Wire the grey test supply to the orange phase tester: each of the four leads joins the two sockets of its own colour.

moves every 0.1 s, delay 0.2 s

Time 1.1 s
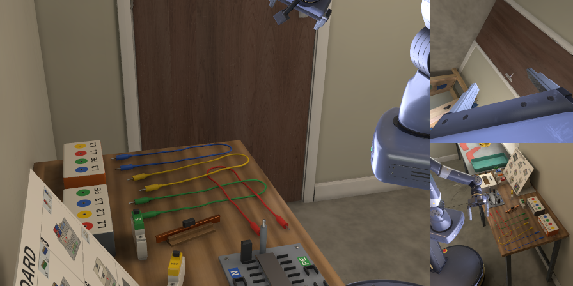C526 R550566566495553585411460520110e622485523

hold
B505499500
B517495500
B533490500
R497501503 B544487500
B548486499
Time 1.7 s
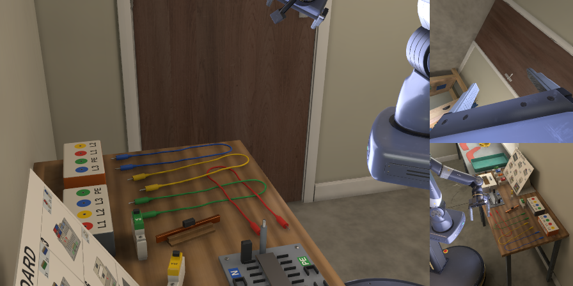C526 R545566570495553585411459520110e616485528

B545487499
B535490500
B518495500
hold
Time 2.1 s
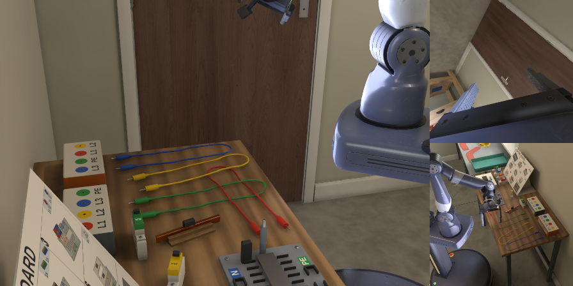C526 R528566582495553585411460520110e600485539

hold
hold
hold
hold
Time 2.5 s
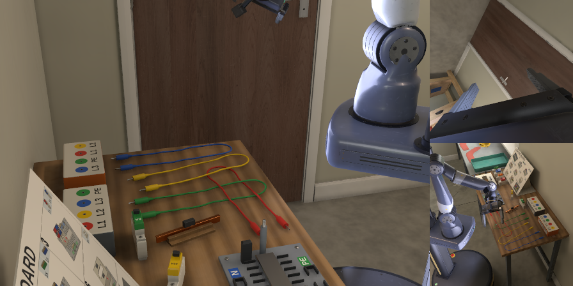C526 R528566582495553585411460520110e599485540

R501500501
hold
hold
hold
R500501501
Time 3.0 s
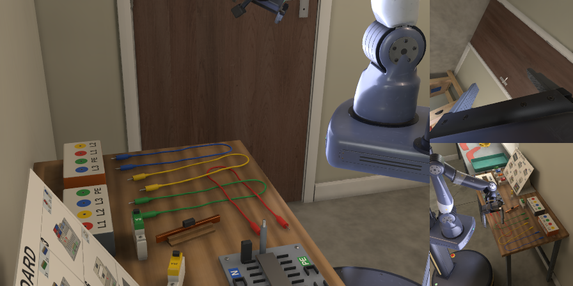C526 R528566583495553585411460520110e599485540

R500505501e500505500
R501510500e501511500
R501514500e501515500
R500518500e500518500
R500523501e498520500
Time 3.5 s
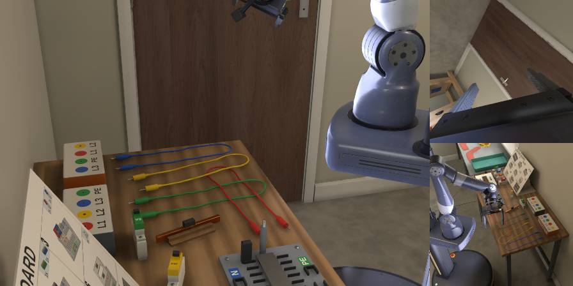C526 R528570583495553585411460520110e599489540

R500525501e497521500
R501523501e498521500
R501521500e500521500
R501520500e501521500
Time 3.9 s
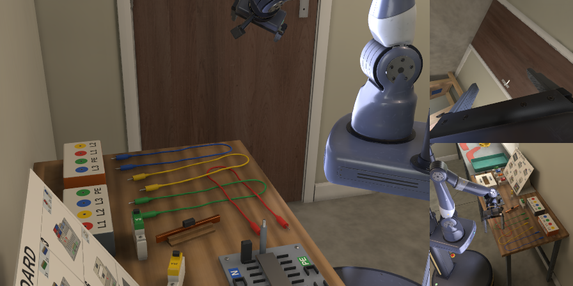C526 R528580583495553585411460520110e598498540

R500520500e500521500
R500521501e500521500
R500522501e499521500
R501521501e500521500
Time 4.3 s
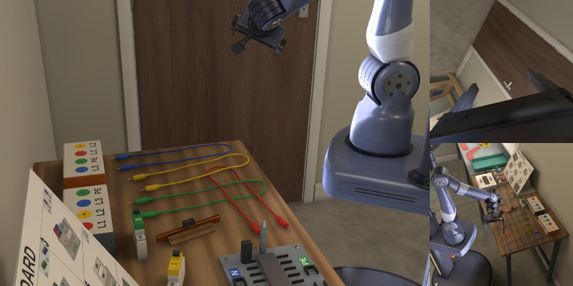C526 R528589583495553585411460520110e598507540

R501520500e500521500
R501519500e501520500
R500519500e501520500
R500520501e500520500
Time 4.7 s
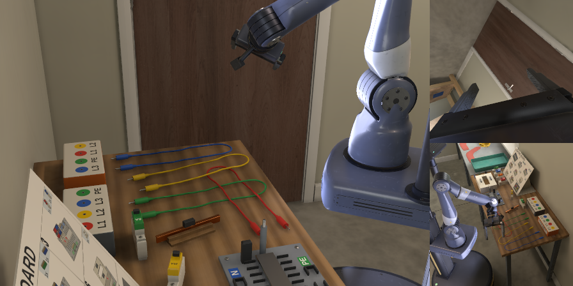C526 R528599583495553585411460520110e598516540

R500520501e500520500
R501521501e500521500
R501520500e501521500
R500519500e501521500
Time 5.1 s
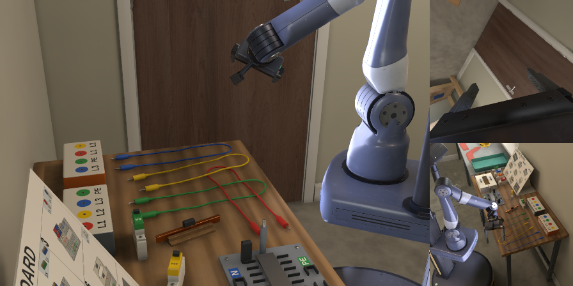C526 R528608583495553585411460520110e598525540

R500519500e501521500
R500521501e500521500
R500522501e499521500
R501521500e500521500
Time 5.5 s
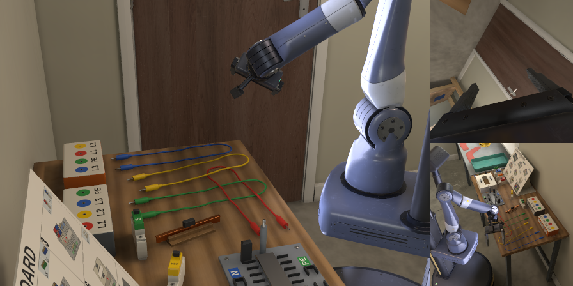C526 R528616583495553585411460520110e598534540

R501518500e502520500
R500515501e504521500
R500510501e504515500
Re502507500
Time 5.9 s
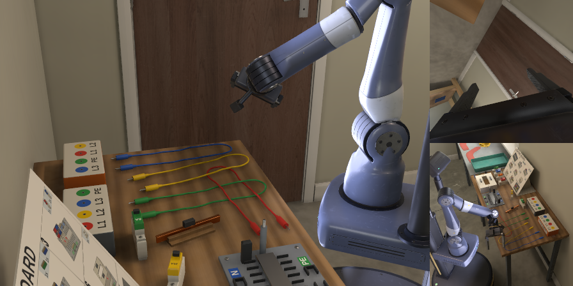C526 R528625583495553585411460520110e599543540

hold
hold
hold
R500501499499501501460
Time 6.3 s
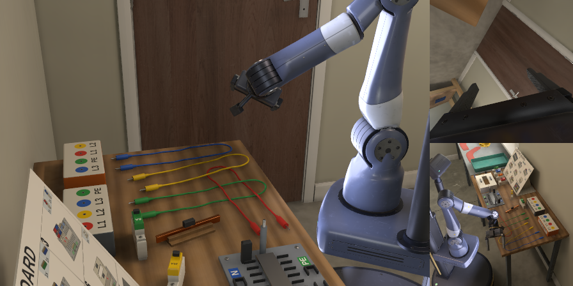C526 R528626583495553585411460520110e600545540

R496501493494505508460
R491501485488510517460
R488501479483516523460
R486501475480520526460
R485501473479524527460
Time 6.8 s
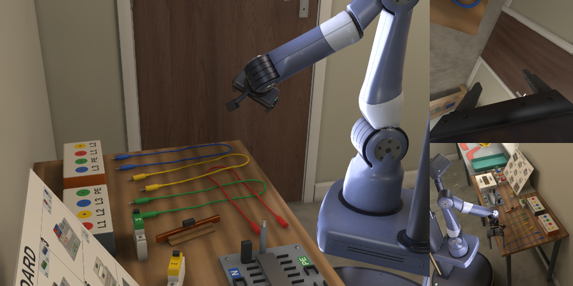C526 R525626578494562578421449535084e601545540

R485500472478526526461
R484500473478527524500
R485500474479527523500
R485500473479529521500
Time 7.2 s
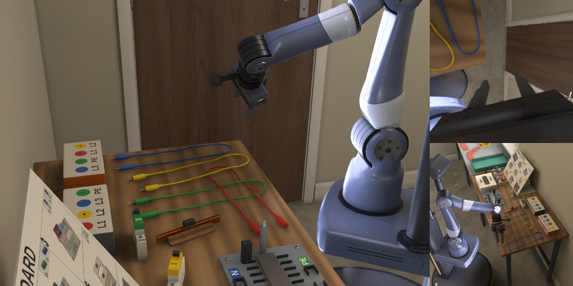C526 R519626566492582557464444574048e602545540

R485499473478530519500
R483499473477532519500
R485499474478532517500
R485500474478532514500
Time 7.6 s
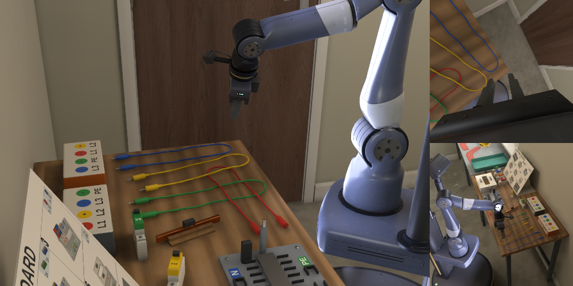C526 R512626554485593533517469594032e602545540

R485501475478532513500
R484501475477533512500
R485501474476534511500
R485502475477533509500
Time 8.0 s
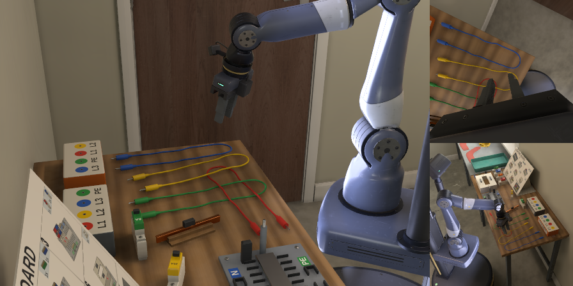C526 R505626542476597510564507577032e601545540

R485503475476533507500
R485503476475533506500
R485503476475534505500
R485503476474534504500
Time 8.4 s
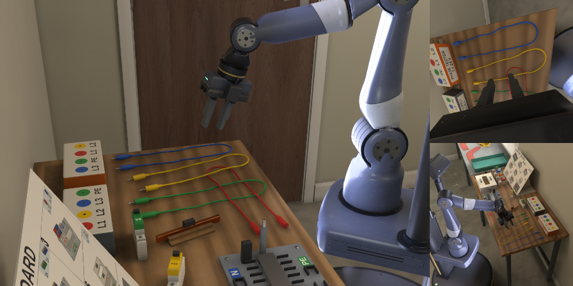C526 R498627531465593491589536529032e600545540

R485503477474533503500
R485504478473533502500
R485504478473532501500
R484504478472531500500
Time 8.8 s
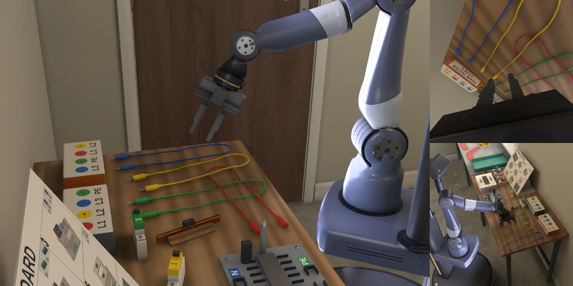C526 R492628520453585477586539467032e597545540

R484505480472530499500
R486506485475527499500
R488506488479522499500
R490508492488513499500
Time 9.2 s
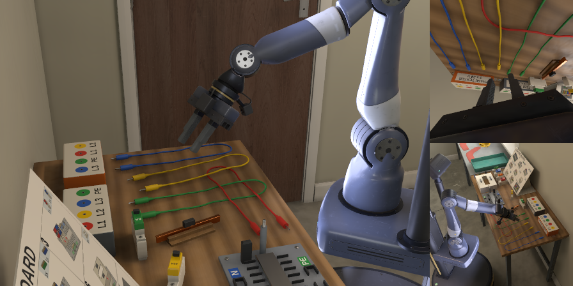C526 R485631511441575469559513421032e593546539

R491509494495505500500
R493506496
R497503499
R499501500
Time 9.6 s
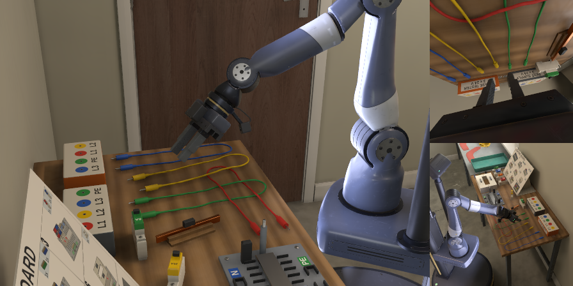C526 R480634508437570468545500411032e588547538

hold
hold
hold
hold
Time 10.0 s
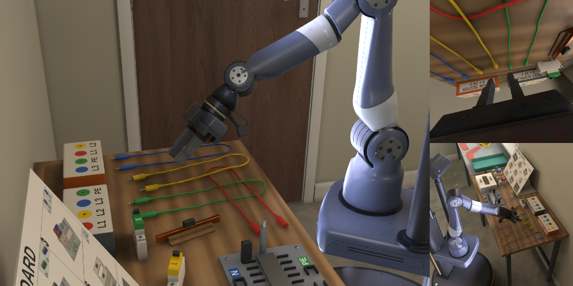C526 R480635508437570468546500411032e587547538

hold
R501499501
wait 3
R495506500
R488514499
R483519498
R482520498500501500500
R483520498
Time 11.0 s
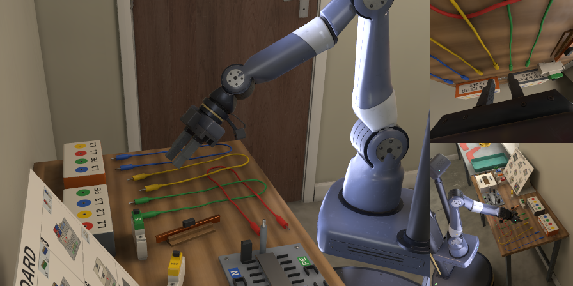C526 R476639507437570468546500411032e580548537

R484520498
R487517497
R491514497
R494511498
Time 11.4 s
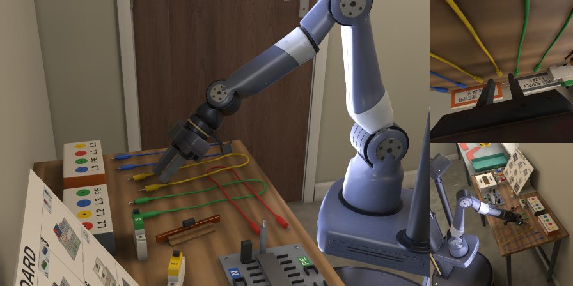C526 R469648506437571468545500411032e570552535

R497508499
R499503500
hold
hold
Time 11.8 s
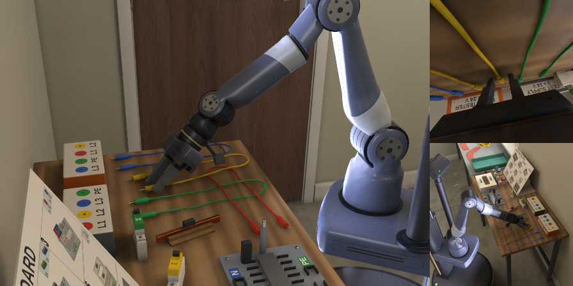C526 R466652505437570468545500411032e566554534

R500501500500500500468
hold
hold
hold
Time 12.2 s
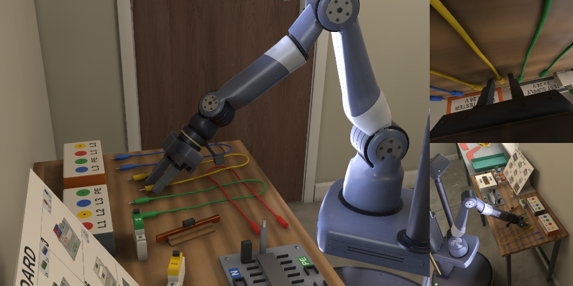C526 R467652505437570468545500411024e566554534

hold
hold
hold
hold
R500489502503498501500
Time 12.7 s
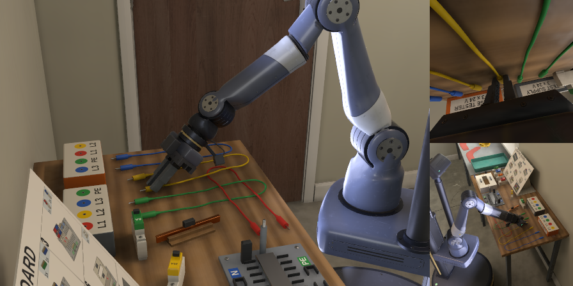C526 R466652505437570468545500411012e566554534

R500476501506493503500
R501470498512483506500
R500472495518474510500
R497474489522470512500
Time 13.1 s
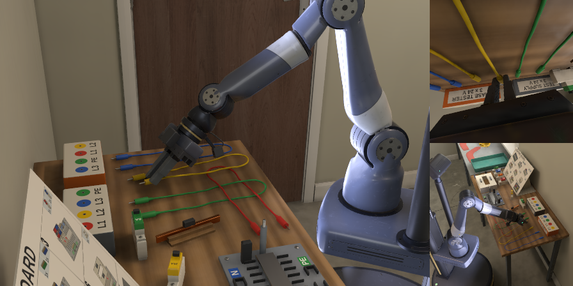C526 R466644504437571467556511418012e570552535

R496477484523469513500
R495480479524469513500
R493483477524469513500
R492486476524469513500
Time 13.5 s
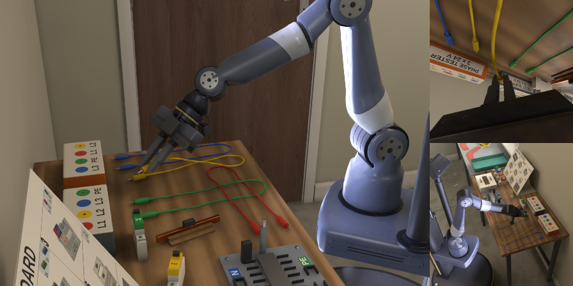C526 R465635498440571463579546460012e573551534

R491488475524470514500
R490489475524470514500
R489490475525470514500
R488491475525471515500
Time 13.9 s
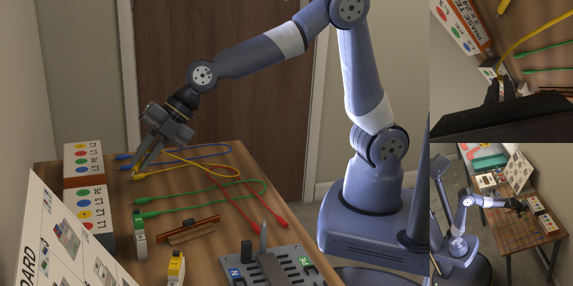C526 R461629486443573462573567517012e569553531

R487490475525471515500
R486492477525473514500
R485493477526473515500
R484493477527473515500
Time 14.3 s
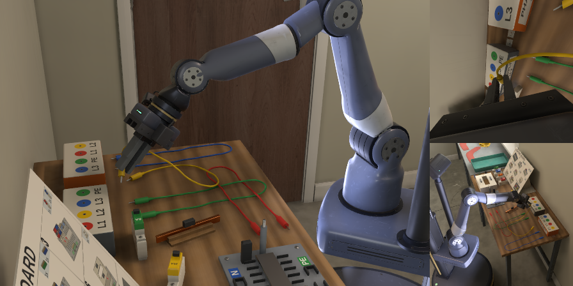C526 R455626475442574465539563568012e564556525

R483492476528473515500
R483493476528474515500
R483495476528475515500
R485498480524479513500
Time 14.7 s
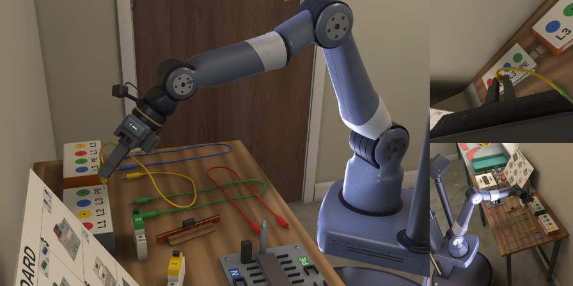C526 R447623464438573471493531595012e558561518

R488502484520483510500
R493507490512490506500
R498512496
R500509500
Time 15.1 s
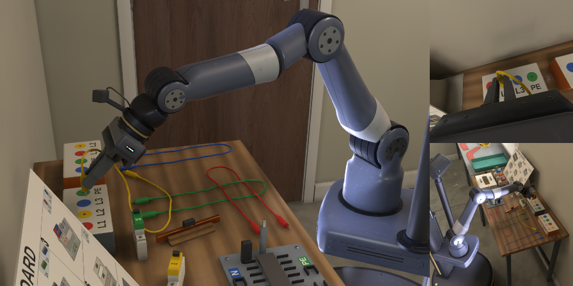C526 R442625457434571476467500594012e554566512

R501505501
R501501501
R501500501
hold
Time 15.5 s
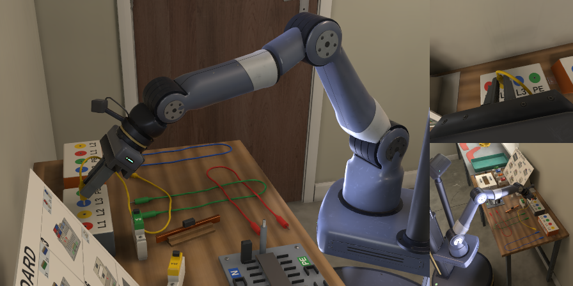C526 R442628457434571476466500594012e553566512

hold
hold
hold
R501503498
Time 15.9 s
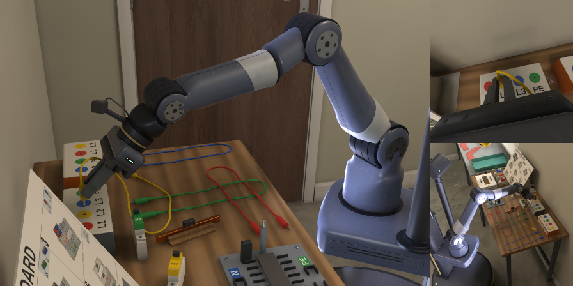C526 R442628457434571476467500594012e553566512

R501507497
R500509498
R501507500
R501507500
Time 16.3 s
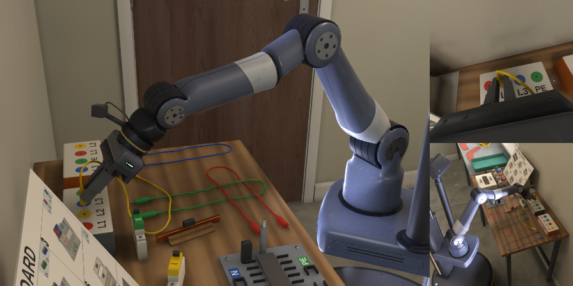C526 R442631456434571476467500594012e552567511

R501506500
R501506500
R501507500
hold
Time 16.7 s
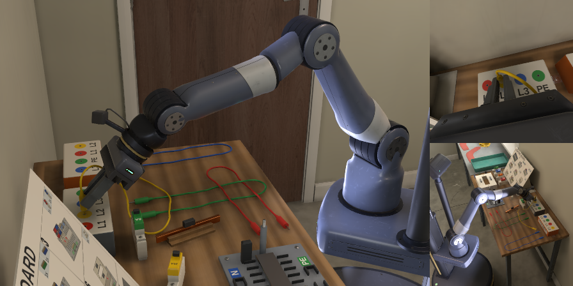C526 R442633456433571476467500594012e552568511

hold
hold
hold
R501507500
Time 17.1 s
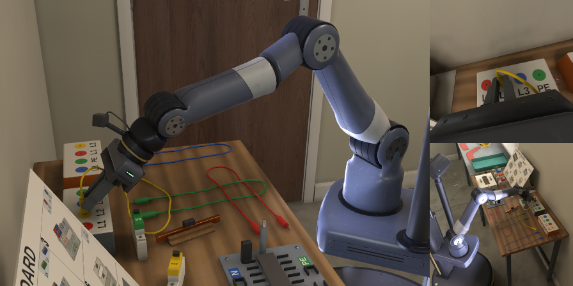C526 R442634456433571476467500594012e552568511

R501512501
R501516501
R501519500
R501516501
R501514501
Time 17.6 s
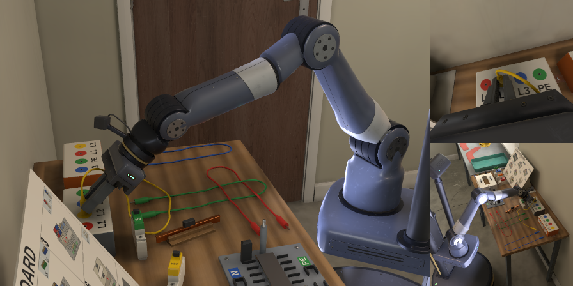C526 R442636456432569476467500594012e552568511

R501505501
R501497501
R501495501
hold
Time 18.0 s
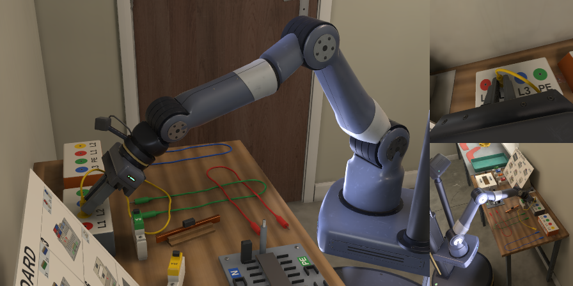C526 R442636456433570476467501594012e552568511

hold
R502495501500500501518
hold
R502495501
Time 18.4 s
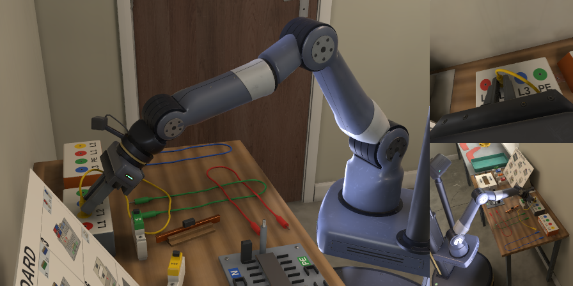C526 R442636456434571476467500594012e551568511

hold
hold
hold
R506494502
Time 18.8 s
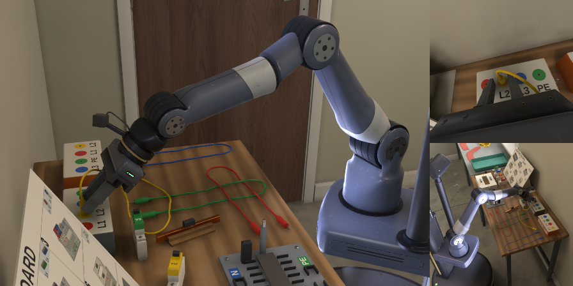C526 R442635456433571476467500594030e552568511

R515485505
R523476509505497500500
R526472512513491501500
R526471515521486502503
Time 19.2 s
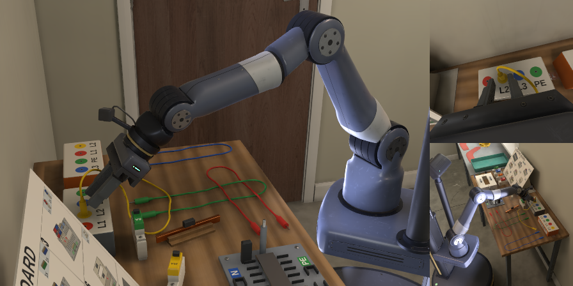C526 R447629458434571477465497594030e557563513

R524472518528482503500
R520475524532479502500
R516481531533478500500
R512487536533477499500
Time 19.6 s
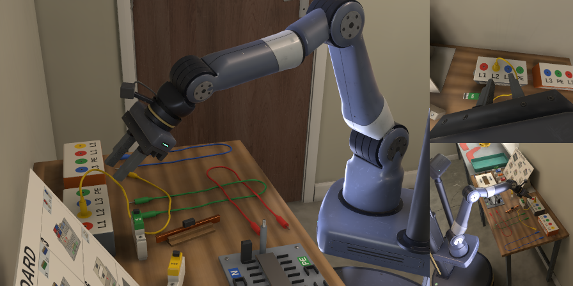C526 R457617466435575489443462573033e566557517

R508493539533477499500
R506499542533477498500
R506505541533477496500
R506511540533477495500
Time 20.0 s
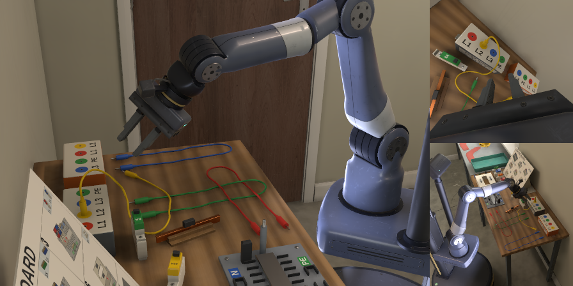C526 R461614482437577504425438524033e571553522

R506516537532477494500
R507521533532477493500
R508525529532477492500
R507528527532478490500
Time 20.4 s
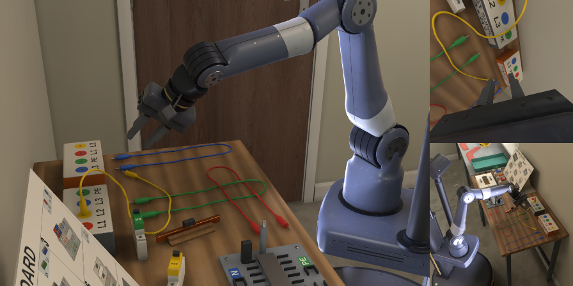C526 R463621498438576520423447466033e572552524

R506528526531479489500
R503527524529480490500
R499522520524483491500
R496519515517488493500
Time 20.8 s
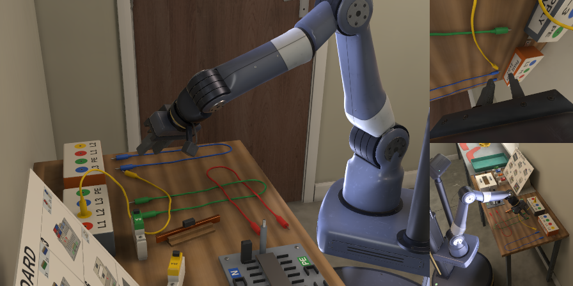C526 R465633510440572535436483425033e569554523

R493514511509494496500
R494509507
R497504504
R499501501
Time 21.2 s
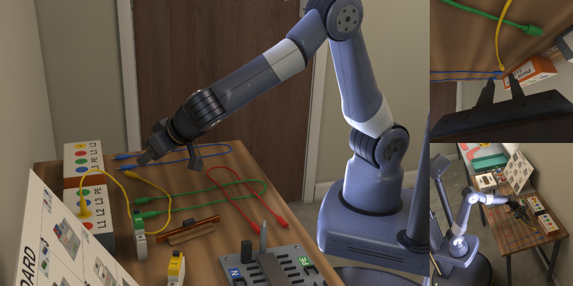C526 R462640514440570540445501417033e564556522

R500500501
R500500501
hold
hold
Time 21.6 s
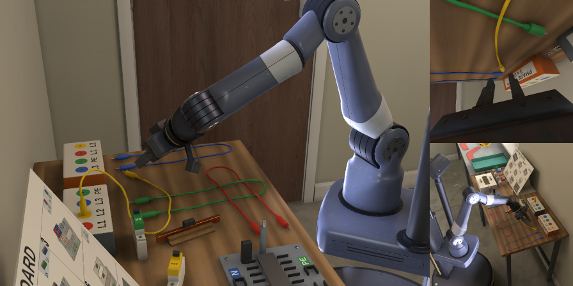C526 R462641515440570540445500417033e564557522

R495505504
R488512508
R484516511500501500500
R484517511
R487517509
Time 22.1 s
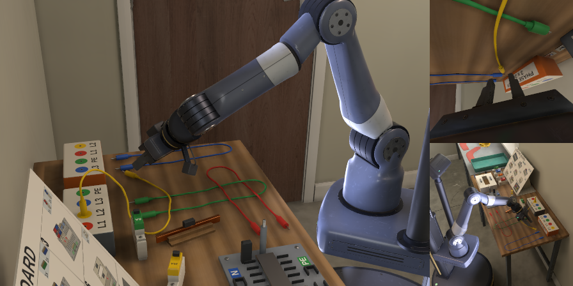C526 R458645517441570540444500417033e559559522

R491514507
R495510505
R497508504
R499504502
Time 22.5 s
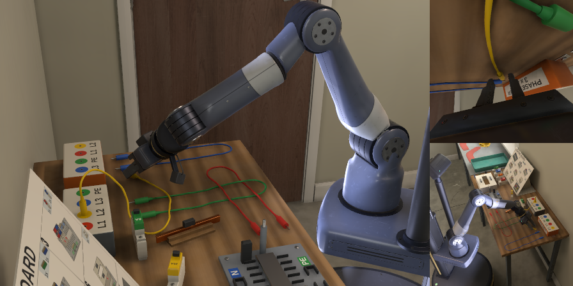C526 R453652520441570540444500417033e553563522

R500502501500500500468
hold
hold
hold
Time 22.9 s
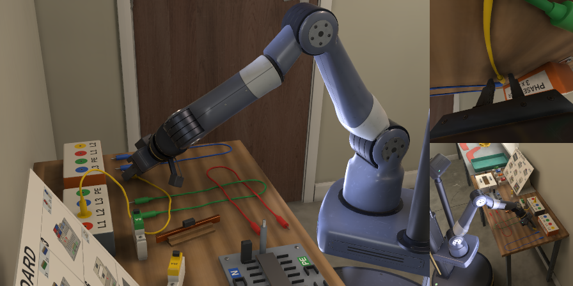C526 R452653520440570540444500417027e553563522

R502502504
hold
hold
hold
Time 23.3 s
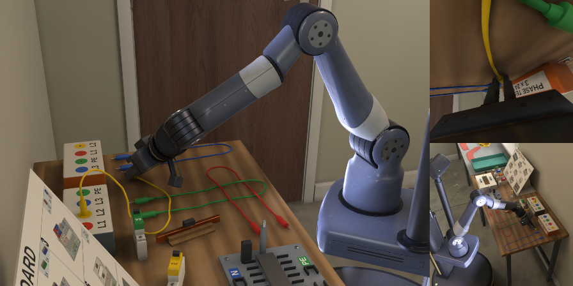C526 R452653520440569540444499417012e553563522

R501487503
R501472503499501500500
R501462501494506502500
R501462501488512504500
R500468502479520507500
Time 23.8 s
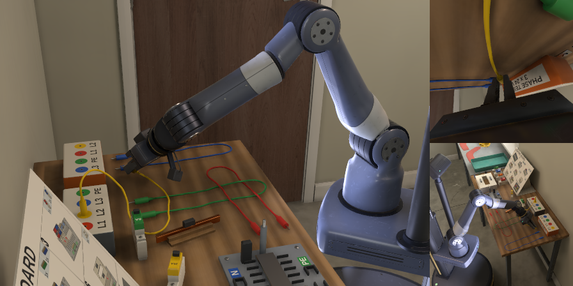C526 R452645521441570540443498418012e557560523

R498474503473526510500
R494480504471527511500
R491482507471528510500
R487486510470528510500
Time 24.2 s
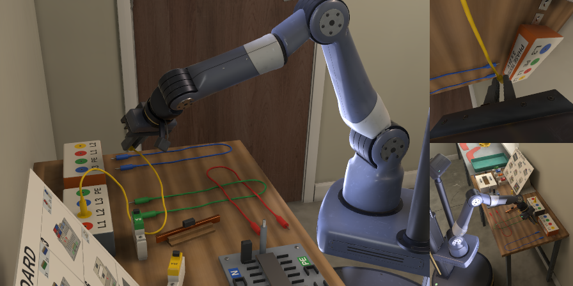C526 R451633521445576534422468446012e560558527

R485491511470528510500
R483493511470528510500
R481493509470528509500
R479494508470527509500
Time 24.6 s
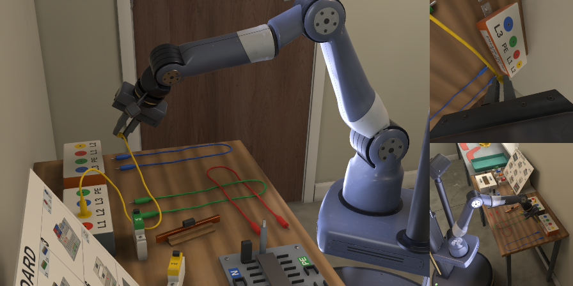C526 R444627525446581521417444503011e557559531

R478494507469528509500
R479494506469527508500
R477494506469527508500
R477494506468527508500
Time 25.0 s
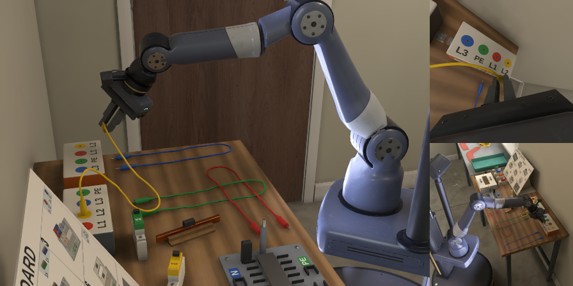C526 R435625528442581507438450560011e552562535

R478496506468525507500
R481499505471522506500
R485504504476518505500
R492509502486511503500
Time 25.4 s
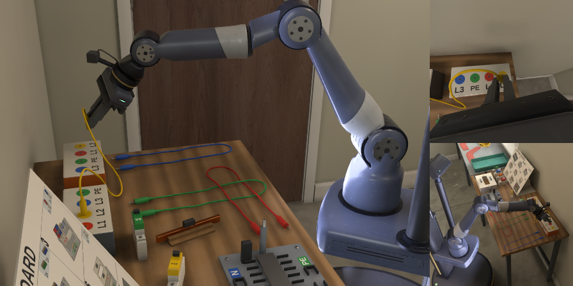C526 R425623531435576494472483595011e547566539

R498513501
R500509500499500501500
R501504500
R502501501500500500500
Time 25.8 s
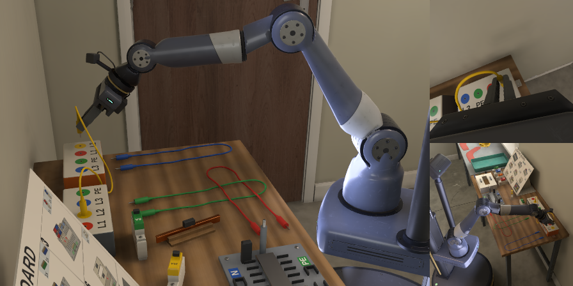C526 R421628531431572490486500599011e545567539

hold
hold
R501499500
hold
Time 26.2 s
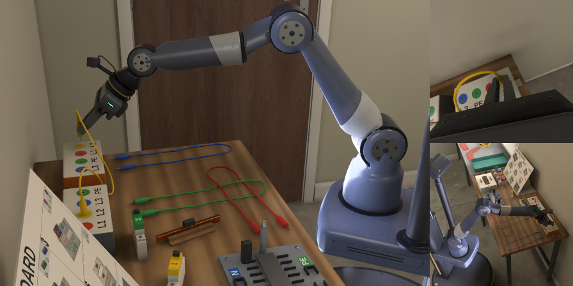C526 R421629531431572490485500599011e545567539

hold
R500503501
R498506501
R499507501
R500505501
R501505501
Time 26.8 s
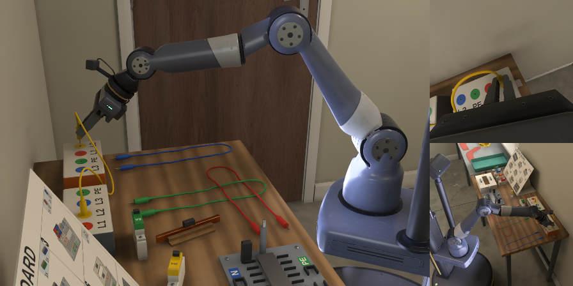C526 R420631531431572490485500599011e544568539

R501506500
R501508500
R501512500
R501517500
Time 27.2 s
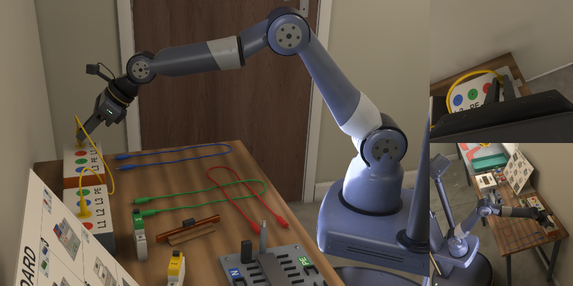C526 R420634532431572490486500599011e543569539

R501521500
R501520500
R501516500
R501507500
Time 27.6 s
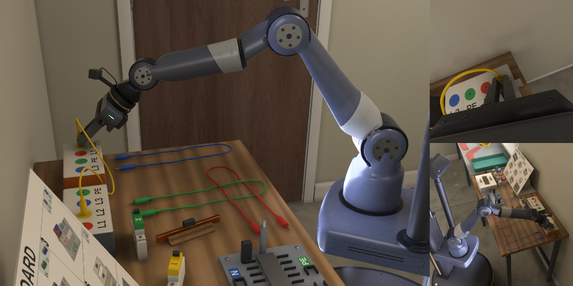C526 R420636532429569490486500599011e543569540

R501498500
R501496500
hold
hold
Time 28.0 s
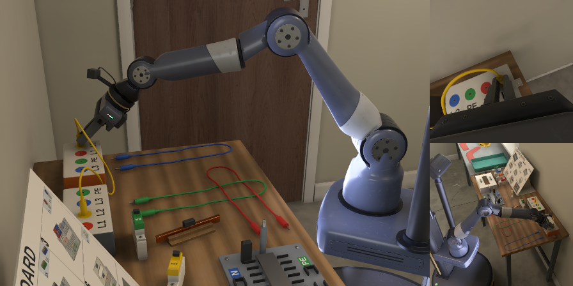C526 R420636532431572490486500599011e543569540

R502496500500500500519
hold
hold
hold
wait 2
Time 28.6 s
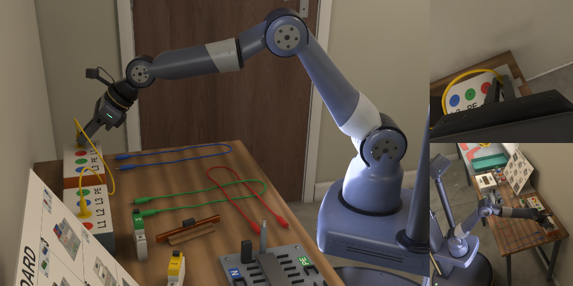C526 R420636532432572490486500599012e543569539

hold
hold
R506494501
R516484503
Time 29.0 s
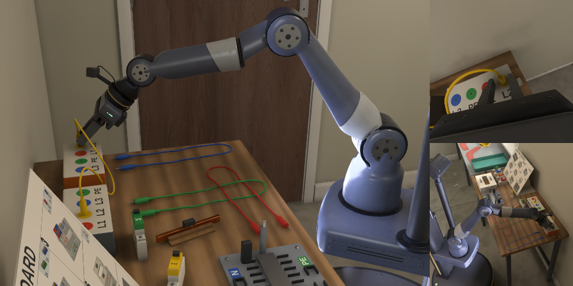C526 R420635531432572490486500599030e543569539

R525474503495504500500
R529471502487511499500
R529472500479518497500
R530472498473524496500
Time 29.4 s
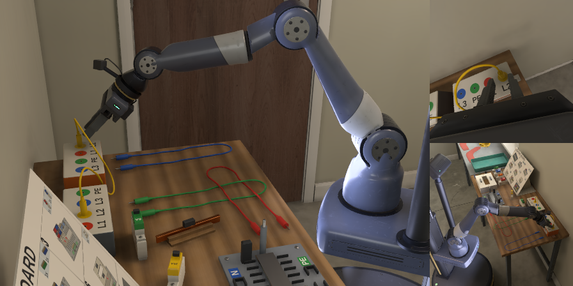C526 R428627532431572489490505599030e552562540

R529477493470526495500
R529483486469527494500
R529489480469527493500
R529494477470527493500
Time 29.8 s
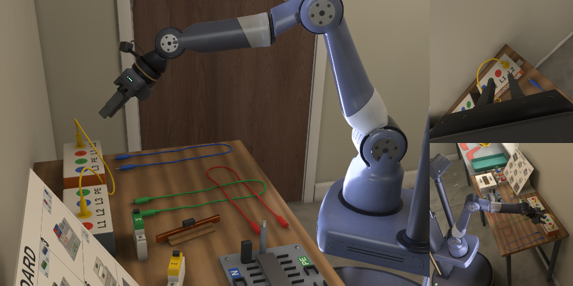C526 R440617530432571484526544586030e565554540

R528498475469528493500
R527501474469528492500
R526505474469527492500
R526508474469527491500
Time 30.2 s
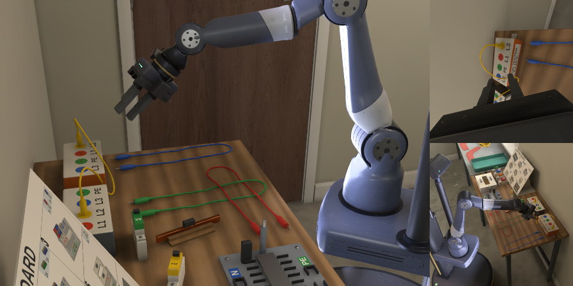C526 R452615520432571480560569541030e575550538

R526512477470527491500
R526516478470528490500
R524519480470528490500
R523522482470528489500
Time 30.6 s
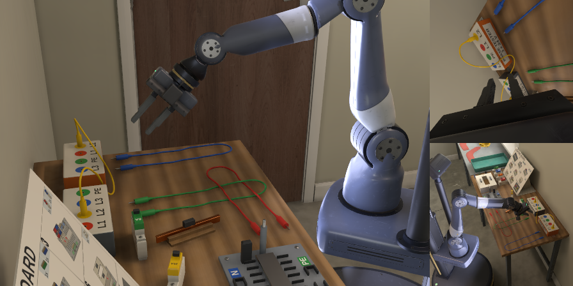C526 R463619509433570476574565482030e582548537

R522525483470528489500
R519526483471528489500
R515526485473526489500
R509524487476522490500
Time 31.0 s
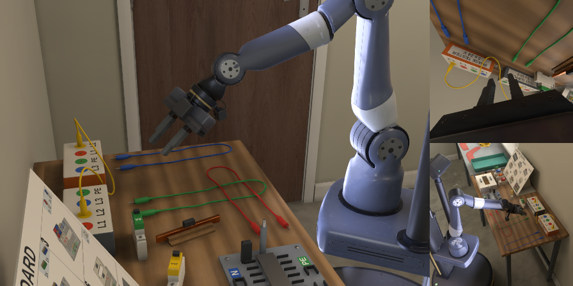C526 R473629501434570473563532430030e584547535

R502520490483516493500
R494514494492508497500
R492509496
R495505498
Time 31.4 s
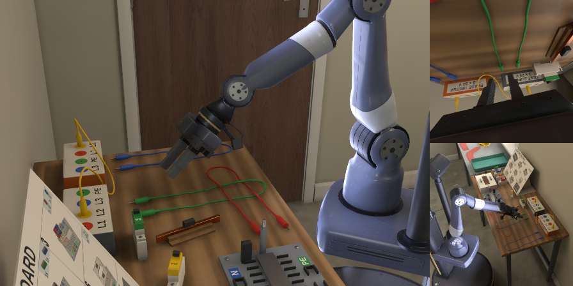C526 R476639496435570471542501409030e580549533

hold
R500500500
hold
hold
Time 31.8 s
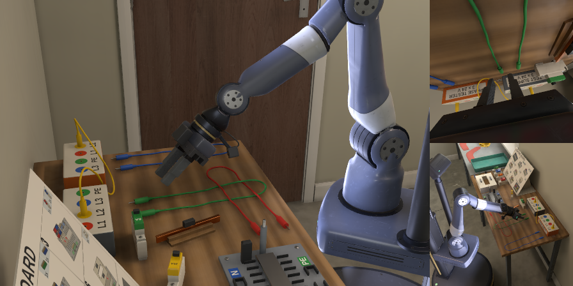C526 R473641495435570471541500409030e578549532

hold
R493505498
R485510495
R480514493
R481515493
R485515494
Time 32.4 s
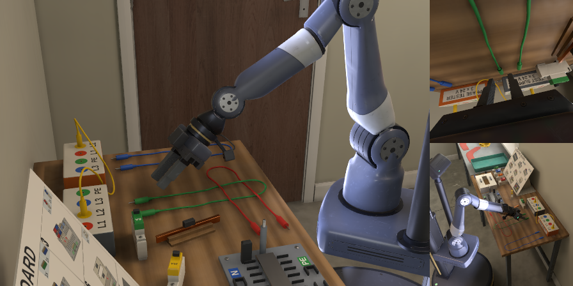C526 R469644493435570471541500409030e571552530

R489514496
R493511497
R496508498
R499503500
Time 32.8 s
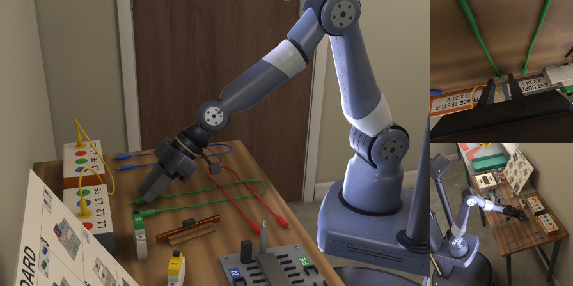C526 R463651491435570471541500409030e563556528

R500502501500500500503
R500502501500500499470
hold
R499502501500500500500
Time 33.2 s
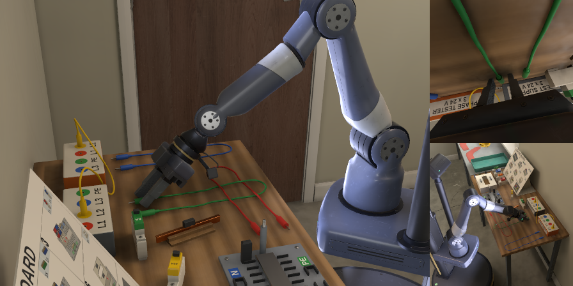C526 R462652491435570471541500409032e563556528

hold
hold
hold
hold
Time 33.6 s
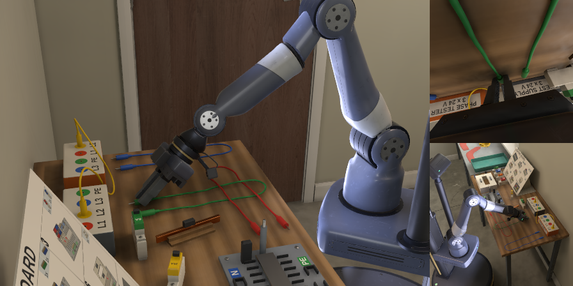C526 R462652490435570470541500409012e562556528

hold
R501489502503497501500
R500476502507493503500
R499467503515484507500
R498468504523476510500
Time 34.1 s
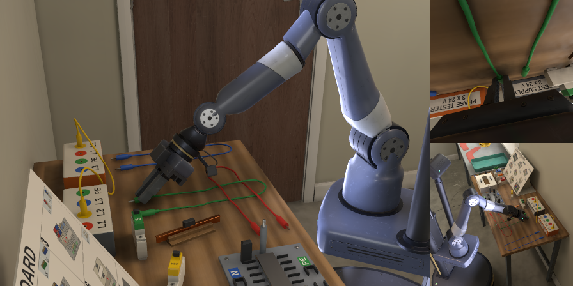C526 R462648490435570470546505411012e565555528

R496469505526472512500
R493470507528471512500
R491471510527472512500
R490472511528472512500
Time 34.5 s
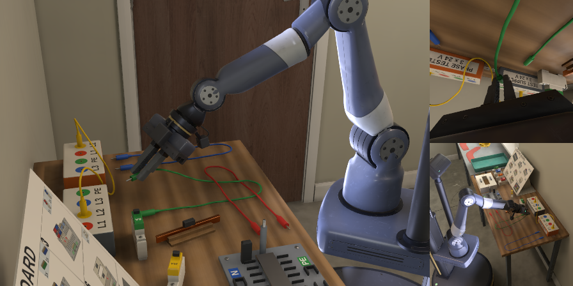C526 R460634492435570471571543445012e570552531

R488472512529471512500
R487473512529472511500
R484475514529472511500
R482478514529472511500
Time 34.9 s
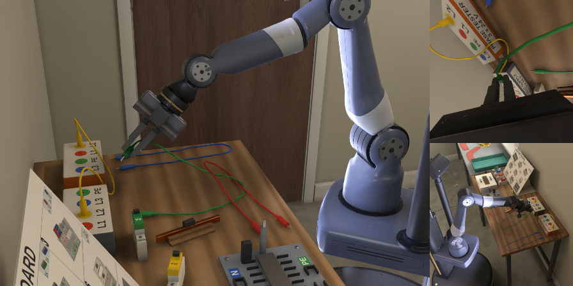C526 R454623497434570472573569501012e571552532

R479481515530472511500
R476484515531472510500
R474488514531473509500
R473491514531473509500
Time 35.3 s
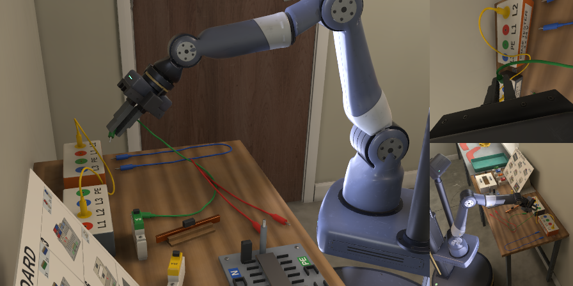C526 R445614503434571476549565558012e566554533

R472495514531472509500
R472500514531472509500
R474509513532473508500
R479516511530475507500
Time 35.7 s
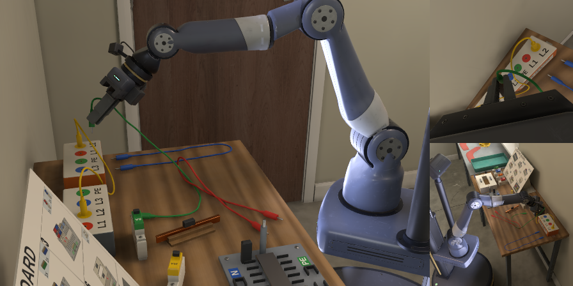C526 R433613508433572481509533594012e556559533

R488524507521482505500
R496528503511491503500
R500524501
R501518500501499500500
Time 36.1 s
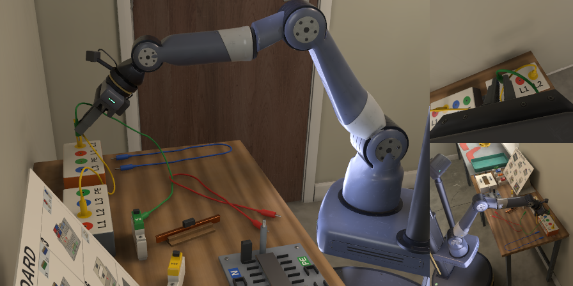C526 R426623511431571486481501598012e549564532

R501510501
R501505501
R501501501500500500500
hold
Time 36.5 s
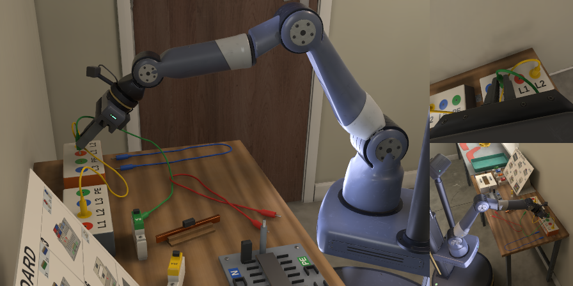C526 R426629511431571486480500598012e548565532

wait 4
R502498500
hold
hold
hold
R501503501
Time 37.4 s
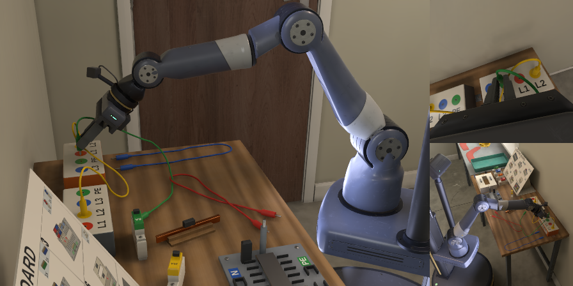C526 R426629511432572486480500598012e548565532

R501507500
R501509500
R501507500
R501506501
R501506501
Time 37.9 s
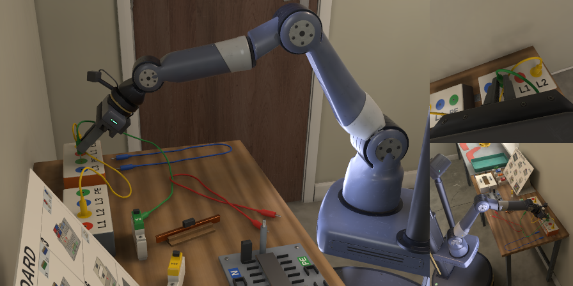C526 R426632511432572486480500598012e547566532

R501506501
R501508500
hold
hold
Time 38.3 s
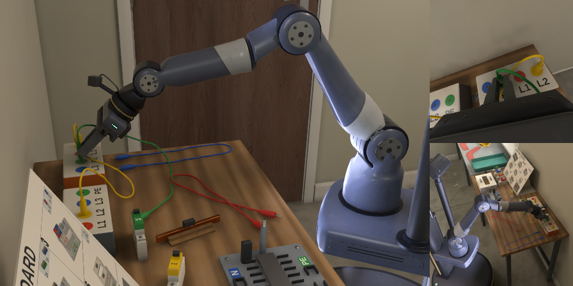C526 R426634511431571486481500598012e547566532

hold
R501508500
R501513500
R501517500
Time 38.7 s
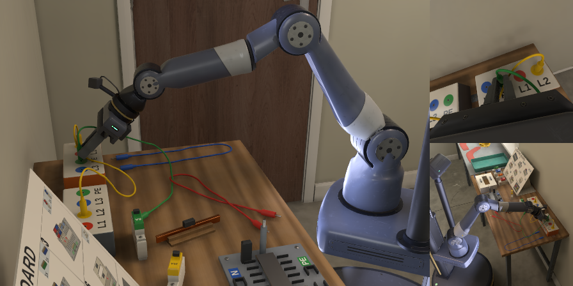C526 R426635511431571486481500598012e547566532

R501520500
hold
R501515500
R501506500
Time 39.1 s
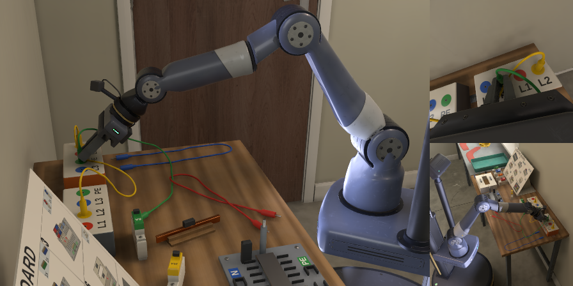C526 R426636511429569486481500598012e546566532

R502498500
R502496500
R502495500
hold
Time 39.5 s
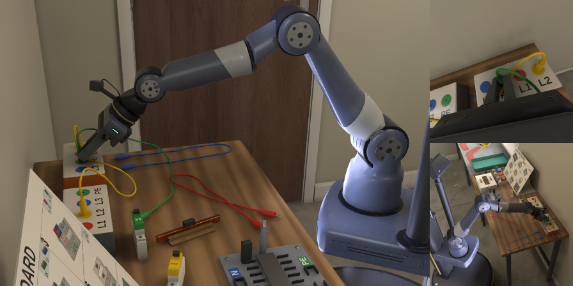C526 R426636511431571486481500598012e546566532

hold
R502495500500500500518
hold
hold
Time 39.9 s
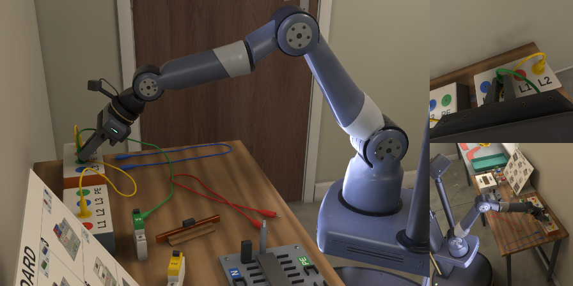C526 R426636511432572487481500598015e546566532

hold
hold
hold
R506494502
R516484504
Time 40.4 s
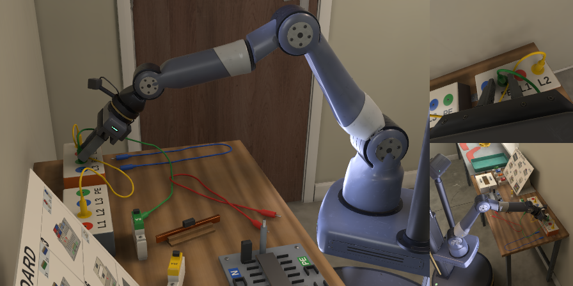C526 R426635511432572486481500598030e546566532

R524475504495503499500
R528472503487509496500
R528472502479516492495
R528472500472521489500
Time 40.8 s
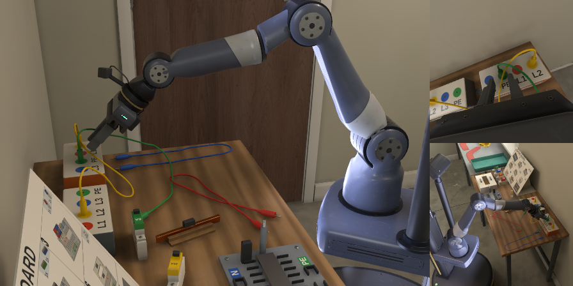C526 R435627513433572484487509599030e555560534

R527476495470523487500
R528480490470524486500
R529486484471525485500
R529492478471525484500
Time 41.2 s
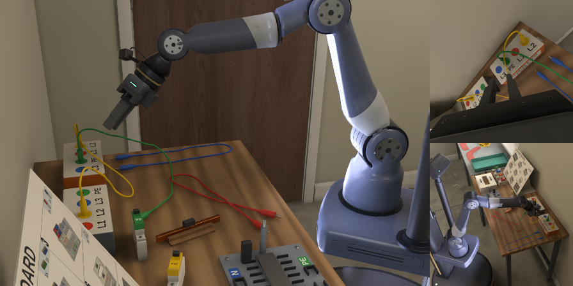C526 R446616511440576474524548584025e565554536

R528499476471525483500
R527505476471526482500
R526512477473525482500
R524518479473525481500
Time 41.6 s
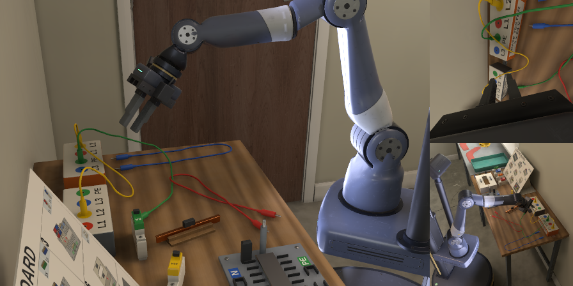C526 R459615501448577463564564542025e572551536

R522522483474526480500
R520525486474525480500
R519527486474525479500
R516527488476524479500
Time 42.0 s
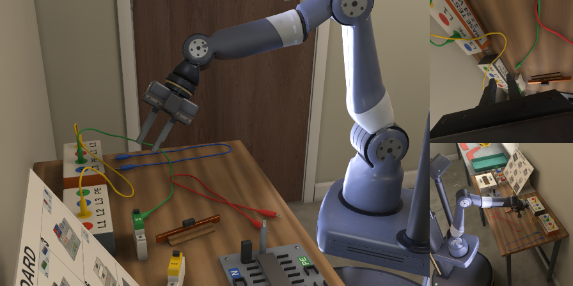C526 R468625493454575452588546488025e574550535

R512526487478522479500
R507523487481520481500
R502518488487514487500
R498513490493506494500
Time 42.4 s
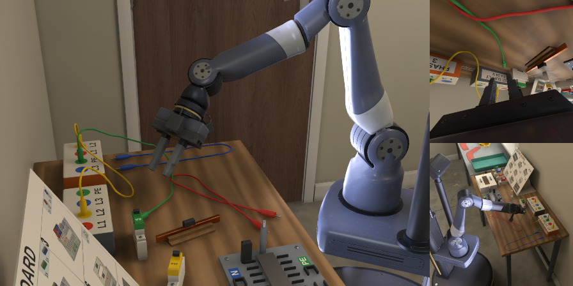C526 R473636487459571443586508449025e570552534

R496509493
R497505497500500500500
R499501499
hold
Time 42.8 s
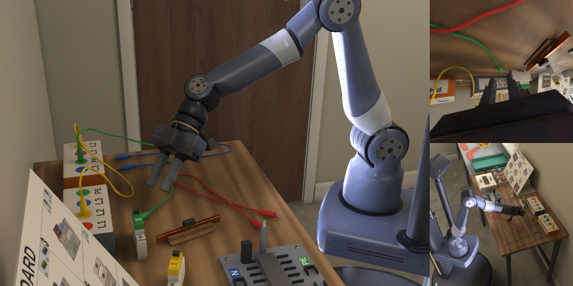C526 R472641484460570441583500444025e566554533

hold
hold
R496505494500500500507
R491511487
R489515484
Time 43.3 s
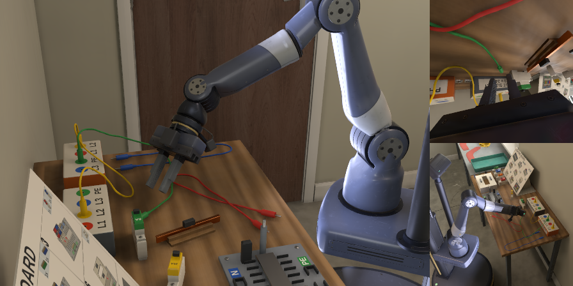C526 R471642483460570441583500444026e565554532

R488515484
R490515487
R493514490
R496511494
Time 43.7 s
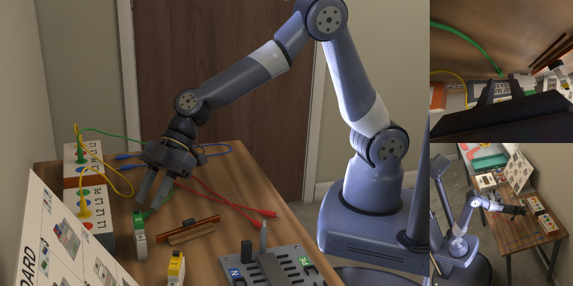C526 R466649476460570441583500444032e558559528

R498507496
R499503499
R500501500
hold
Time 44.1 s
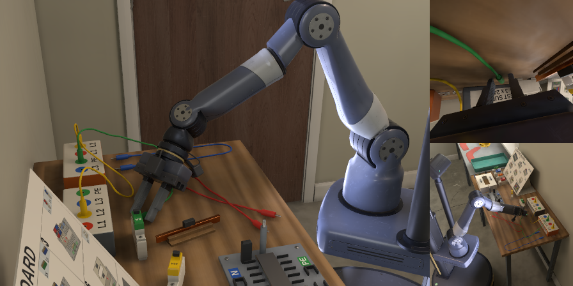C526 R465652474460570441583500444032e555561527

R501501500500500500468
hold
hold
R499501502500501501500
hold
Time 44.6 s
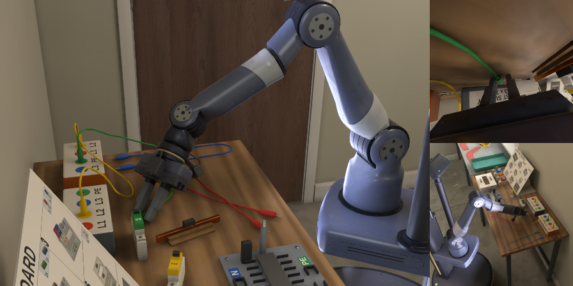C526 R466652473461570440583499444014e555561527

hold
R500501501
hold
hold
R500488501503497502500
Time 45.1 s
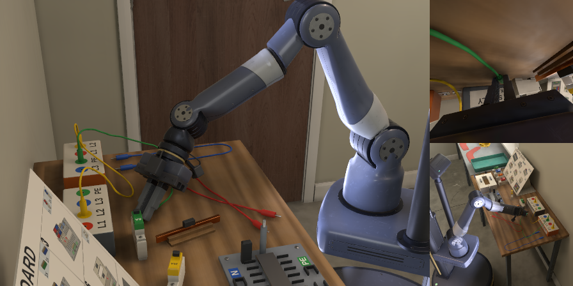C526 R465652473460569441583500444012e555561527

R500476501506493506500
R500470502512485513500
R500470503518477518500
R497470503522473521500
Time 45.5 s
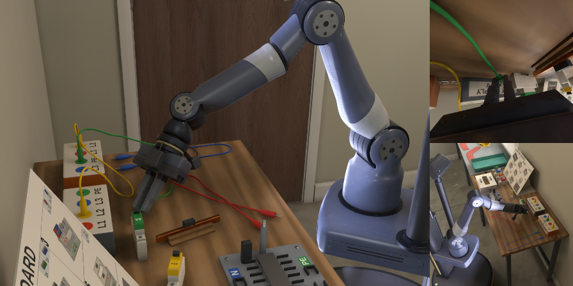C526 R465645474459571443588513454012e559558528

R496471503523472522500
R494471503523473521500
R493471503523473521500
R491471504524472521500
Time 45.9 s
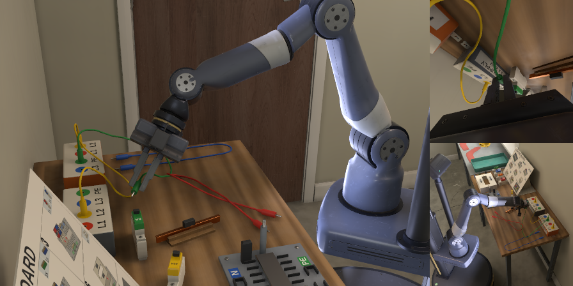C526 R463632474458576450586550503012e563556528

R490472504524473520500
R486472504525473520500
R483475503525474520500
R478478502526473519500
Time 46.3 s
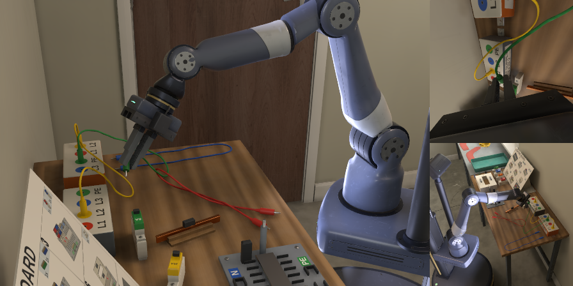C526 R458620476452578459556563554012e564555527

R475483502527474518500
R471490502527475518500
R470496501528475518500
R473506501529475518500
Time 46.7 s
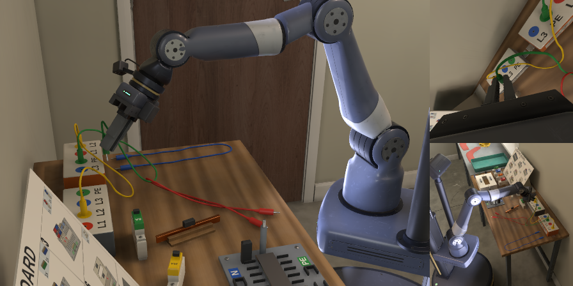C526 R447613476444577470510542590012e559559524

R479515501527477517500
R488524501519485512500
R496529501511492506500
R499524501
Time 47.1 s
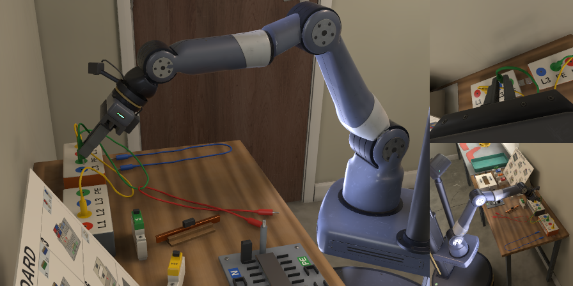C526 R437620476434572479474505596012e554563520

R501518501
R501511501500500500500
R501505500
R501501500
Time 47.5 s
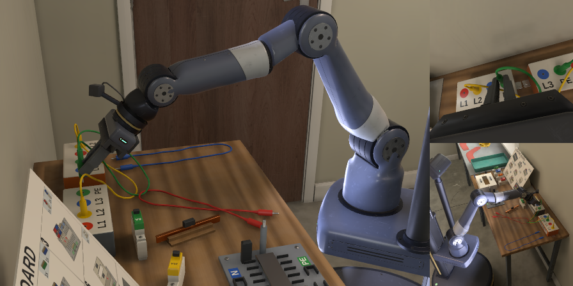C526 R437628476433572480471500596012e552564519

hold
hold
R500504501
R500509501
R500510501
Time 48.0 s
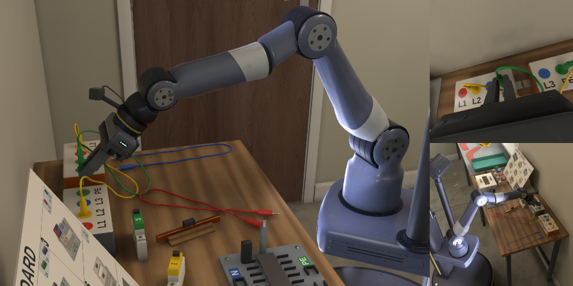C526 R437629476433572480471500596012e552565519

R500508501
R501507501
R501507501
R502509500
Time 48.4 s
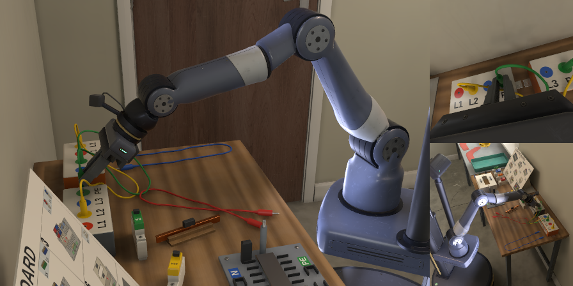C526 R436633476433572480471500596012e551566519

R502513500
R502517500
R501521500
R501519500
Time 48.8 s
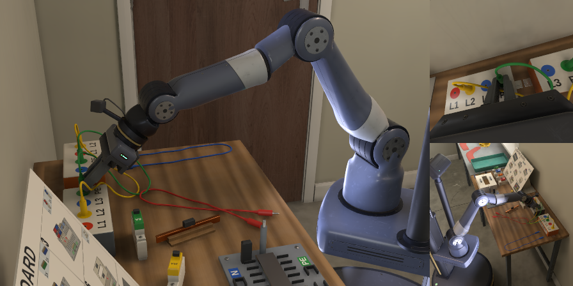C526 R436636476432570480471500596012e550566519

R502516500
R502508500
R502499500
R502497500
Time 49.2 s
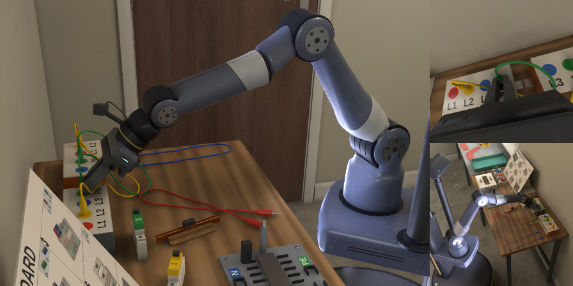C526 R436637476431569479471500596012e550566519

hold
hold
R502497500500500500518
hold
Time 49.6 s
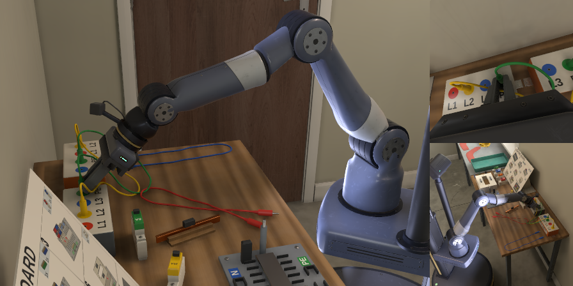C526 R436637476433572480471500596012e550566519

hold
hold
hold
hold
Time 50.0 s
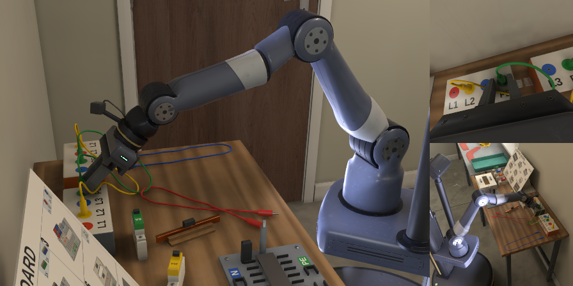C526 R436636476433572480471500596030e550566519

R506494502
R515484505
R522476508496503499500
R526472509490510496500
R525472511483518493500
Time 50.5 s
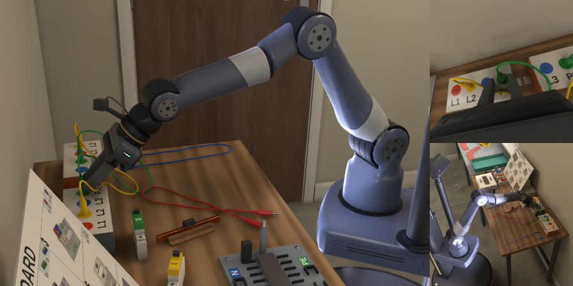C526 R440632477433572480472501596030e556562521

R523472513477523491500
R520476518474526490500
R518479523473528490500
R515484527473529489500
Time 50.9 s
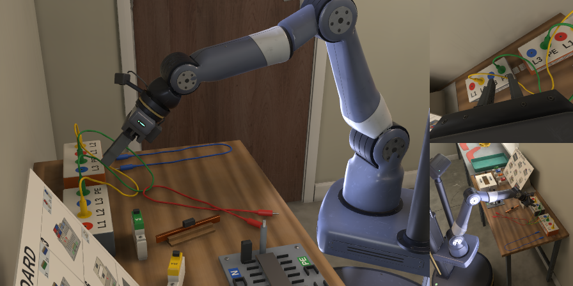C526 R450620482435573478501529596030e566555526

R512489531473529489500
R509495533474528490500
R508498535474528491500
R506501534474529491500
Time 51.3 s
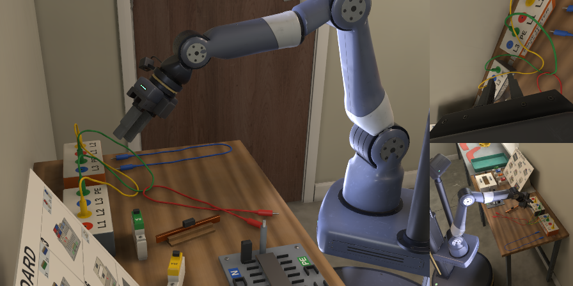C526 R456614494438575476545559567030e573551532

R506503534474529491500
R507507533475528491500
R507510533475529491500
R507514530475529491500
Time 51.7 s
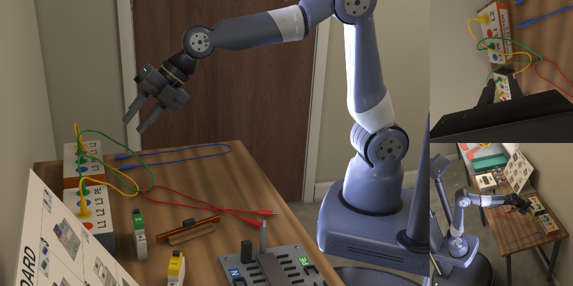C526 R458615509438574473573567516030e576550537

R507517528475529491500
R508519526475528491500
R507522524475528492500
R507524523474529492500
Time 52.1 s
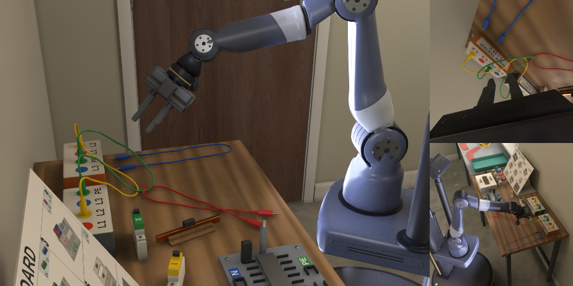C526 R460622522437573473576551459030e577549540

R506525522474529492500
R502524519477527493500
R498522513481523494500
R495518506486516496500
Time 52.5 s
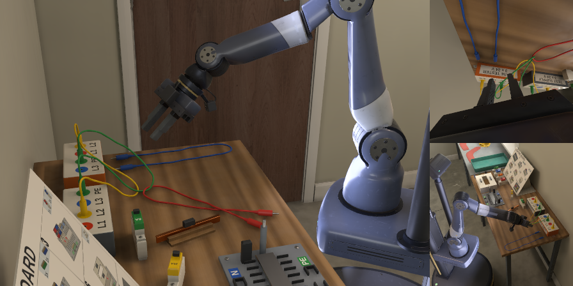C526 R463632532434570473553517417030e575550543

R492514501493508498500
R492509499
R496504498
R498500499
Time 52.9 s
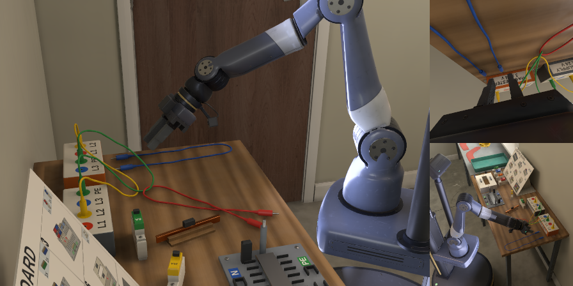C526 R460640534433570474535500406030e570552543

R500500500
R500500500
hold
hold
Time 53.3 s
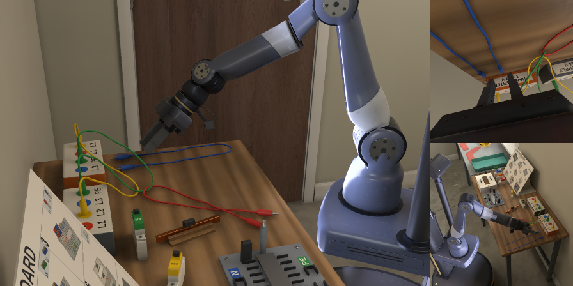C526 R459641534433570475535500406030e569552543

hold
hold
hold
R501500500
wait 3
R493505498500500500503
R485511496
R481516494
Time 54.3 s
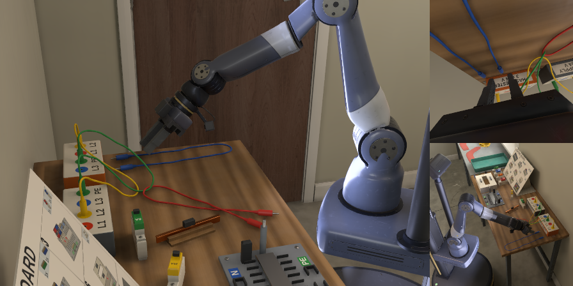C526 R459641533433570475535500407030e567553543

R481515494
R484515495
R489514496
R493511497
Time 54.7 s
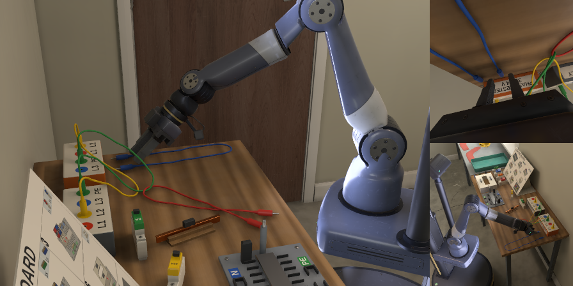C526 R450648531433570475536500407033e558558543

R496508498
R498504500
hold
R499502500500500500467
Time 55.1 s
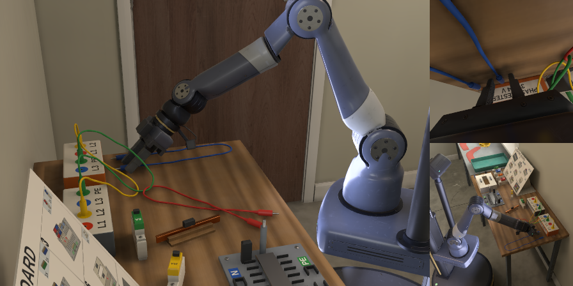C526 R448652530433570475536500407033e555560542

hold
hold
hold
hold
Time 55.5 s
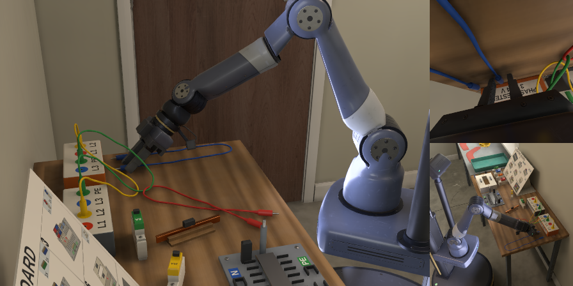C526 R448652529433570474536499407019e555560542

hold
hold
hold
R500488502
R500473502501499501500
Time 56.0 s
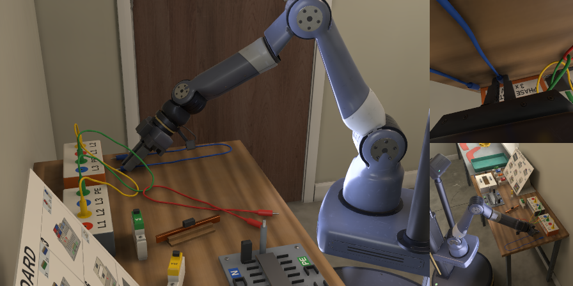C526 R447652529433570474536499407012e555560542

R501460499505494502500
R502458496510488504500
R501461492516479507500
R501467487521472509500
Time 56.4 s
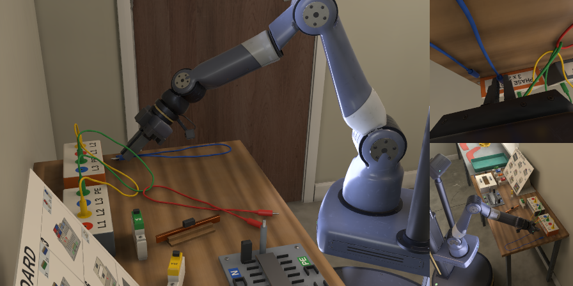C526 R447640529433570474541505409012e561556542

R501473482524469510500
R501475478525469512500
R501478474524468512500
R502481472524468512500
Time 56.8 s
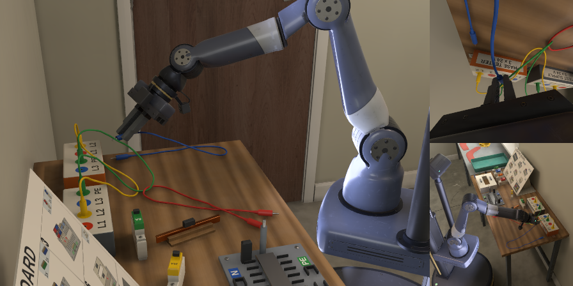C526 R447627522435570469570538440012e565554540

R500484471524469513500
R500484470524469513500
R499487470524470513500
R498488469524469514500
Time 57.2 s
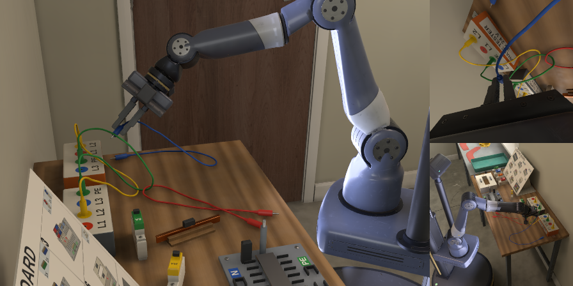C526 R447619510438569464575565495012e566554537

R496490469524469514500
R495491469524469514500
R494493468524470515500
R493494468524470515500
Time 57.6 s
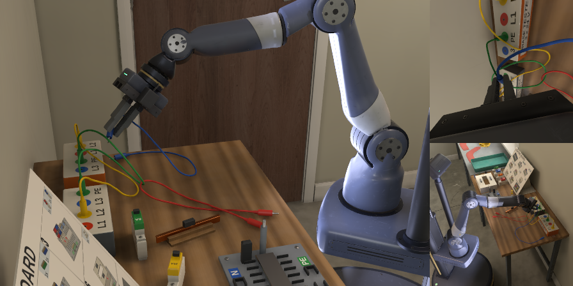C526 R446615496440570461550570551012e563555533

R492495468524469515500
R492497468524469515500
R492499468524470516500
R493501469524470516500
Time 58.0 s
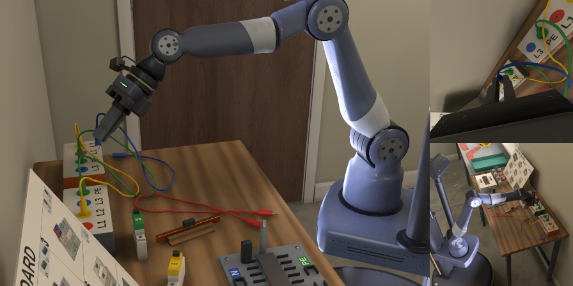C526 R443613482443571460503551586012e557559527

R493508472523470516500
R494517477522472515500
R496526485516480511500
R499529494508490506500
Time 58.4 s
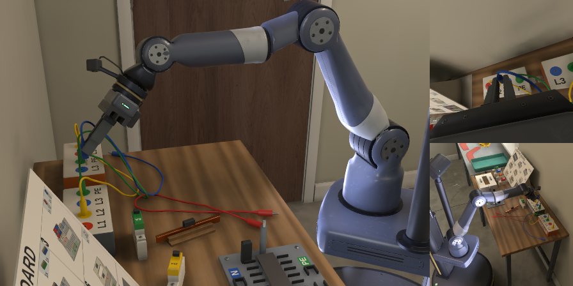C526 R440616469444572459455515588012e552564521

R501525499503496502500
R502518500
R501510501
R501505501
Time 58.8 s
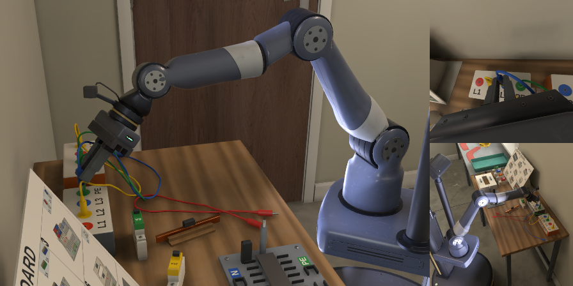C526 R439627466444572459442500581012e550566520

hold
R501500500
hold
hold
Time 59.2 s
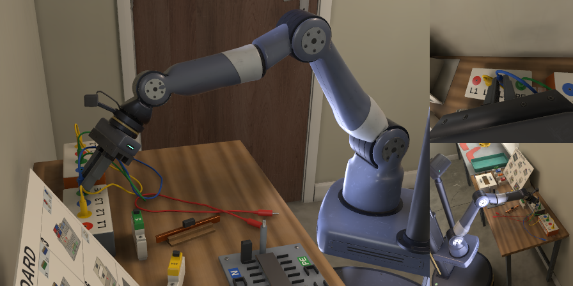C526 R439629466444572459442500581012e549566520

R501499501
hold
R501500501
R500503502
R500505503
R501506502
R501505501
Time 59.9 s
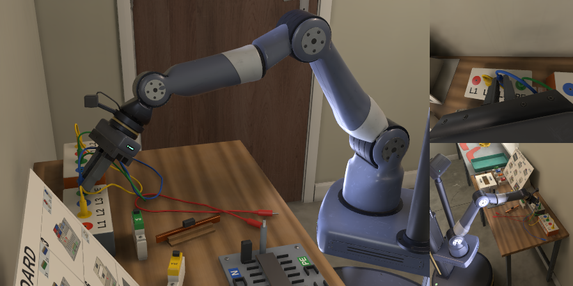C526 R439630466444572459442500581012e549567520

R501506500
R501506500
R501508500
R501512501
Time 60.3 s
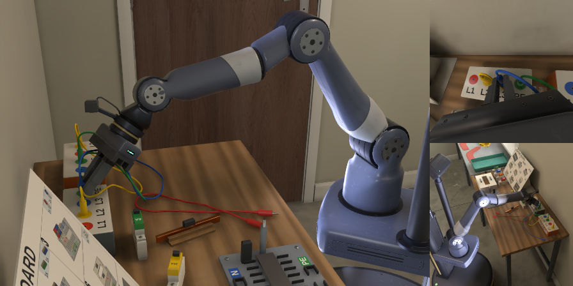C526 R439633466443572459442501582012e549567520

R501517501
R501521501
R501518501
R501516501
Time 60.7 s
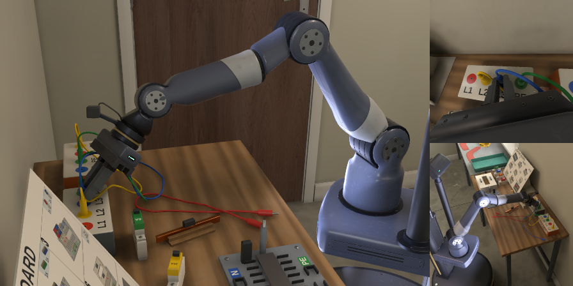C526 R439636466442570459442500582012e548567519

R501507501
R501498501
R501497501
R501496502
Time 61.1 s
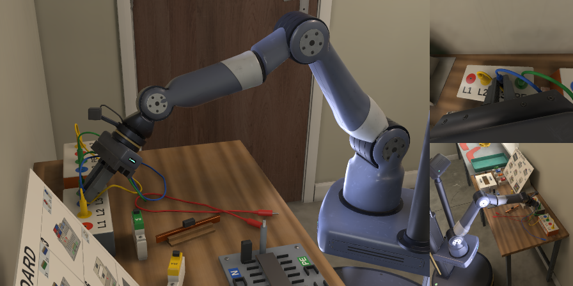C526 R439636466442571459442501582012e548568519

hold
hold
R502496502501500501518
hold
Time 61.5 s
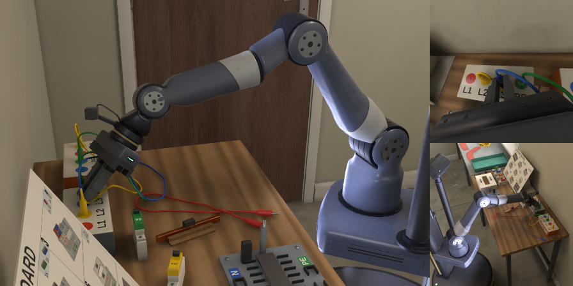C526 R439636466444572459442501581012e548568519

hold
R500500500
R505495503
R513485508
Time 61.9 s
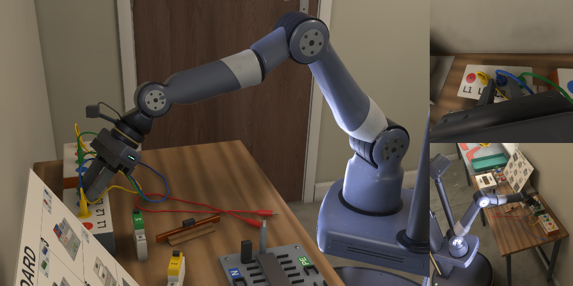C526 R439635467443572460442500581030e548567519

R520475514504498502500
R523470519511494504500
R525467525520488507503
R523468529527484509500
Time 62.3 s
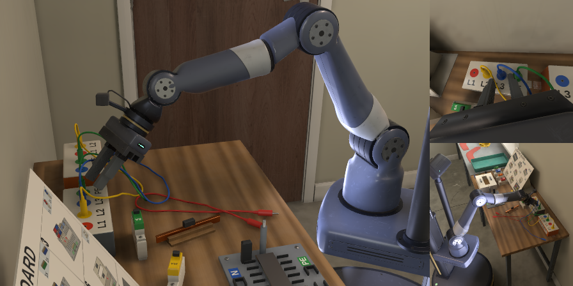C526 R446626472443573463439492579030e557561523

R517474535531481509500
R511482543533480508500
R505490548533480506500
R502495550534479505500
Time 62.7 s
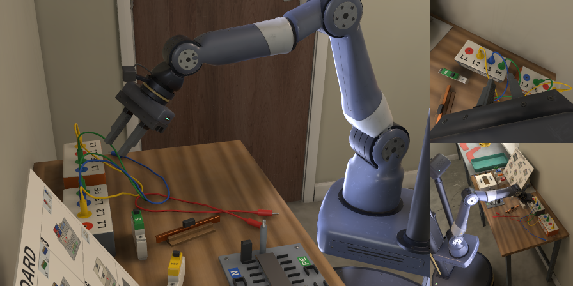C526 R453615487440577480425454547033e567554527

R500500550533479503500
R499503550533479502500
R500510549533478501500
R502515547533478500500
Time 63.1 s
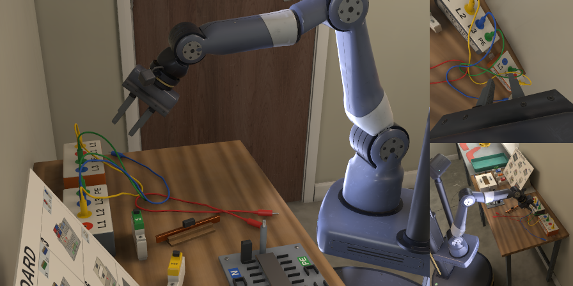C526 R453615508438579499422438494033e570552531

R503520543532478498500
R504524539533478496500
R504528537532478495500
R503530535532479495500
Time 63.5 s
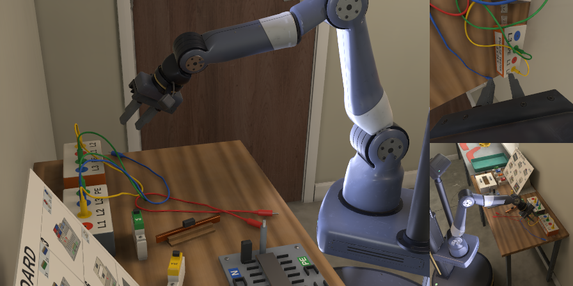C526 R453624527437576516432456441033e570552534

R500529531529481494500
R496525524525483494500
R494519517517488496500
R492514511508494498500
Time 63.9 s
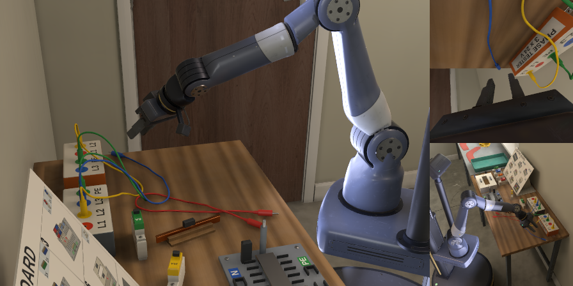C526 R453636540436571529452493412033e565554535

R493509506
R496504503
hold
R500500501
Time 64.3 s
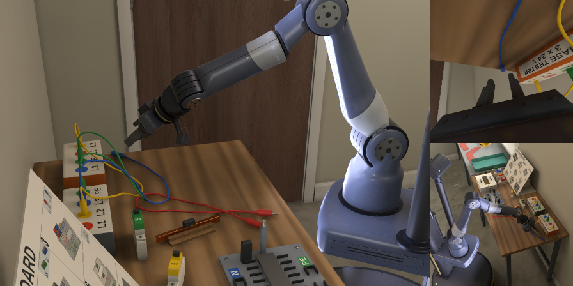C526 R449641543435570531457500410033e560556535

hold
hold
hold
R493505503500502500500
R486510506500504500500
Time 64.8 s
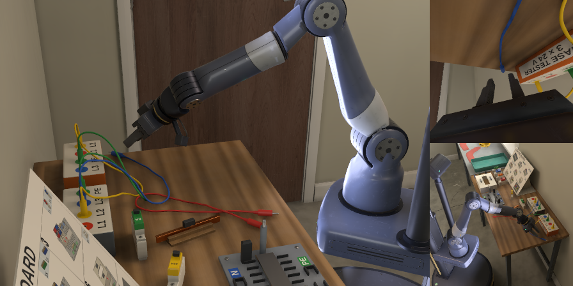C526 R449641543435570531457500410033e560557535

R482515508500504500500
R482516508500504501500
R485515507
R489513505
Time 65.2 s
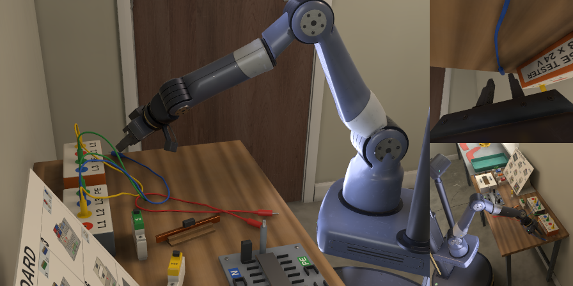C526 R442648546437570534452500412033e551562535

R493510504
R497508502
R499503501
hold
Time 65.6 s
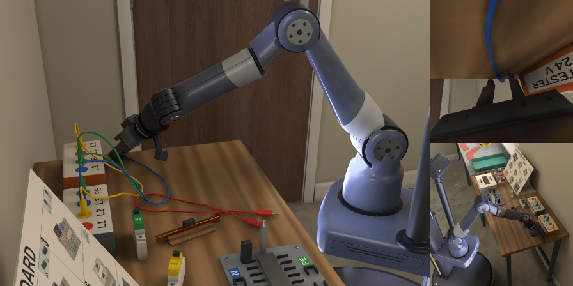C526 R438653548437569535451500413033e547566535

hold
R500501501500500499468
hold
hold
hold
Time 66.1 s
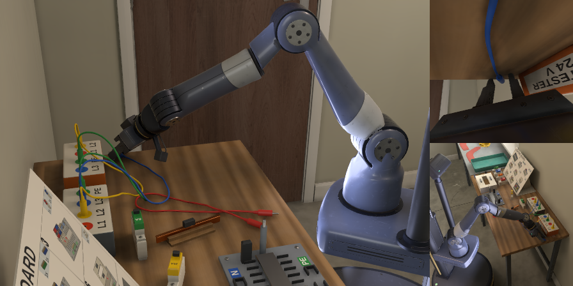C526 R438653547437570534452500412029e547566535

hold
R502501502
hold
hold
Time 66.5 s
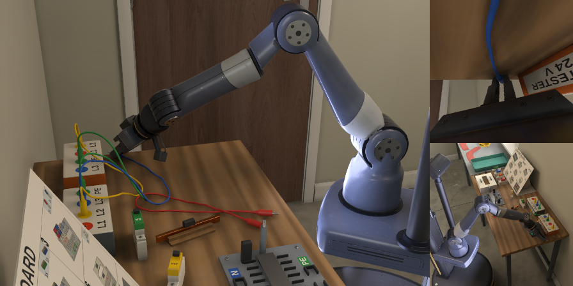C526 R438653547437570534452499412012e546566535

R502487502
R502472501500501500500
R501460499495505503500
R501458497489510505500
R501461494480516509500
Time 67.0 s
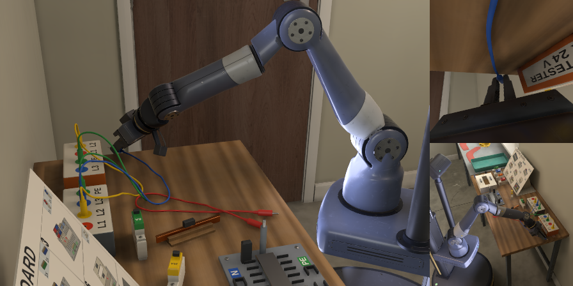C526 R438645548437570535450499413012e550563535

R501467490473522511500
R501471486470525511500
R501473482469525511500
R501475478469525511500
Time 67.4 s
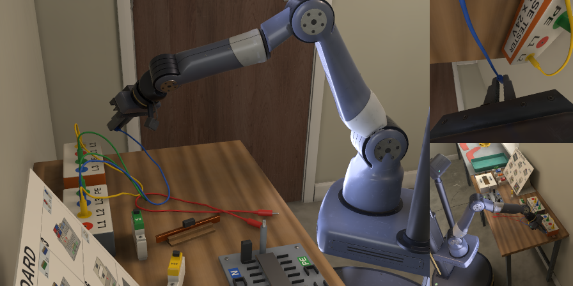C526 R438630544437572529432466435012e556559536

R501477476469525510500
R499480473469525508500
R497483472469524507500
R495487470468524506500
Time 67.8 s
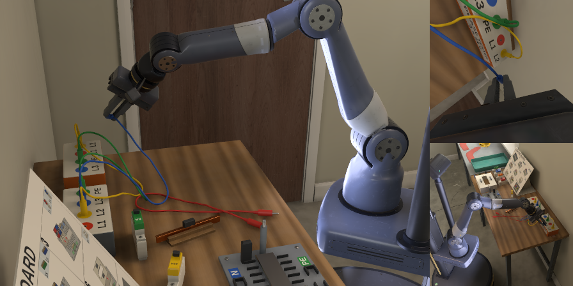C526 R438619534436574519423437488012e559558534

R494488469468525506500
R492491468467525505500
R490492467466524504500
R489496468467523502500
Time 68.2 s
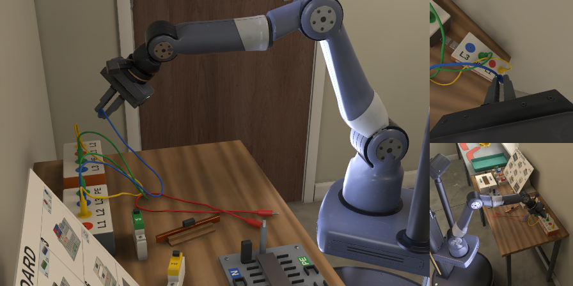C526 R436614521435575507435439546012e557559532

R489501469467523501500
R491508471466523500500
R493516477469521500500
R496524487478514500500
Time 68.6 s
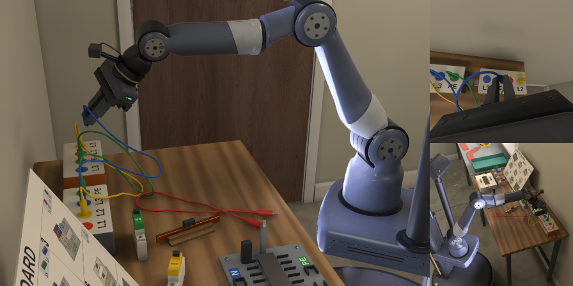C526 R431614506434574493460473588012e552562529

R499529495489507500500
R500524499496503500500
R501517500
R501510501
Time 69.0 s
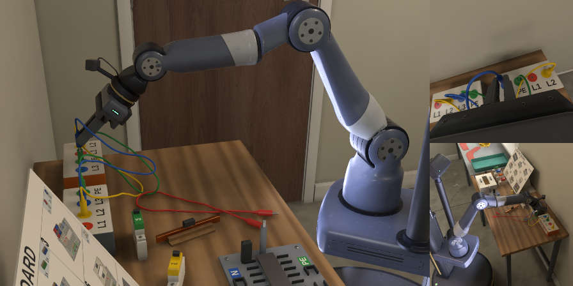C526 R429625501432572485478499597012e550564528

R501504501
hold
R501500501
hold
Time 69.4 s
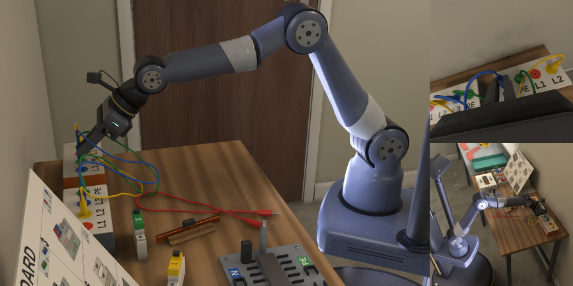C526 R429629501432572485478500598012e549565528

hold
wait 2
R502498500499500500500
R502498501
hold
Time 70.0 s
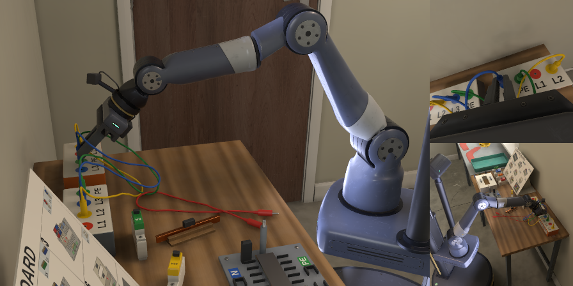C526 R429629501432572485478500598012e549564528

hold
hold
R499503501
R498506501
R499507501
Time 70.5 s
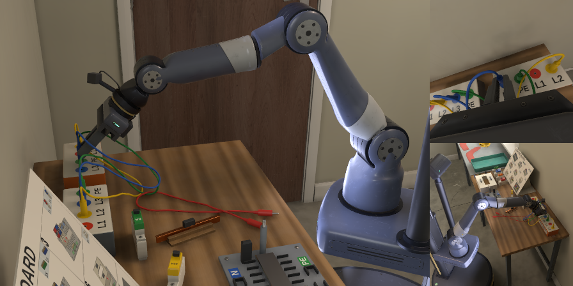C526 R429629501432572485478500598012e549565528

R501506501
R501506501
R501506501
R501509501
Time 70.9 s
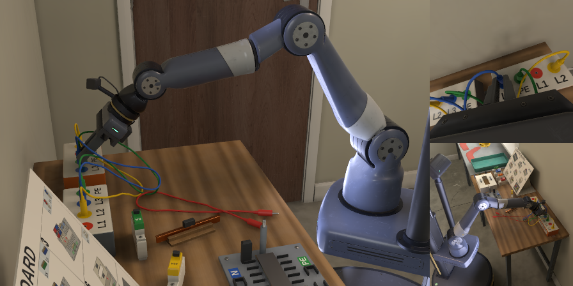C526 R428633501432572485478500598012e548566528

R501515501
R501522501
R500529500
R500531500
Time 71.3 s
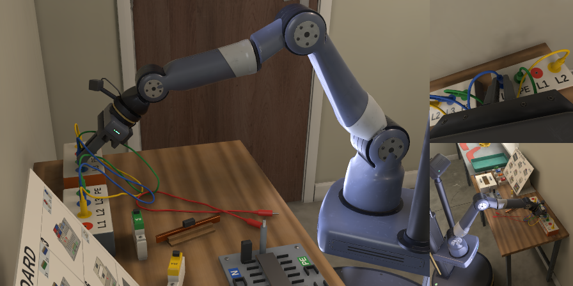C526 R428633501429569484478500598012e548565528

R501527500
R500501501
R500492501
R500491501
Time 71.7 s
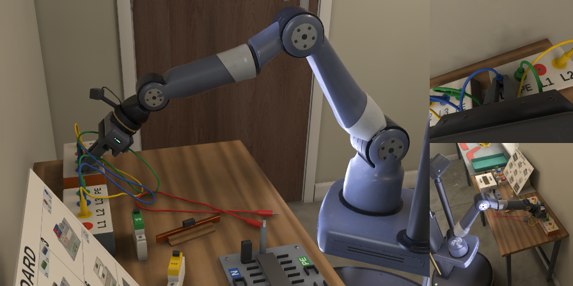C526 R429637501431571484478500598012e547566528

R500490501
hold
hold
R500490501500500502518
hold
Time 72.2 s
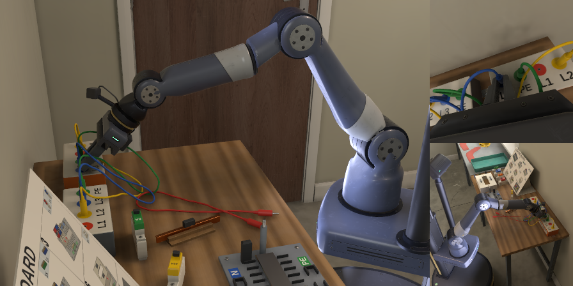C526 R429637501433573485478501598012e547567528

hold
hold
hold
hold
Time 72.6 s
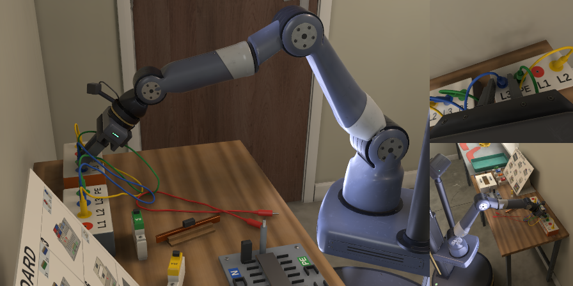C526 R428635501432572485478500598030e547566528

R507494502
R516485504
R525475505498501497500
R534469504495504490500
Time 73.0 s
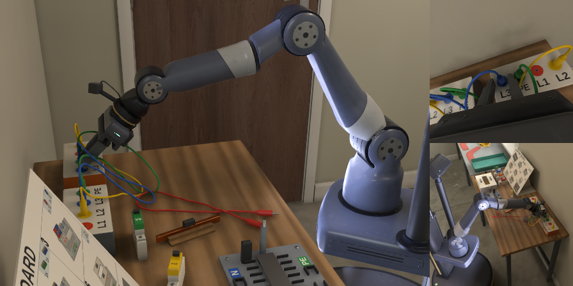C526 R431632502432572485478500598030e550564529

R540469502491507483503
R544472497488510477500
R549480491487512473500
R553490484487512471500
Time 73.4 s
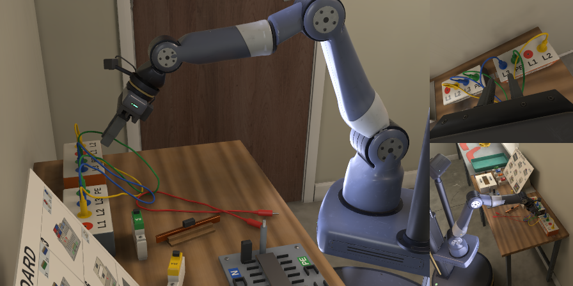C526 R447620503448583481489516598033e560557531

R554499479489512471500
R554506476490512471500
R553510475492511470500
R552513476493510470500
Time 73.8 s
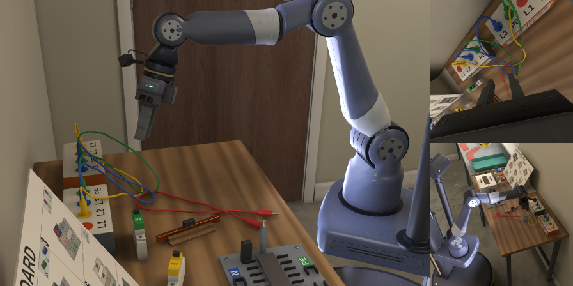C526 R470619495482595473517530594033e563556531

R551516477494509470500
R551520479496509470500
R550523481497508470500
R547524482498506470500
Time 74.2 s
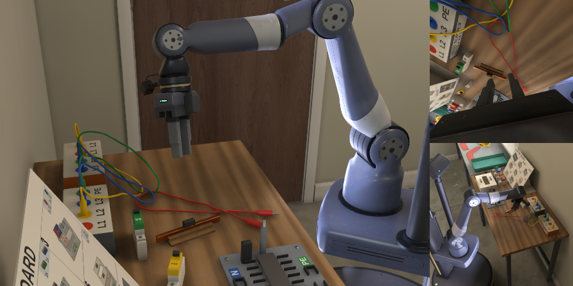C526 R492625485520592466542524587033e561557528

R542523485499505472500
R536522486500504476500
R526518489501502484500
R516514492500500492500
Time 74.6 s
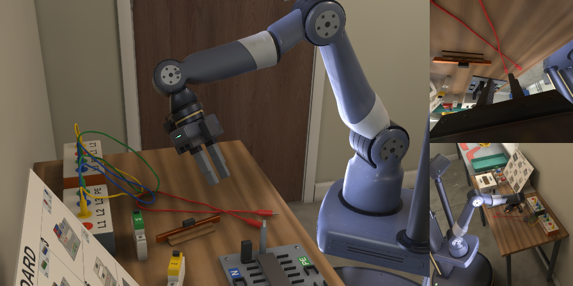C526 R510635478551577462555504583033e556560525

R510510496
R505504498500500500500
R503501499
hold
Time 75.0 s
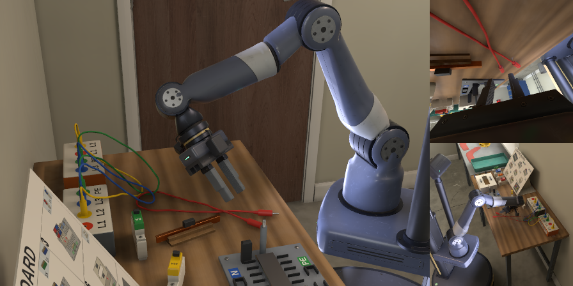C526 R515640476556573462556500583033e555561524

R501500500
hold
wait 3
R507505497
R514512493
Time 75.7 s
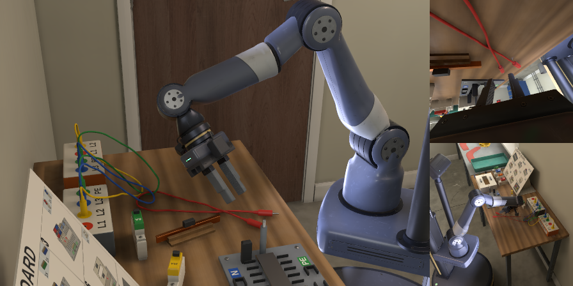C526 R515640475556574463556500583033e555561523

R518516490500501500500
R518517490
R515516492
R511515494
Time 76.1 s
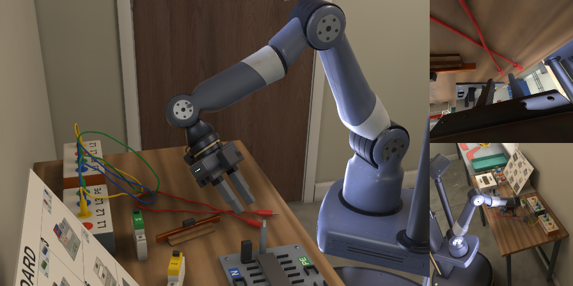C526 R522647471556574462556500583033e557560522

R507513496
R504508498
R502504500
hold
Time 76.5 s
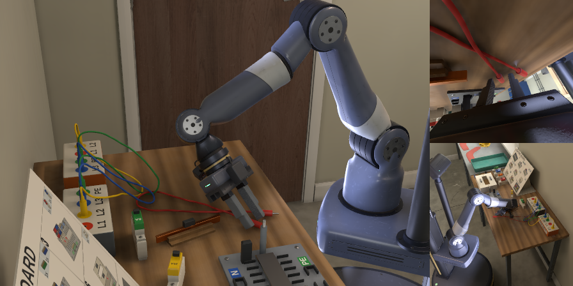C526 R525652469556574462556500583033e557561520

R502502500500500500467
hold
hold
hold
hold
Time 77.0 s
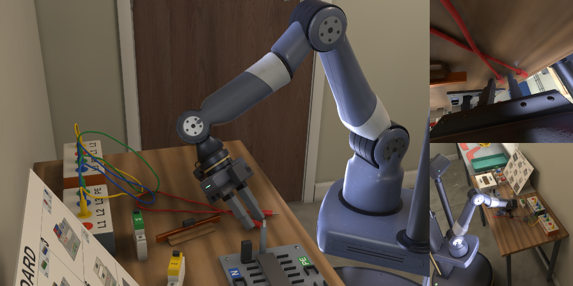C526 R525652469556574462556500583020e557561520

hold
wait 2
R501487500500500502500
R499472501499499505500
R491462507498498512500
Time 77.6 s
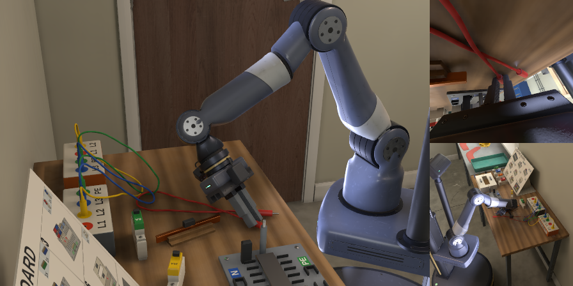C526 R525652469556574462556500583012e558560521

R480459513497498518500
R469464519498497521500
R462470523499496521500
R458474526499496521500
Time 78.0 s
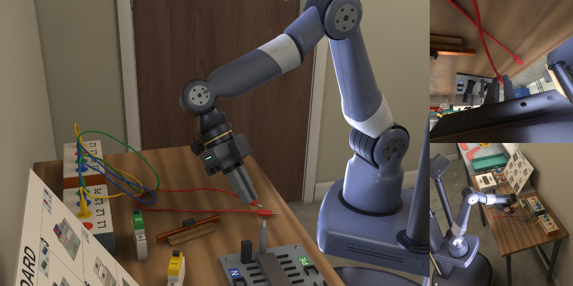C526 R519636473541582460553514584012e568554527

R456475528500496522500
R456476528501495522500
R455476528502495522500
R454479528503495522500
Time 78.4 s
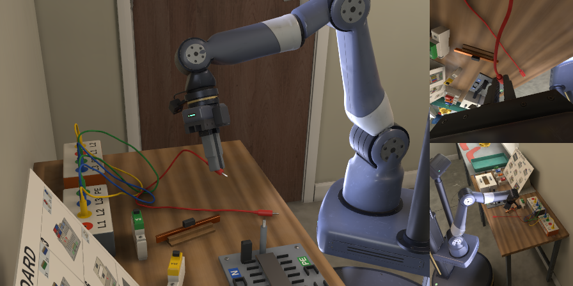C526 R500625484515591461540530587012e571552531

R453482527504495522500
R450487527505494522500
R449491527506494522500
R449494526507494522500
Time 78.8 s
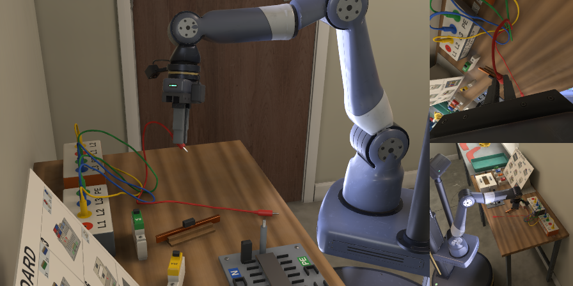C526 R479616495488593465522537591012e568553533

R449495526508495521500
R449496526509495521500
R448495526510495521500
R449495525510495520500
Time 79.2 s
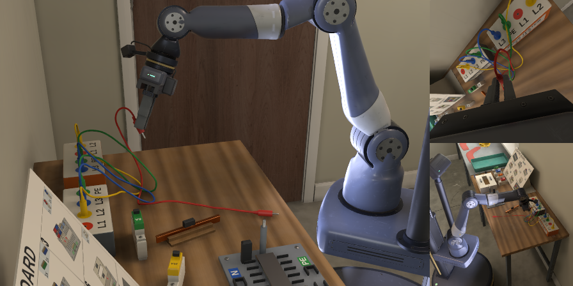C526 R456614506462588473503530595012e562556535

R448497526511495520500
R452505524512495520500
R457515522513495519500
R472526514509497513500
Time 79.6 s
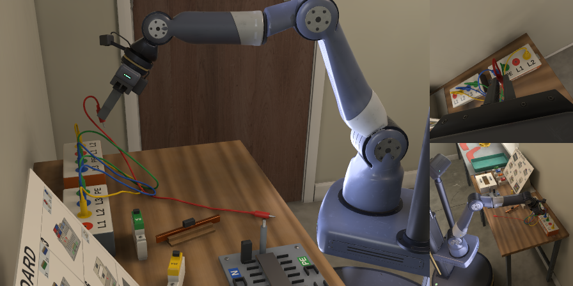C526 R434613517439577482488514598012e553561536

R488532506505499507500
R498528501
R501521500
R502512500
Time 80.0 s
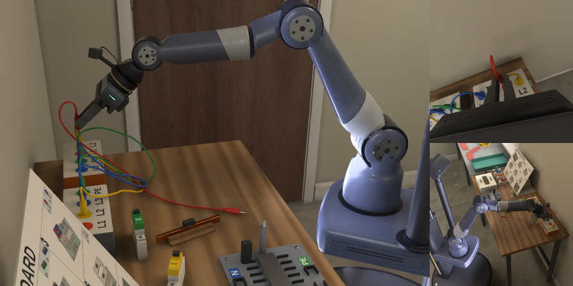C526 R423624522427568488483500599012e548564536

R502505500
R501501500
hold
hold
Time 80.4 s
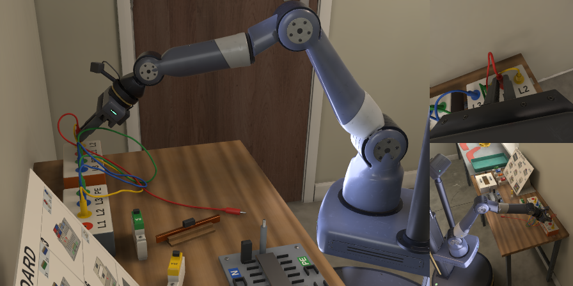C526 R423629522427568488483500599012e547565536

hold
R501504500
R501508499
R501509499
R501507500
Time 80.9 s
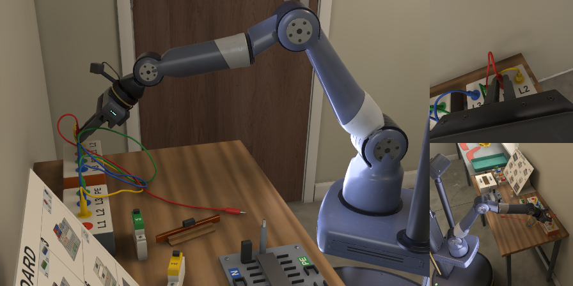C526 R423630522428568488483500599012e547565536

R501506500
R501506500
R501508500
R501512500
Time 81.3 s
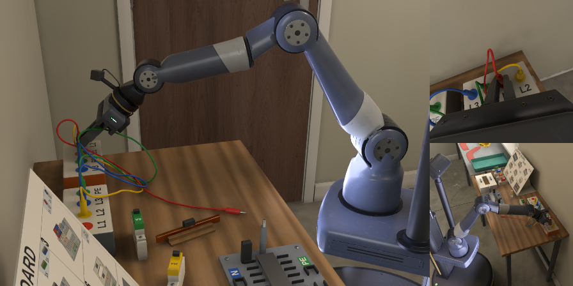C526 R423633521427568488483500599012e546566536

R501517500
R501521500
R501519500
R501516500
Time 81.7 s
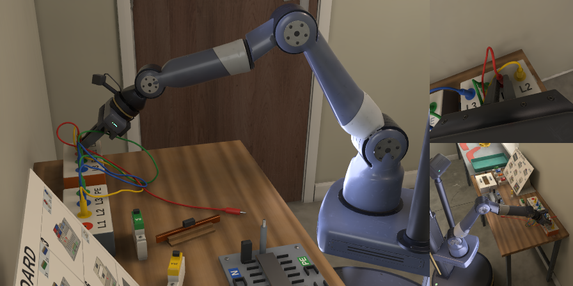C526 R423636521426566488484500599012e546567536

R501507500
R501499500
R501497500
hold
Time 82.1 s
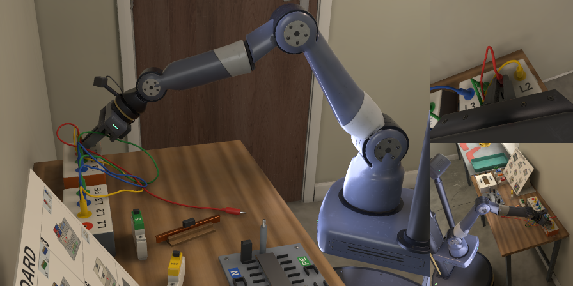C526 R423636521426566488484500599012e546567536

hold
R501496500500500500518
hold
R502499500
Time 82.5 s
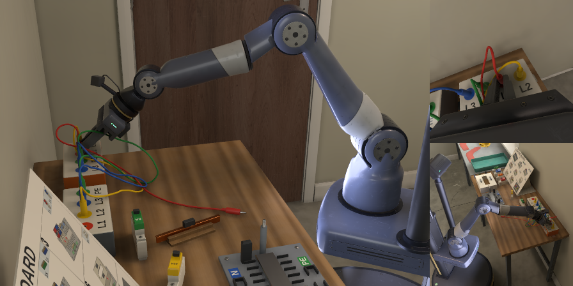C526 R423636521428568488483500599013e545567536

hold
R503498501
R511489502
R522480503499500499500
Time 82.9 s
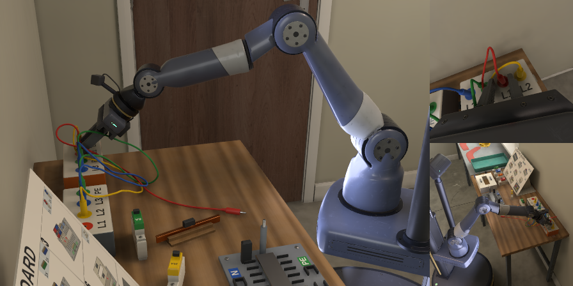C526 R423636521428568488483500599030e546566536

R532472503496501494500
R538469501493502487503
R542469496490503480500
R545471489489505474500
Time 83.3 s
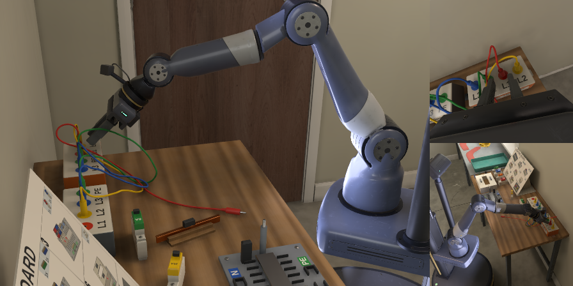C526 R433627522432572486485504599030e556559537

R547481480490505472500
R548491472491505471500
R547499466492506471500
R546505464494506471500
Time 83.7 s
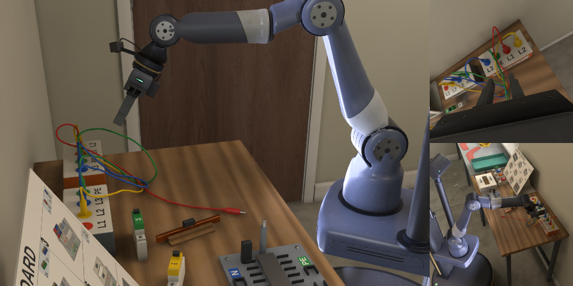C526 R453617516461589478496523597033e560557536

R546510465496505471500
R547513466498504470500
R546517468499504470500
R545521471501503470500
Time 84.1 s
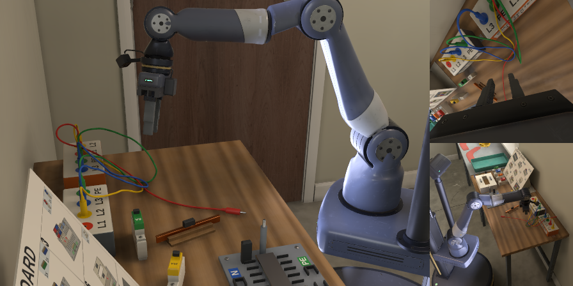C526 R472620501499596473515527595033e556559532

R543524474503502471500
R542526477505502472500
R537524482506501476500
R530521486505500480500
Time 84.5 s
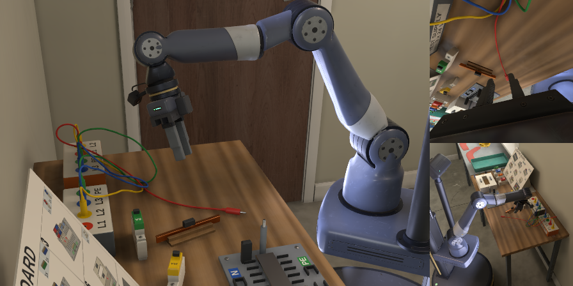C526 R492629489539589476528513595033e549565525

R521517492503500488500
R514514496
R508508499
R503503499
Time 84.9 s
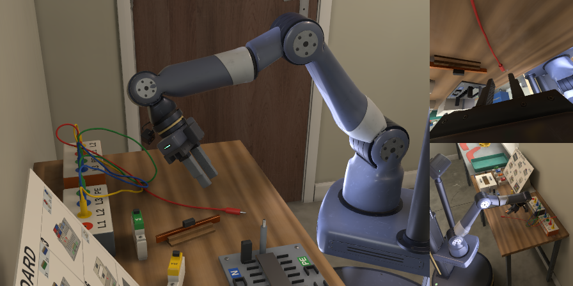C526 R503638484559579481530500595033e547568521

R501501500
hold
R501500500
hold
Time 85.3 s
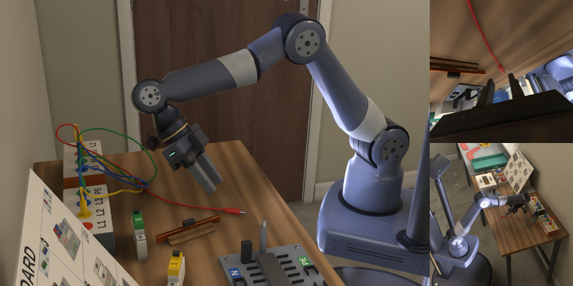C526 R504640484559579481530500595033e547568521

hold
R501499501
R502500501
R508506499
R514513497
R517516495500501500500
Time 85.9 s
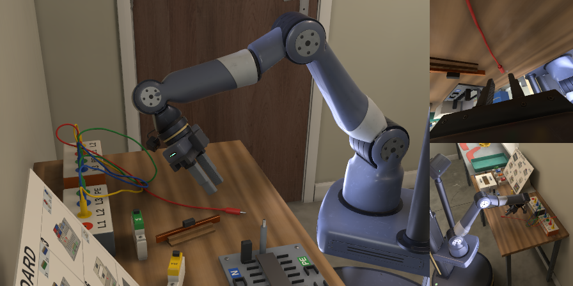C526 R506641483559579481530500595033e548567521

R517518495
R514517497
R510516498
R507513498
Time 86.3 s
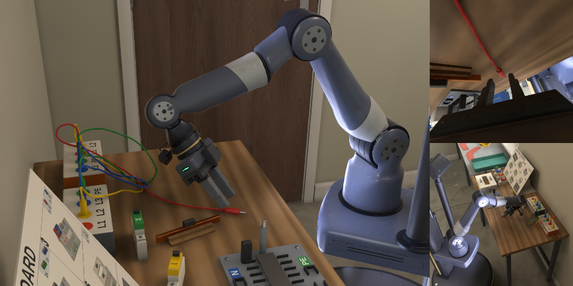C526 R512649481558579481531500595033e550566520

R505509499
hold
hold
R501501500500500500467
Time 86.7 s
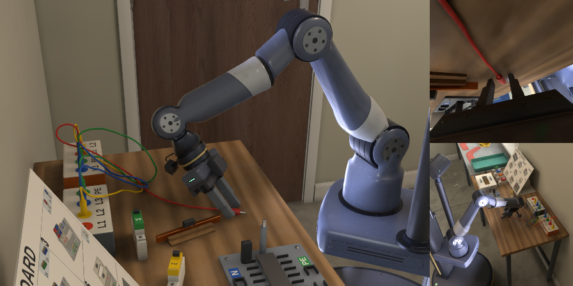C526 R514653481558579481531500595033e550566520

hold
hold
hold
R502501501
hold
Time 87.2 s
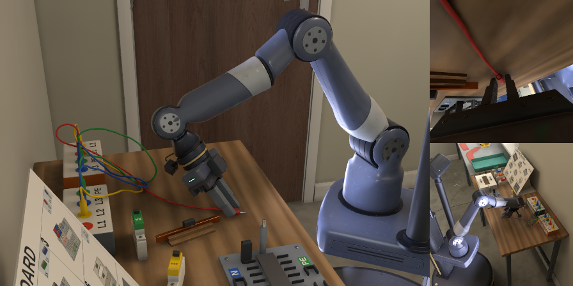C526 R514653481558579481531500595013e550566520

hold
hold
R501487501501500502500
R499471501501499507500
R490460497502497516500
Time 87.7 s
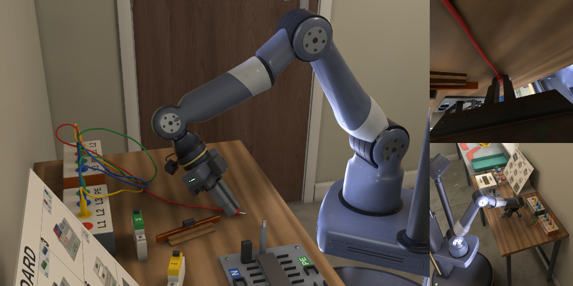C526 R514652481558579481531500595011e551565520

R481457493503496523500
R471458487504494527500
R463462484503493528500
R458465480502492529500
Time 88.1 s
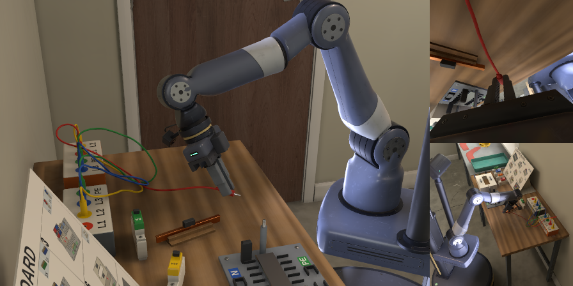C526 R508635478536592486526504596011e562558521

R456467479502491530500
R453471477501491530500
R450477477501490529500
R447484476501489529500
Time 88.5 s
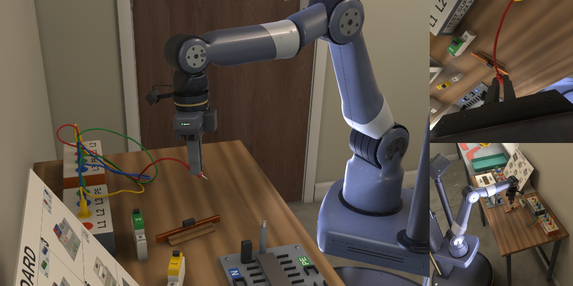C526 R490621469496599491511510599011e566557517

R445489474500487529500
R446492474500487529500
R446494474500486529500
R450501475499485528500
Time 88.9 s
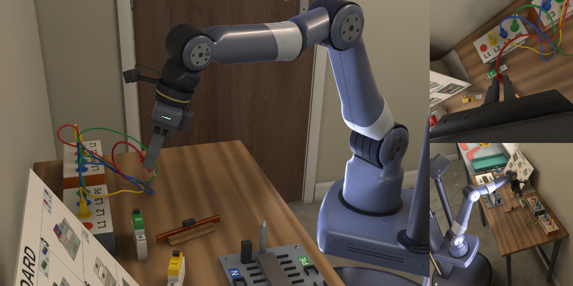C526 R467614458457589487489509599011e562560512

R455512478499486527500
R471524486499490519500
R487533493500493511500
R496529499
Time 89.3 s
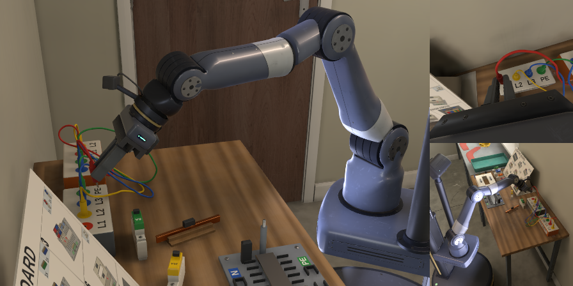C526 R447616447430566474467502594011e557565509

R500522501
R501512501
R501506501
hold
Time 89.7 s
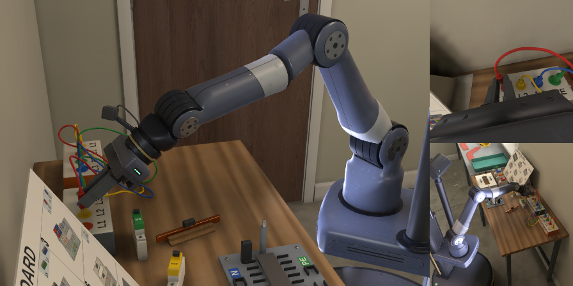C526 R445628446427562471463500593011e555566508

R501501501
hold
hold
hold
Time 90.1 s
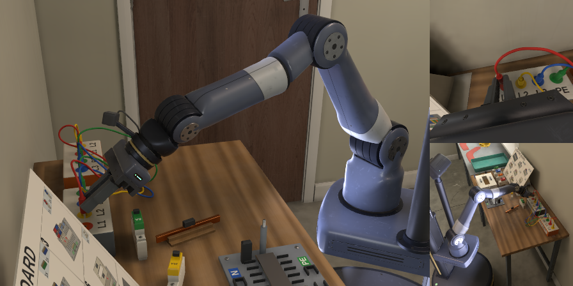C526 R445629446427562471463500593011e555567508

R500503501
R500507500
R500509500
R501507500
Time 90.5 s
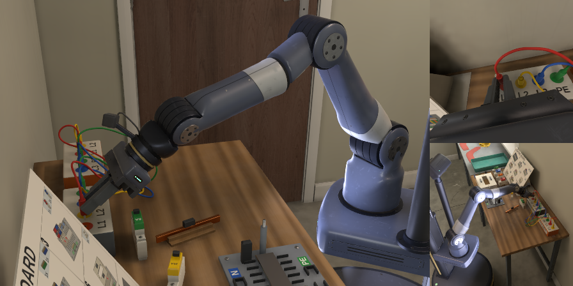C526 R444631446427562471463500593011e555567508

R501506501
R501507501
R501509501
R501512500
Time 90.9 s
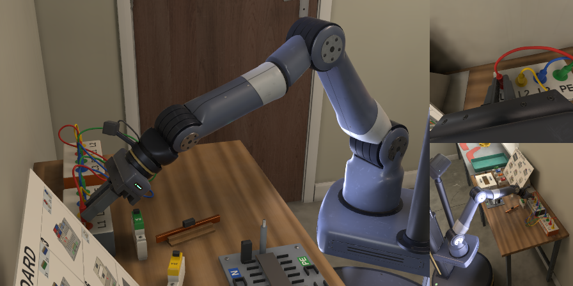C526 R445634446427562471463500593011e554568507

R500518500500500500500
R501521500
R501521501
R501515501
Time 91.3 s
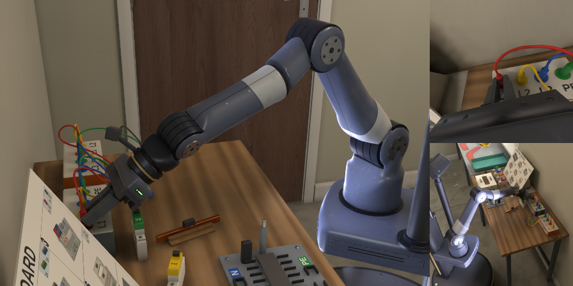C526 R444637446425559471463500593012e553568507

R501506501
R501498501
R501496501
R501495501
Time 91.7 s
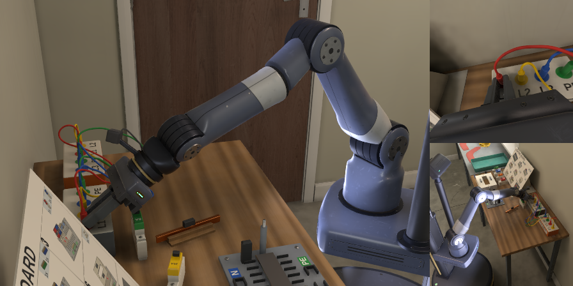C526 R444637446426561471463500593011e553568507

hold
hold
R501495500500500501519
hold
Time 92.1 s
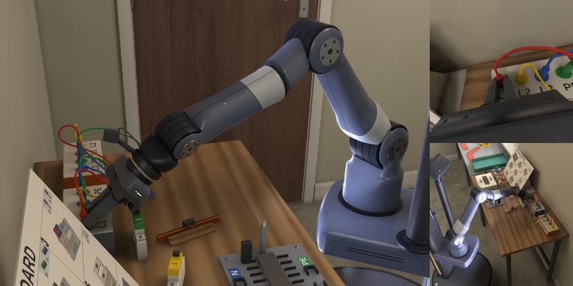C526 R444637446427562471463500593011e553568507

hold
hold
R501501501
hold
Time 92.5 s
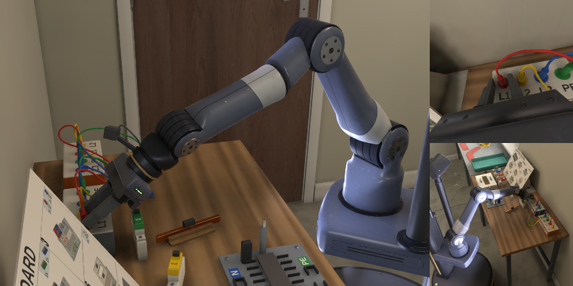C526 R444635445427561471463500593030e554568507

R505496503
R513489506
R522482508
R528476510
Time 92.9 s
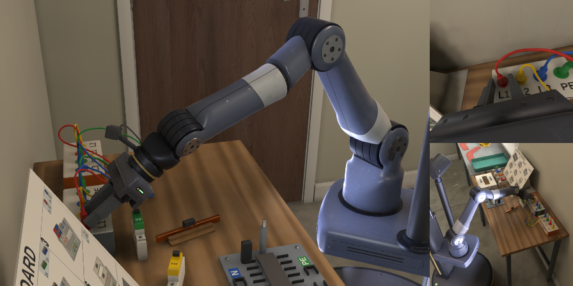C526 R447634447427562471463500593030e556566508

R530472512500500500540
R530471512
R528472511
R525473509
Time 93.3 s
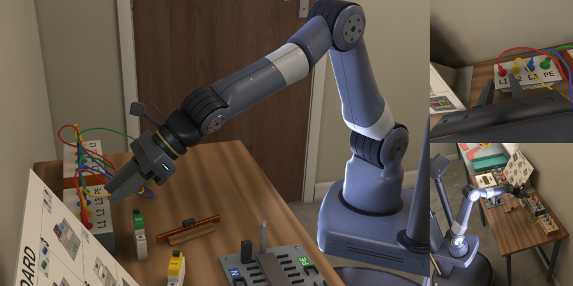C526 R459622451426561471463500593043e568557515

R520478508
R515483506
R510489505
R505494502
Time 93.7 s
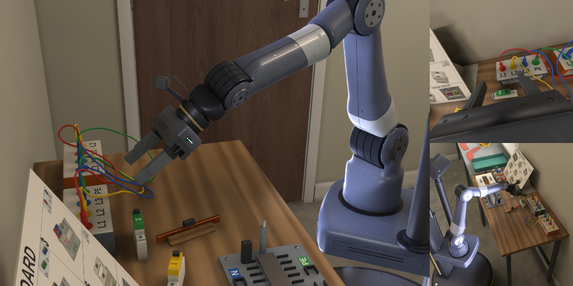C526 R468613455426561471463500593070e577552520

hold
hold
hold
hold
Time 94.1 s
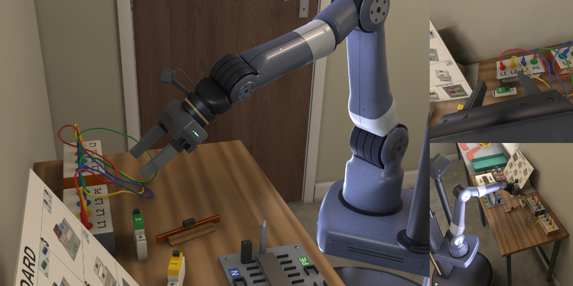C526 R469612455427562471463500593070e578551521

hold
R500500501
hold
hold
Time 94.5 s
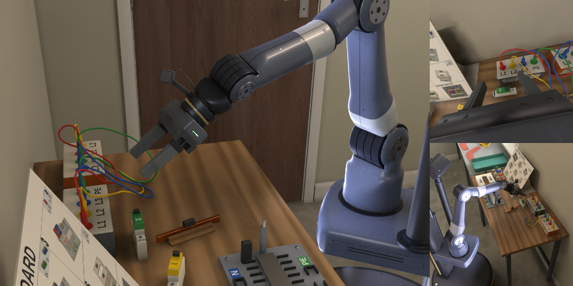C526 R469612455427562471463500593070e578551521

hold
hold
hold
hold
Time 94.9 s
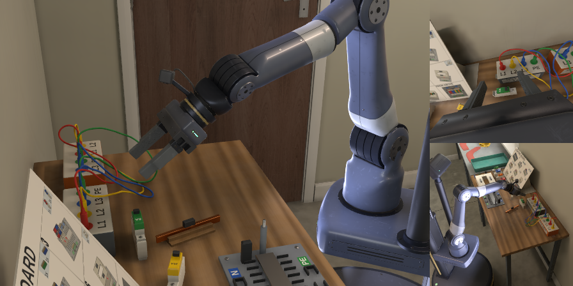C526 R469612455427562471463500593070e578551521

done
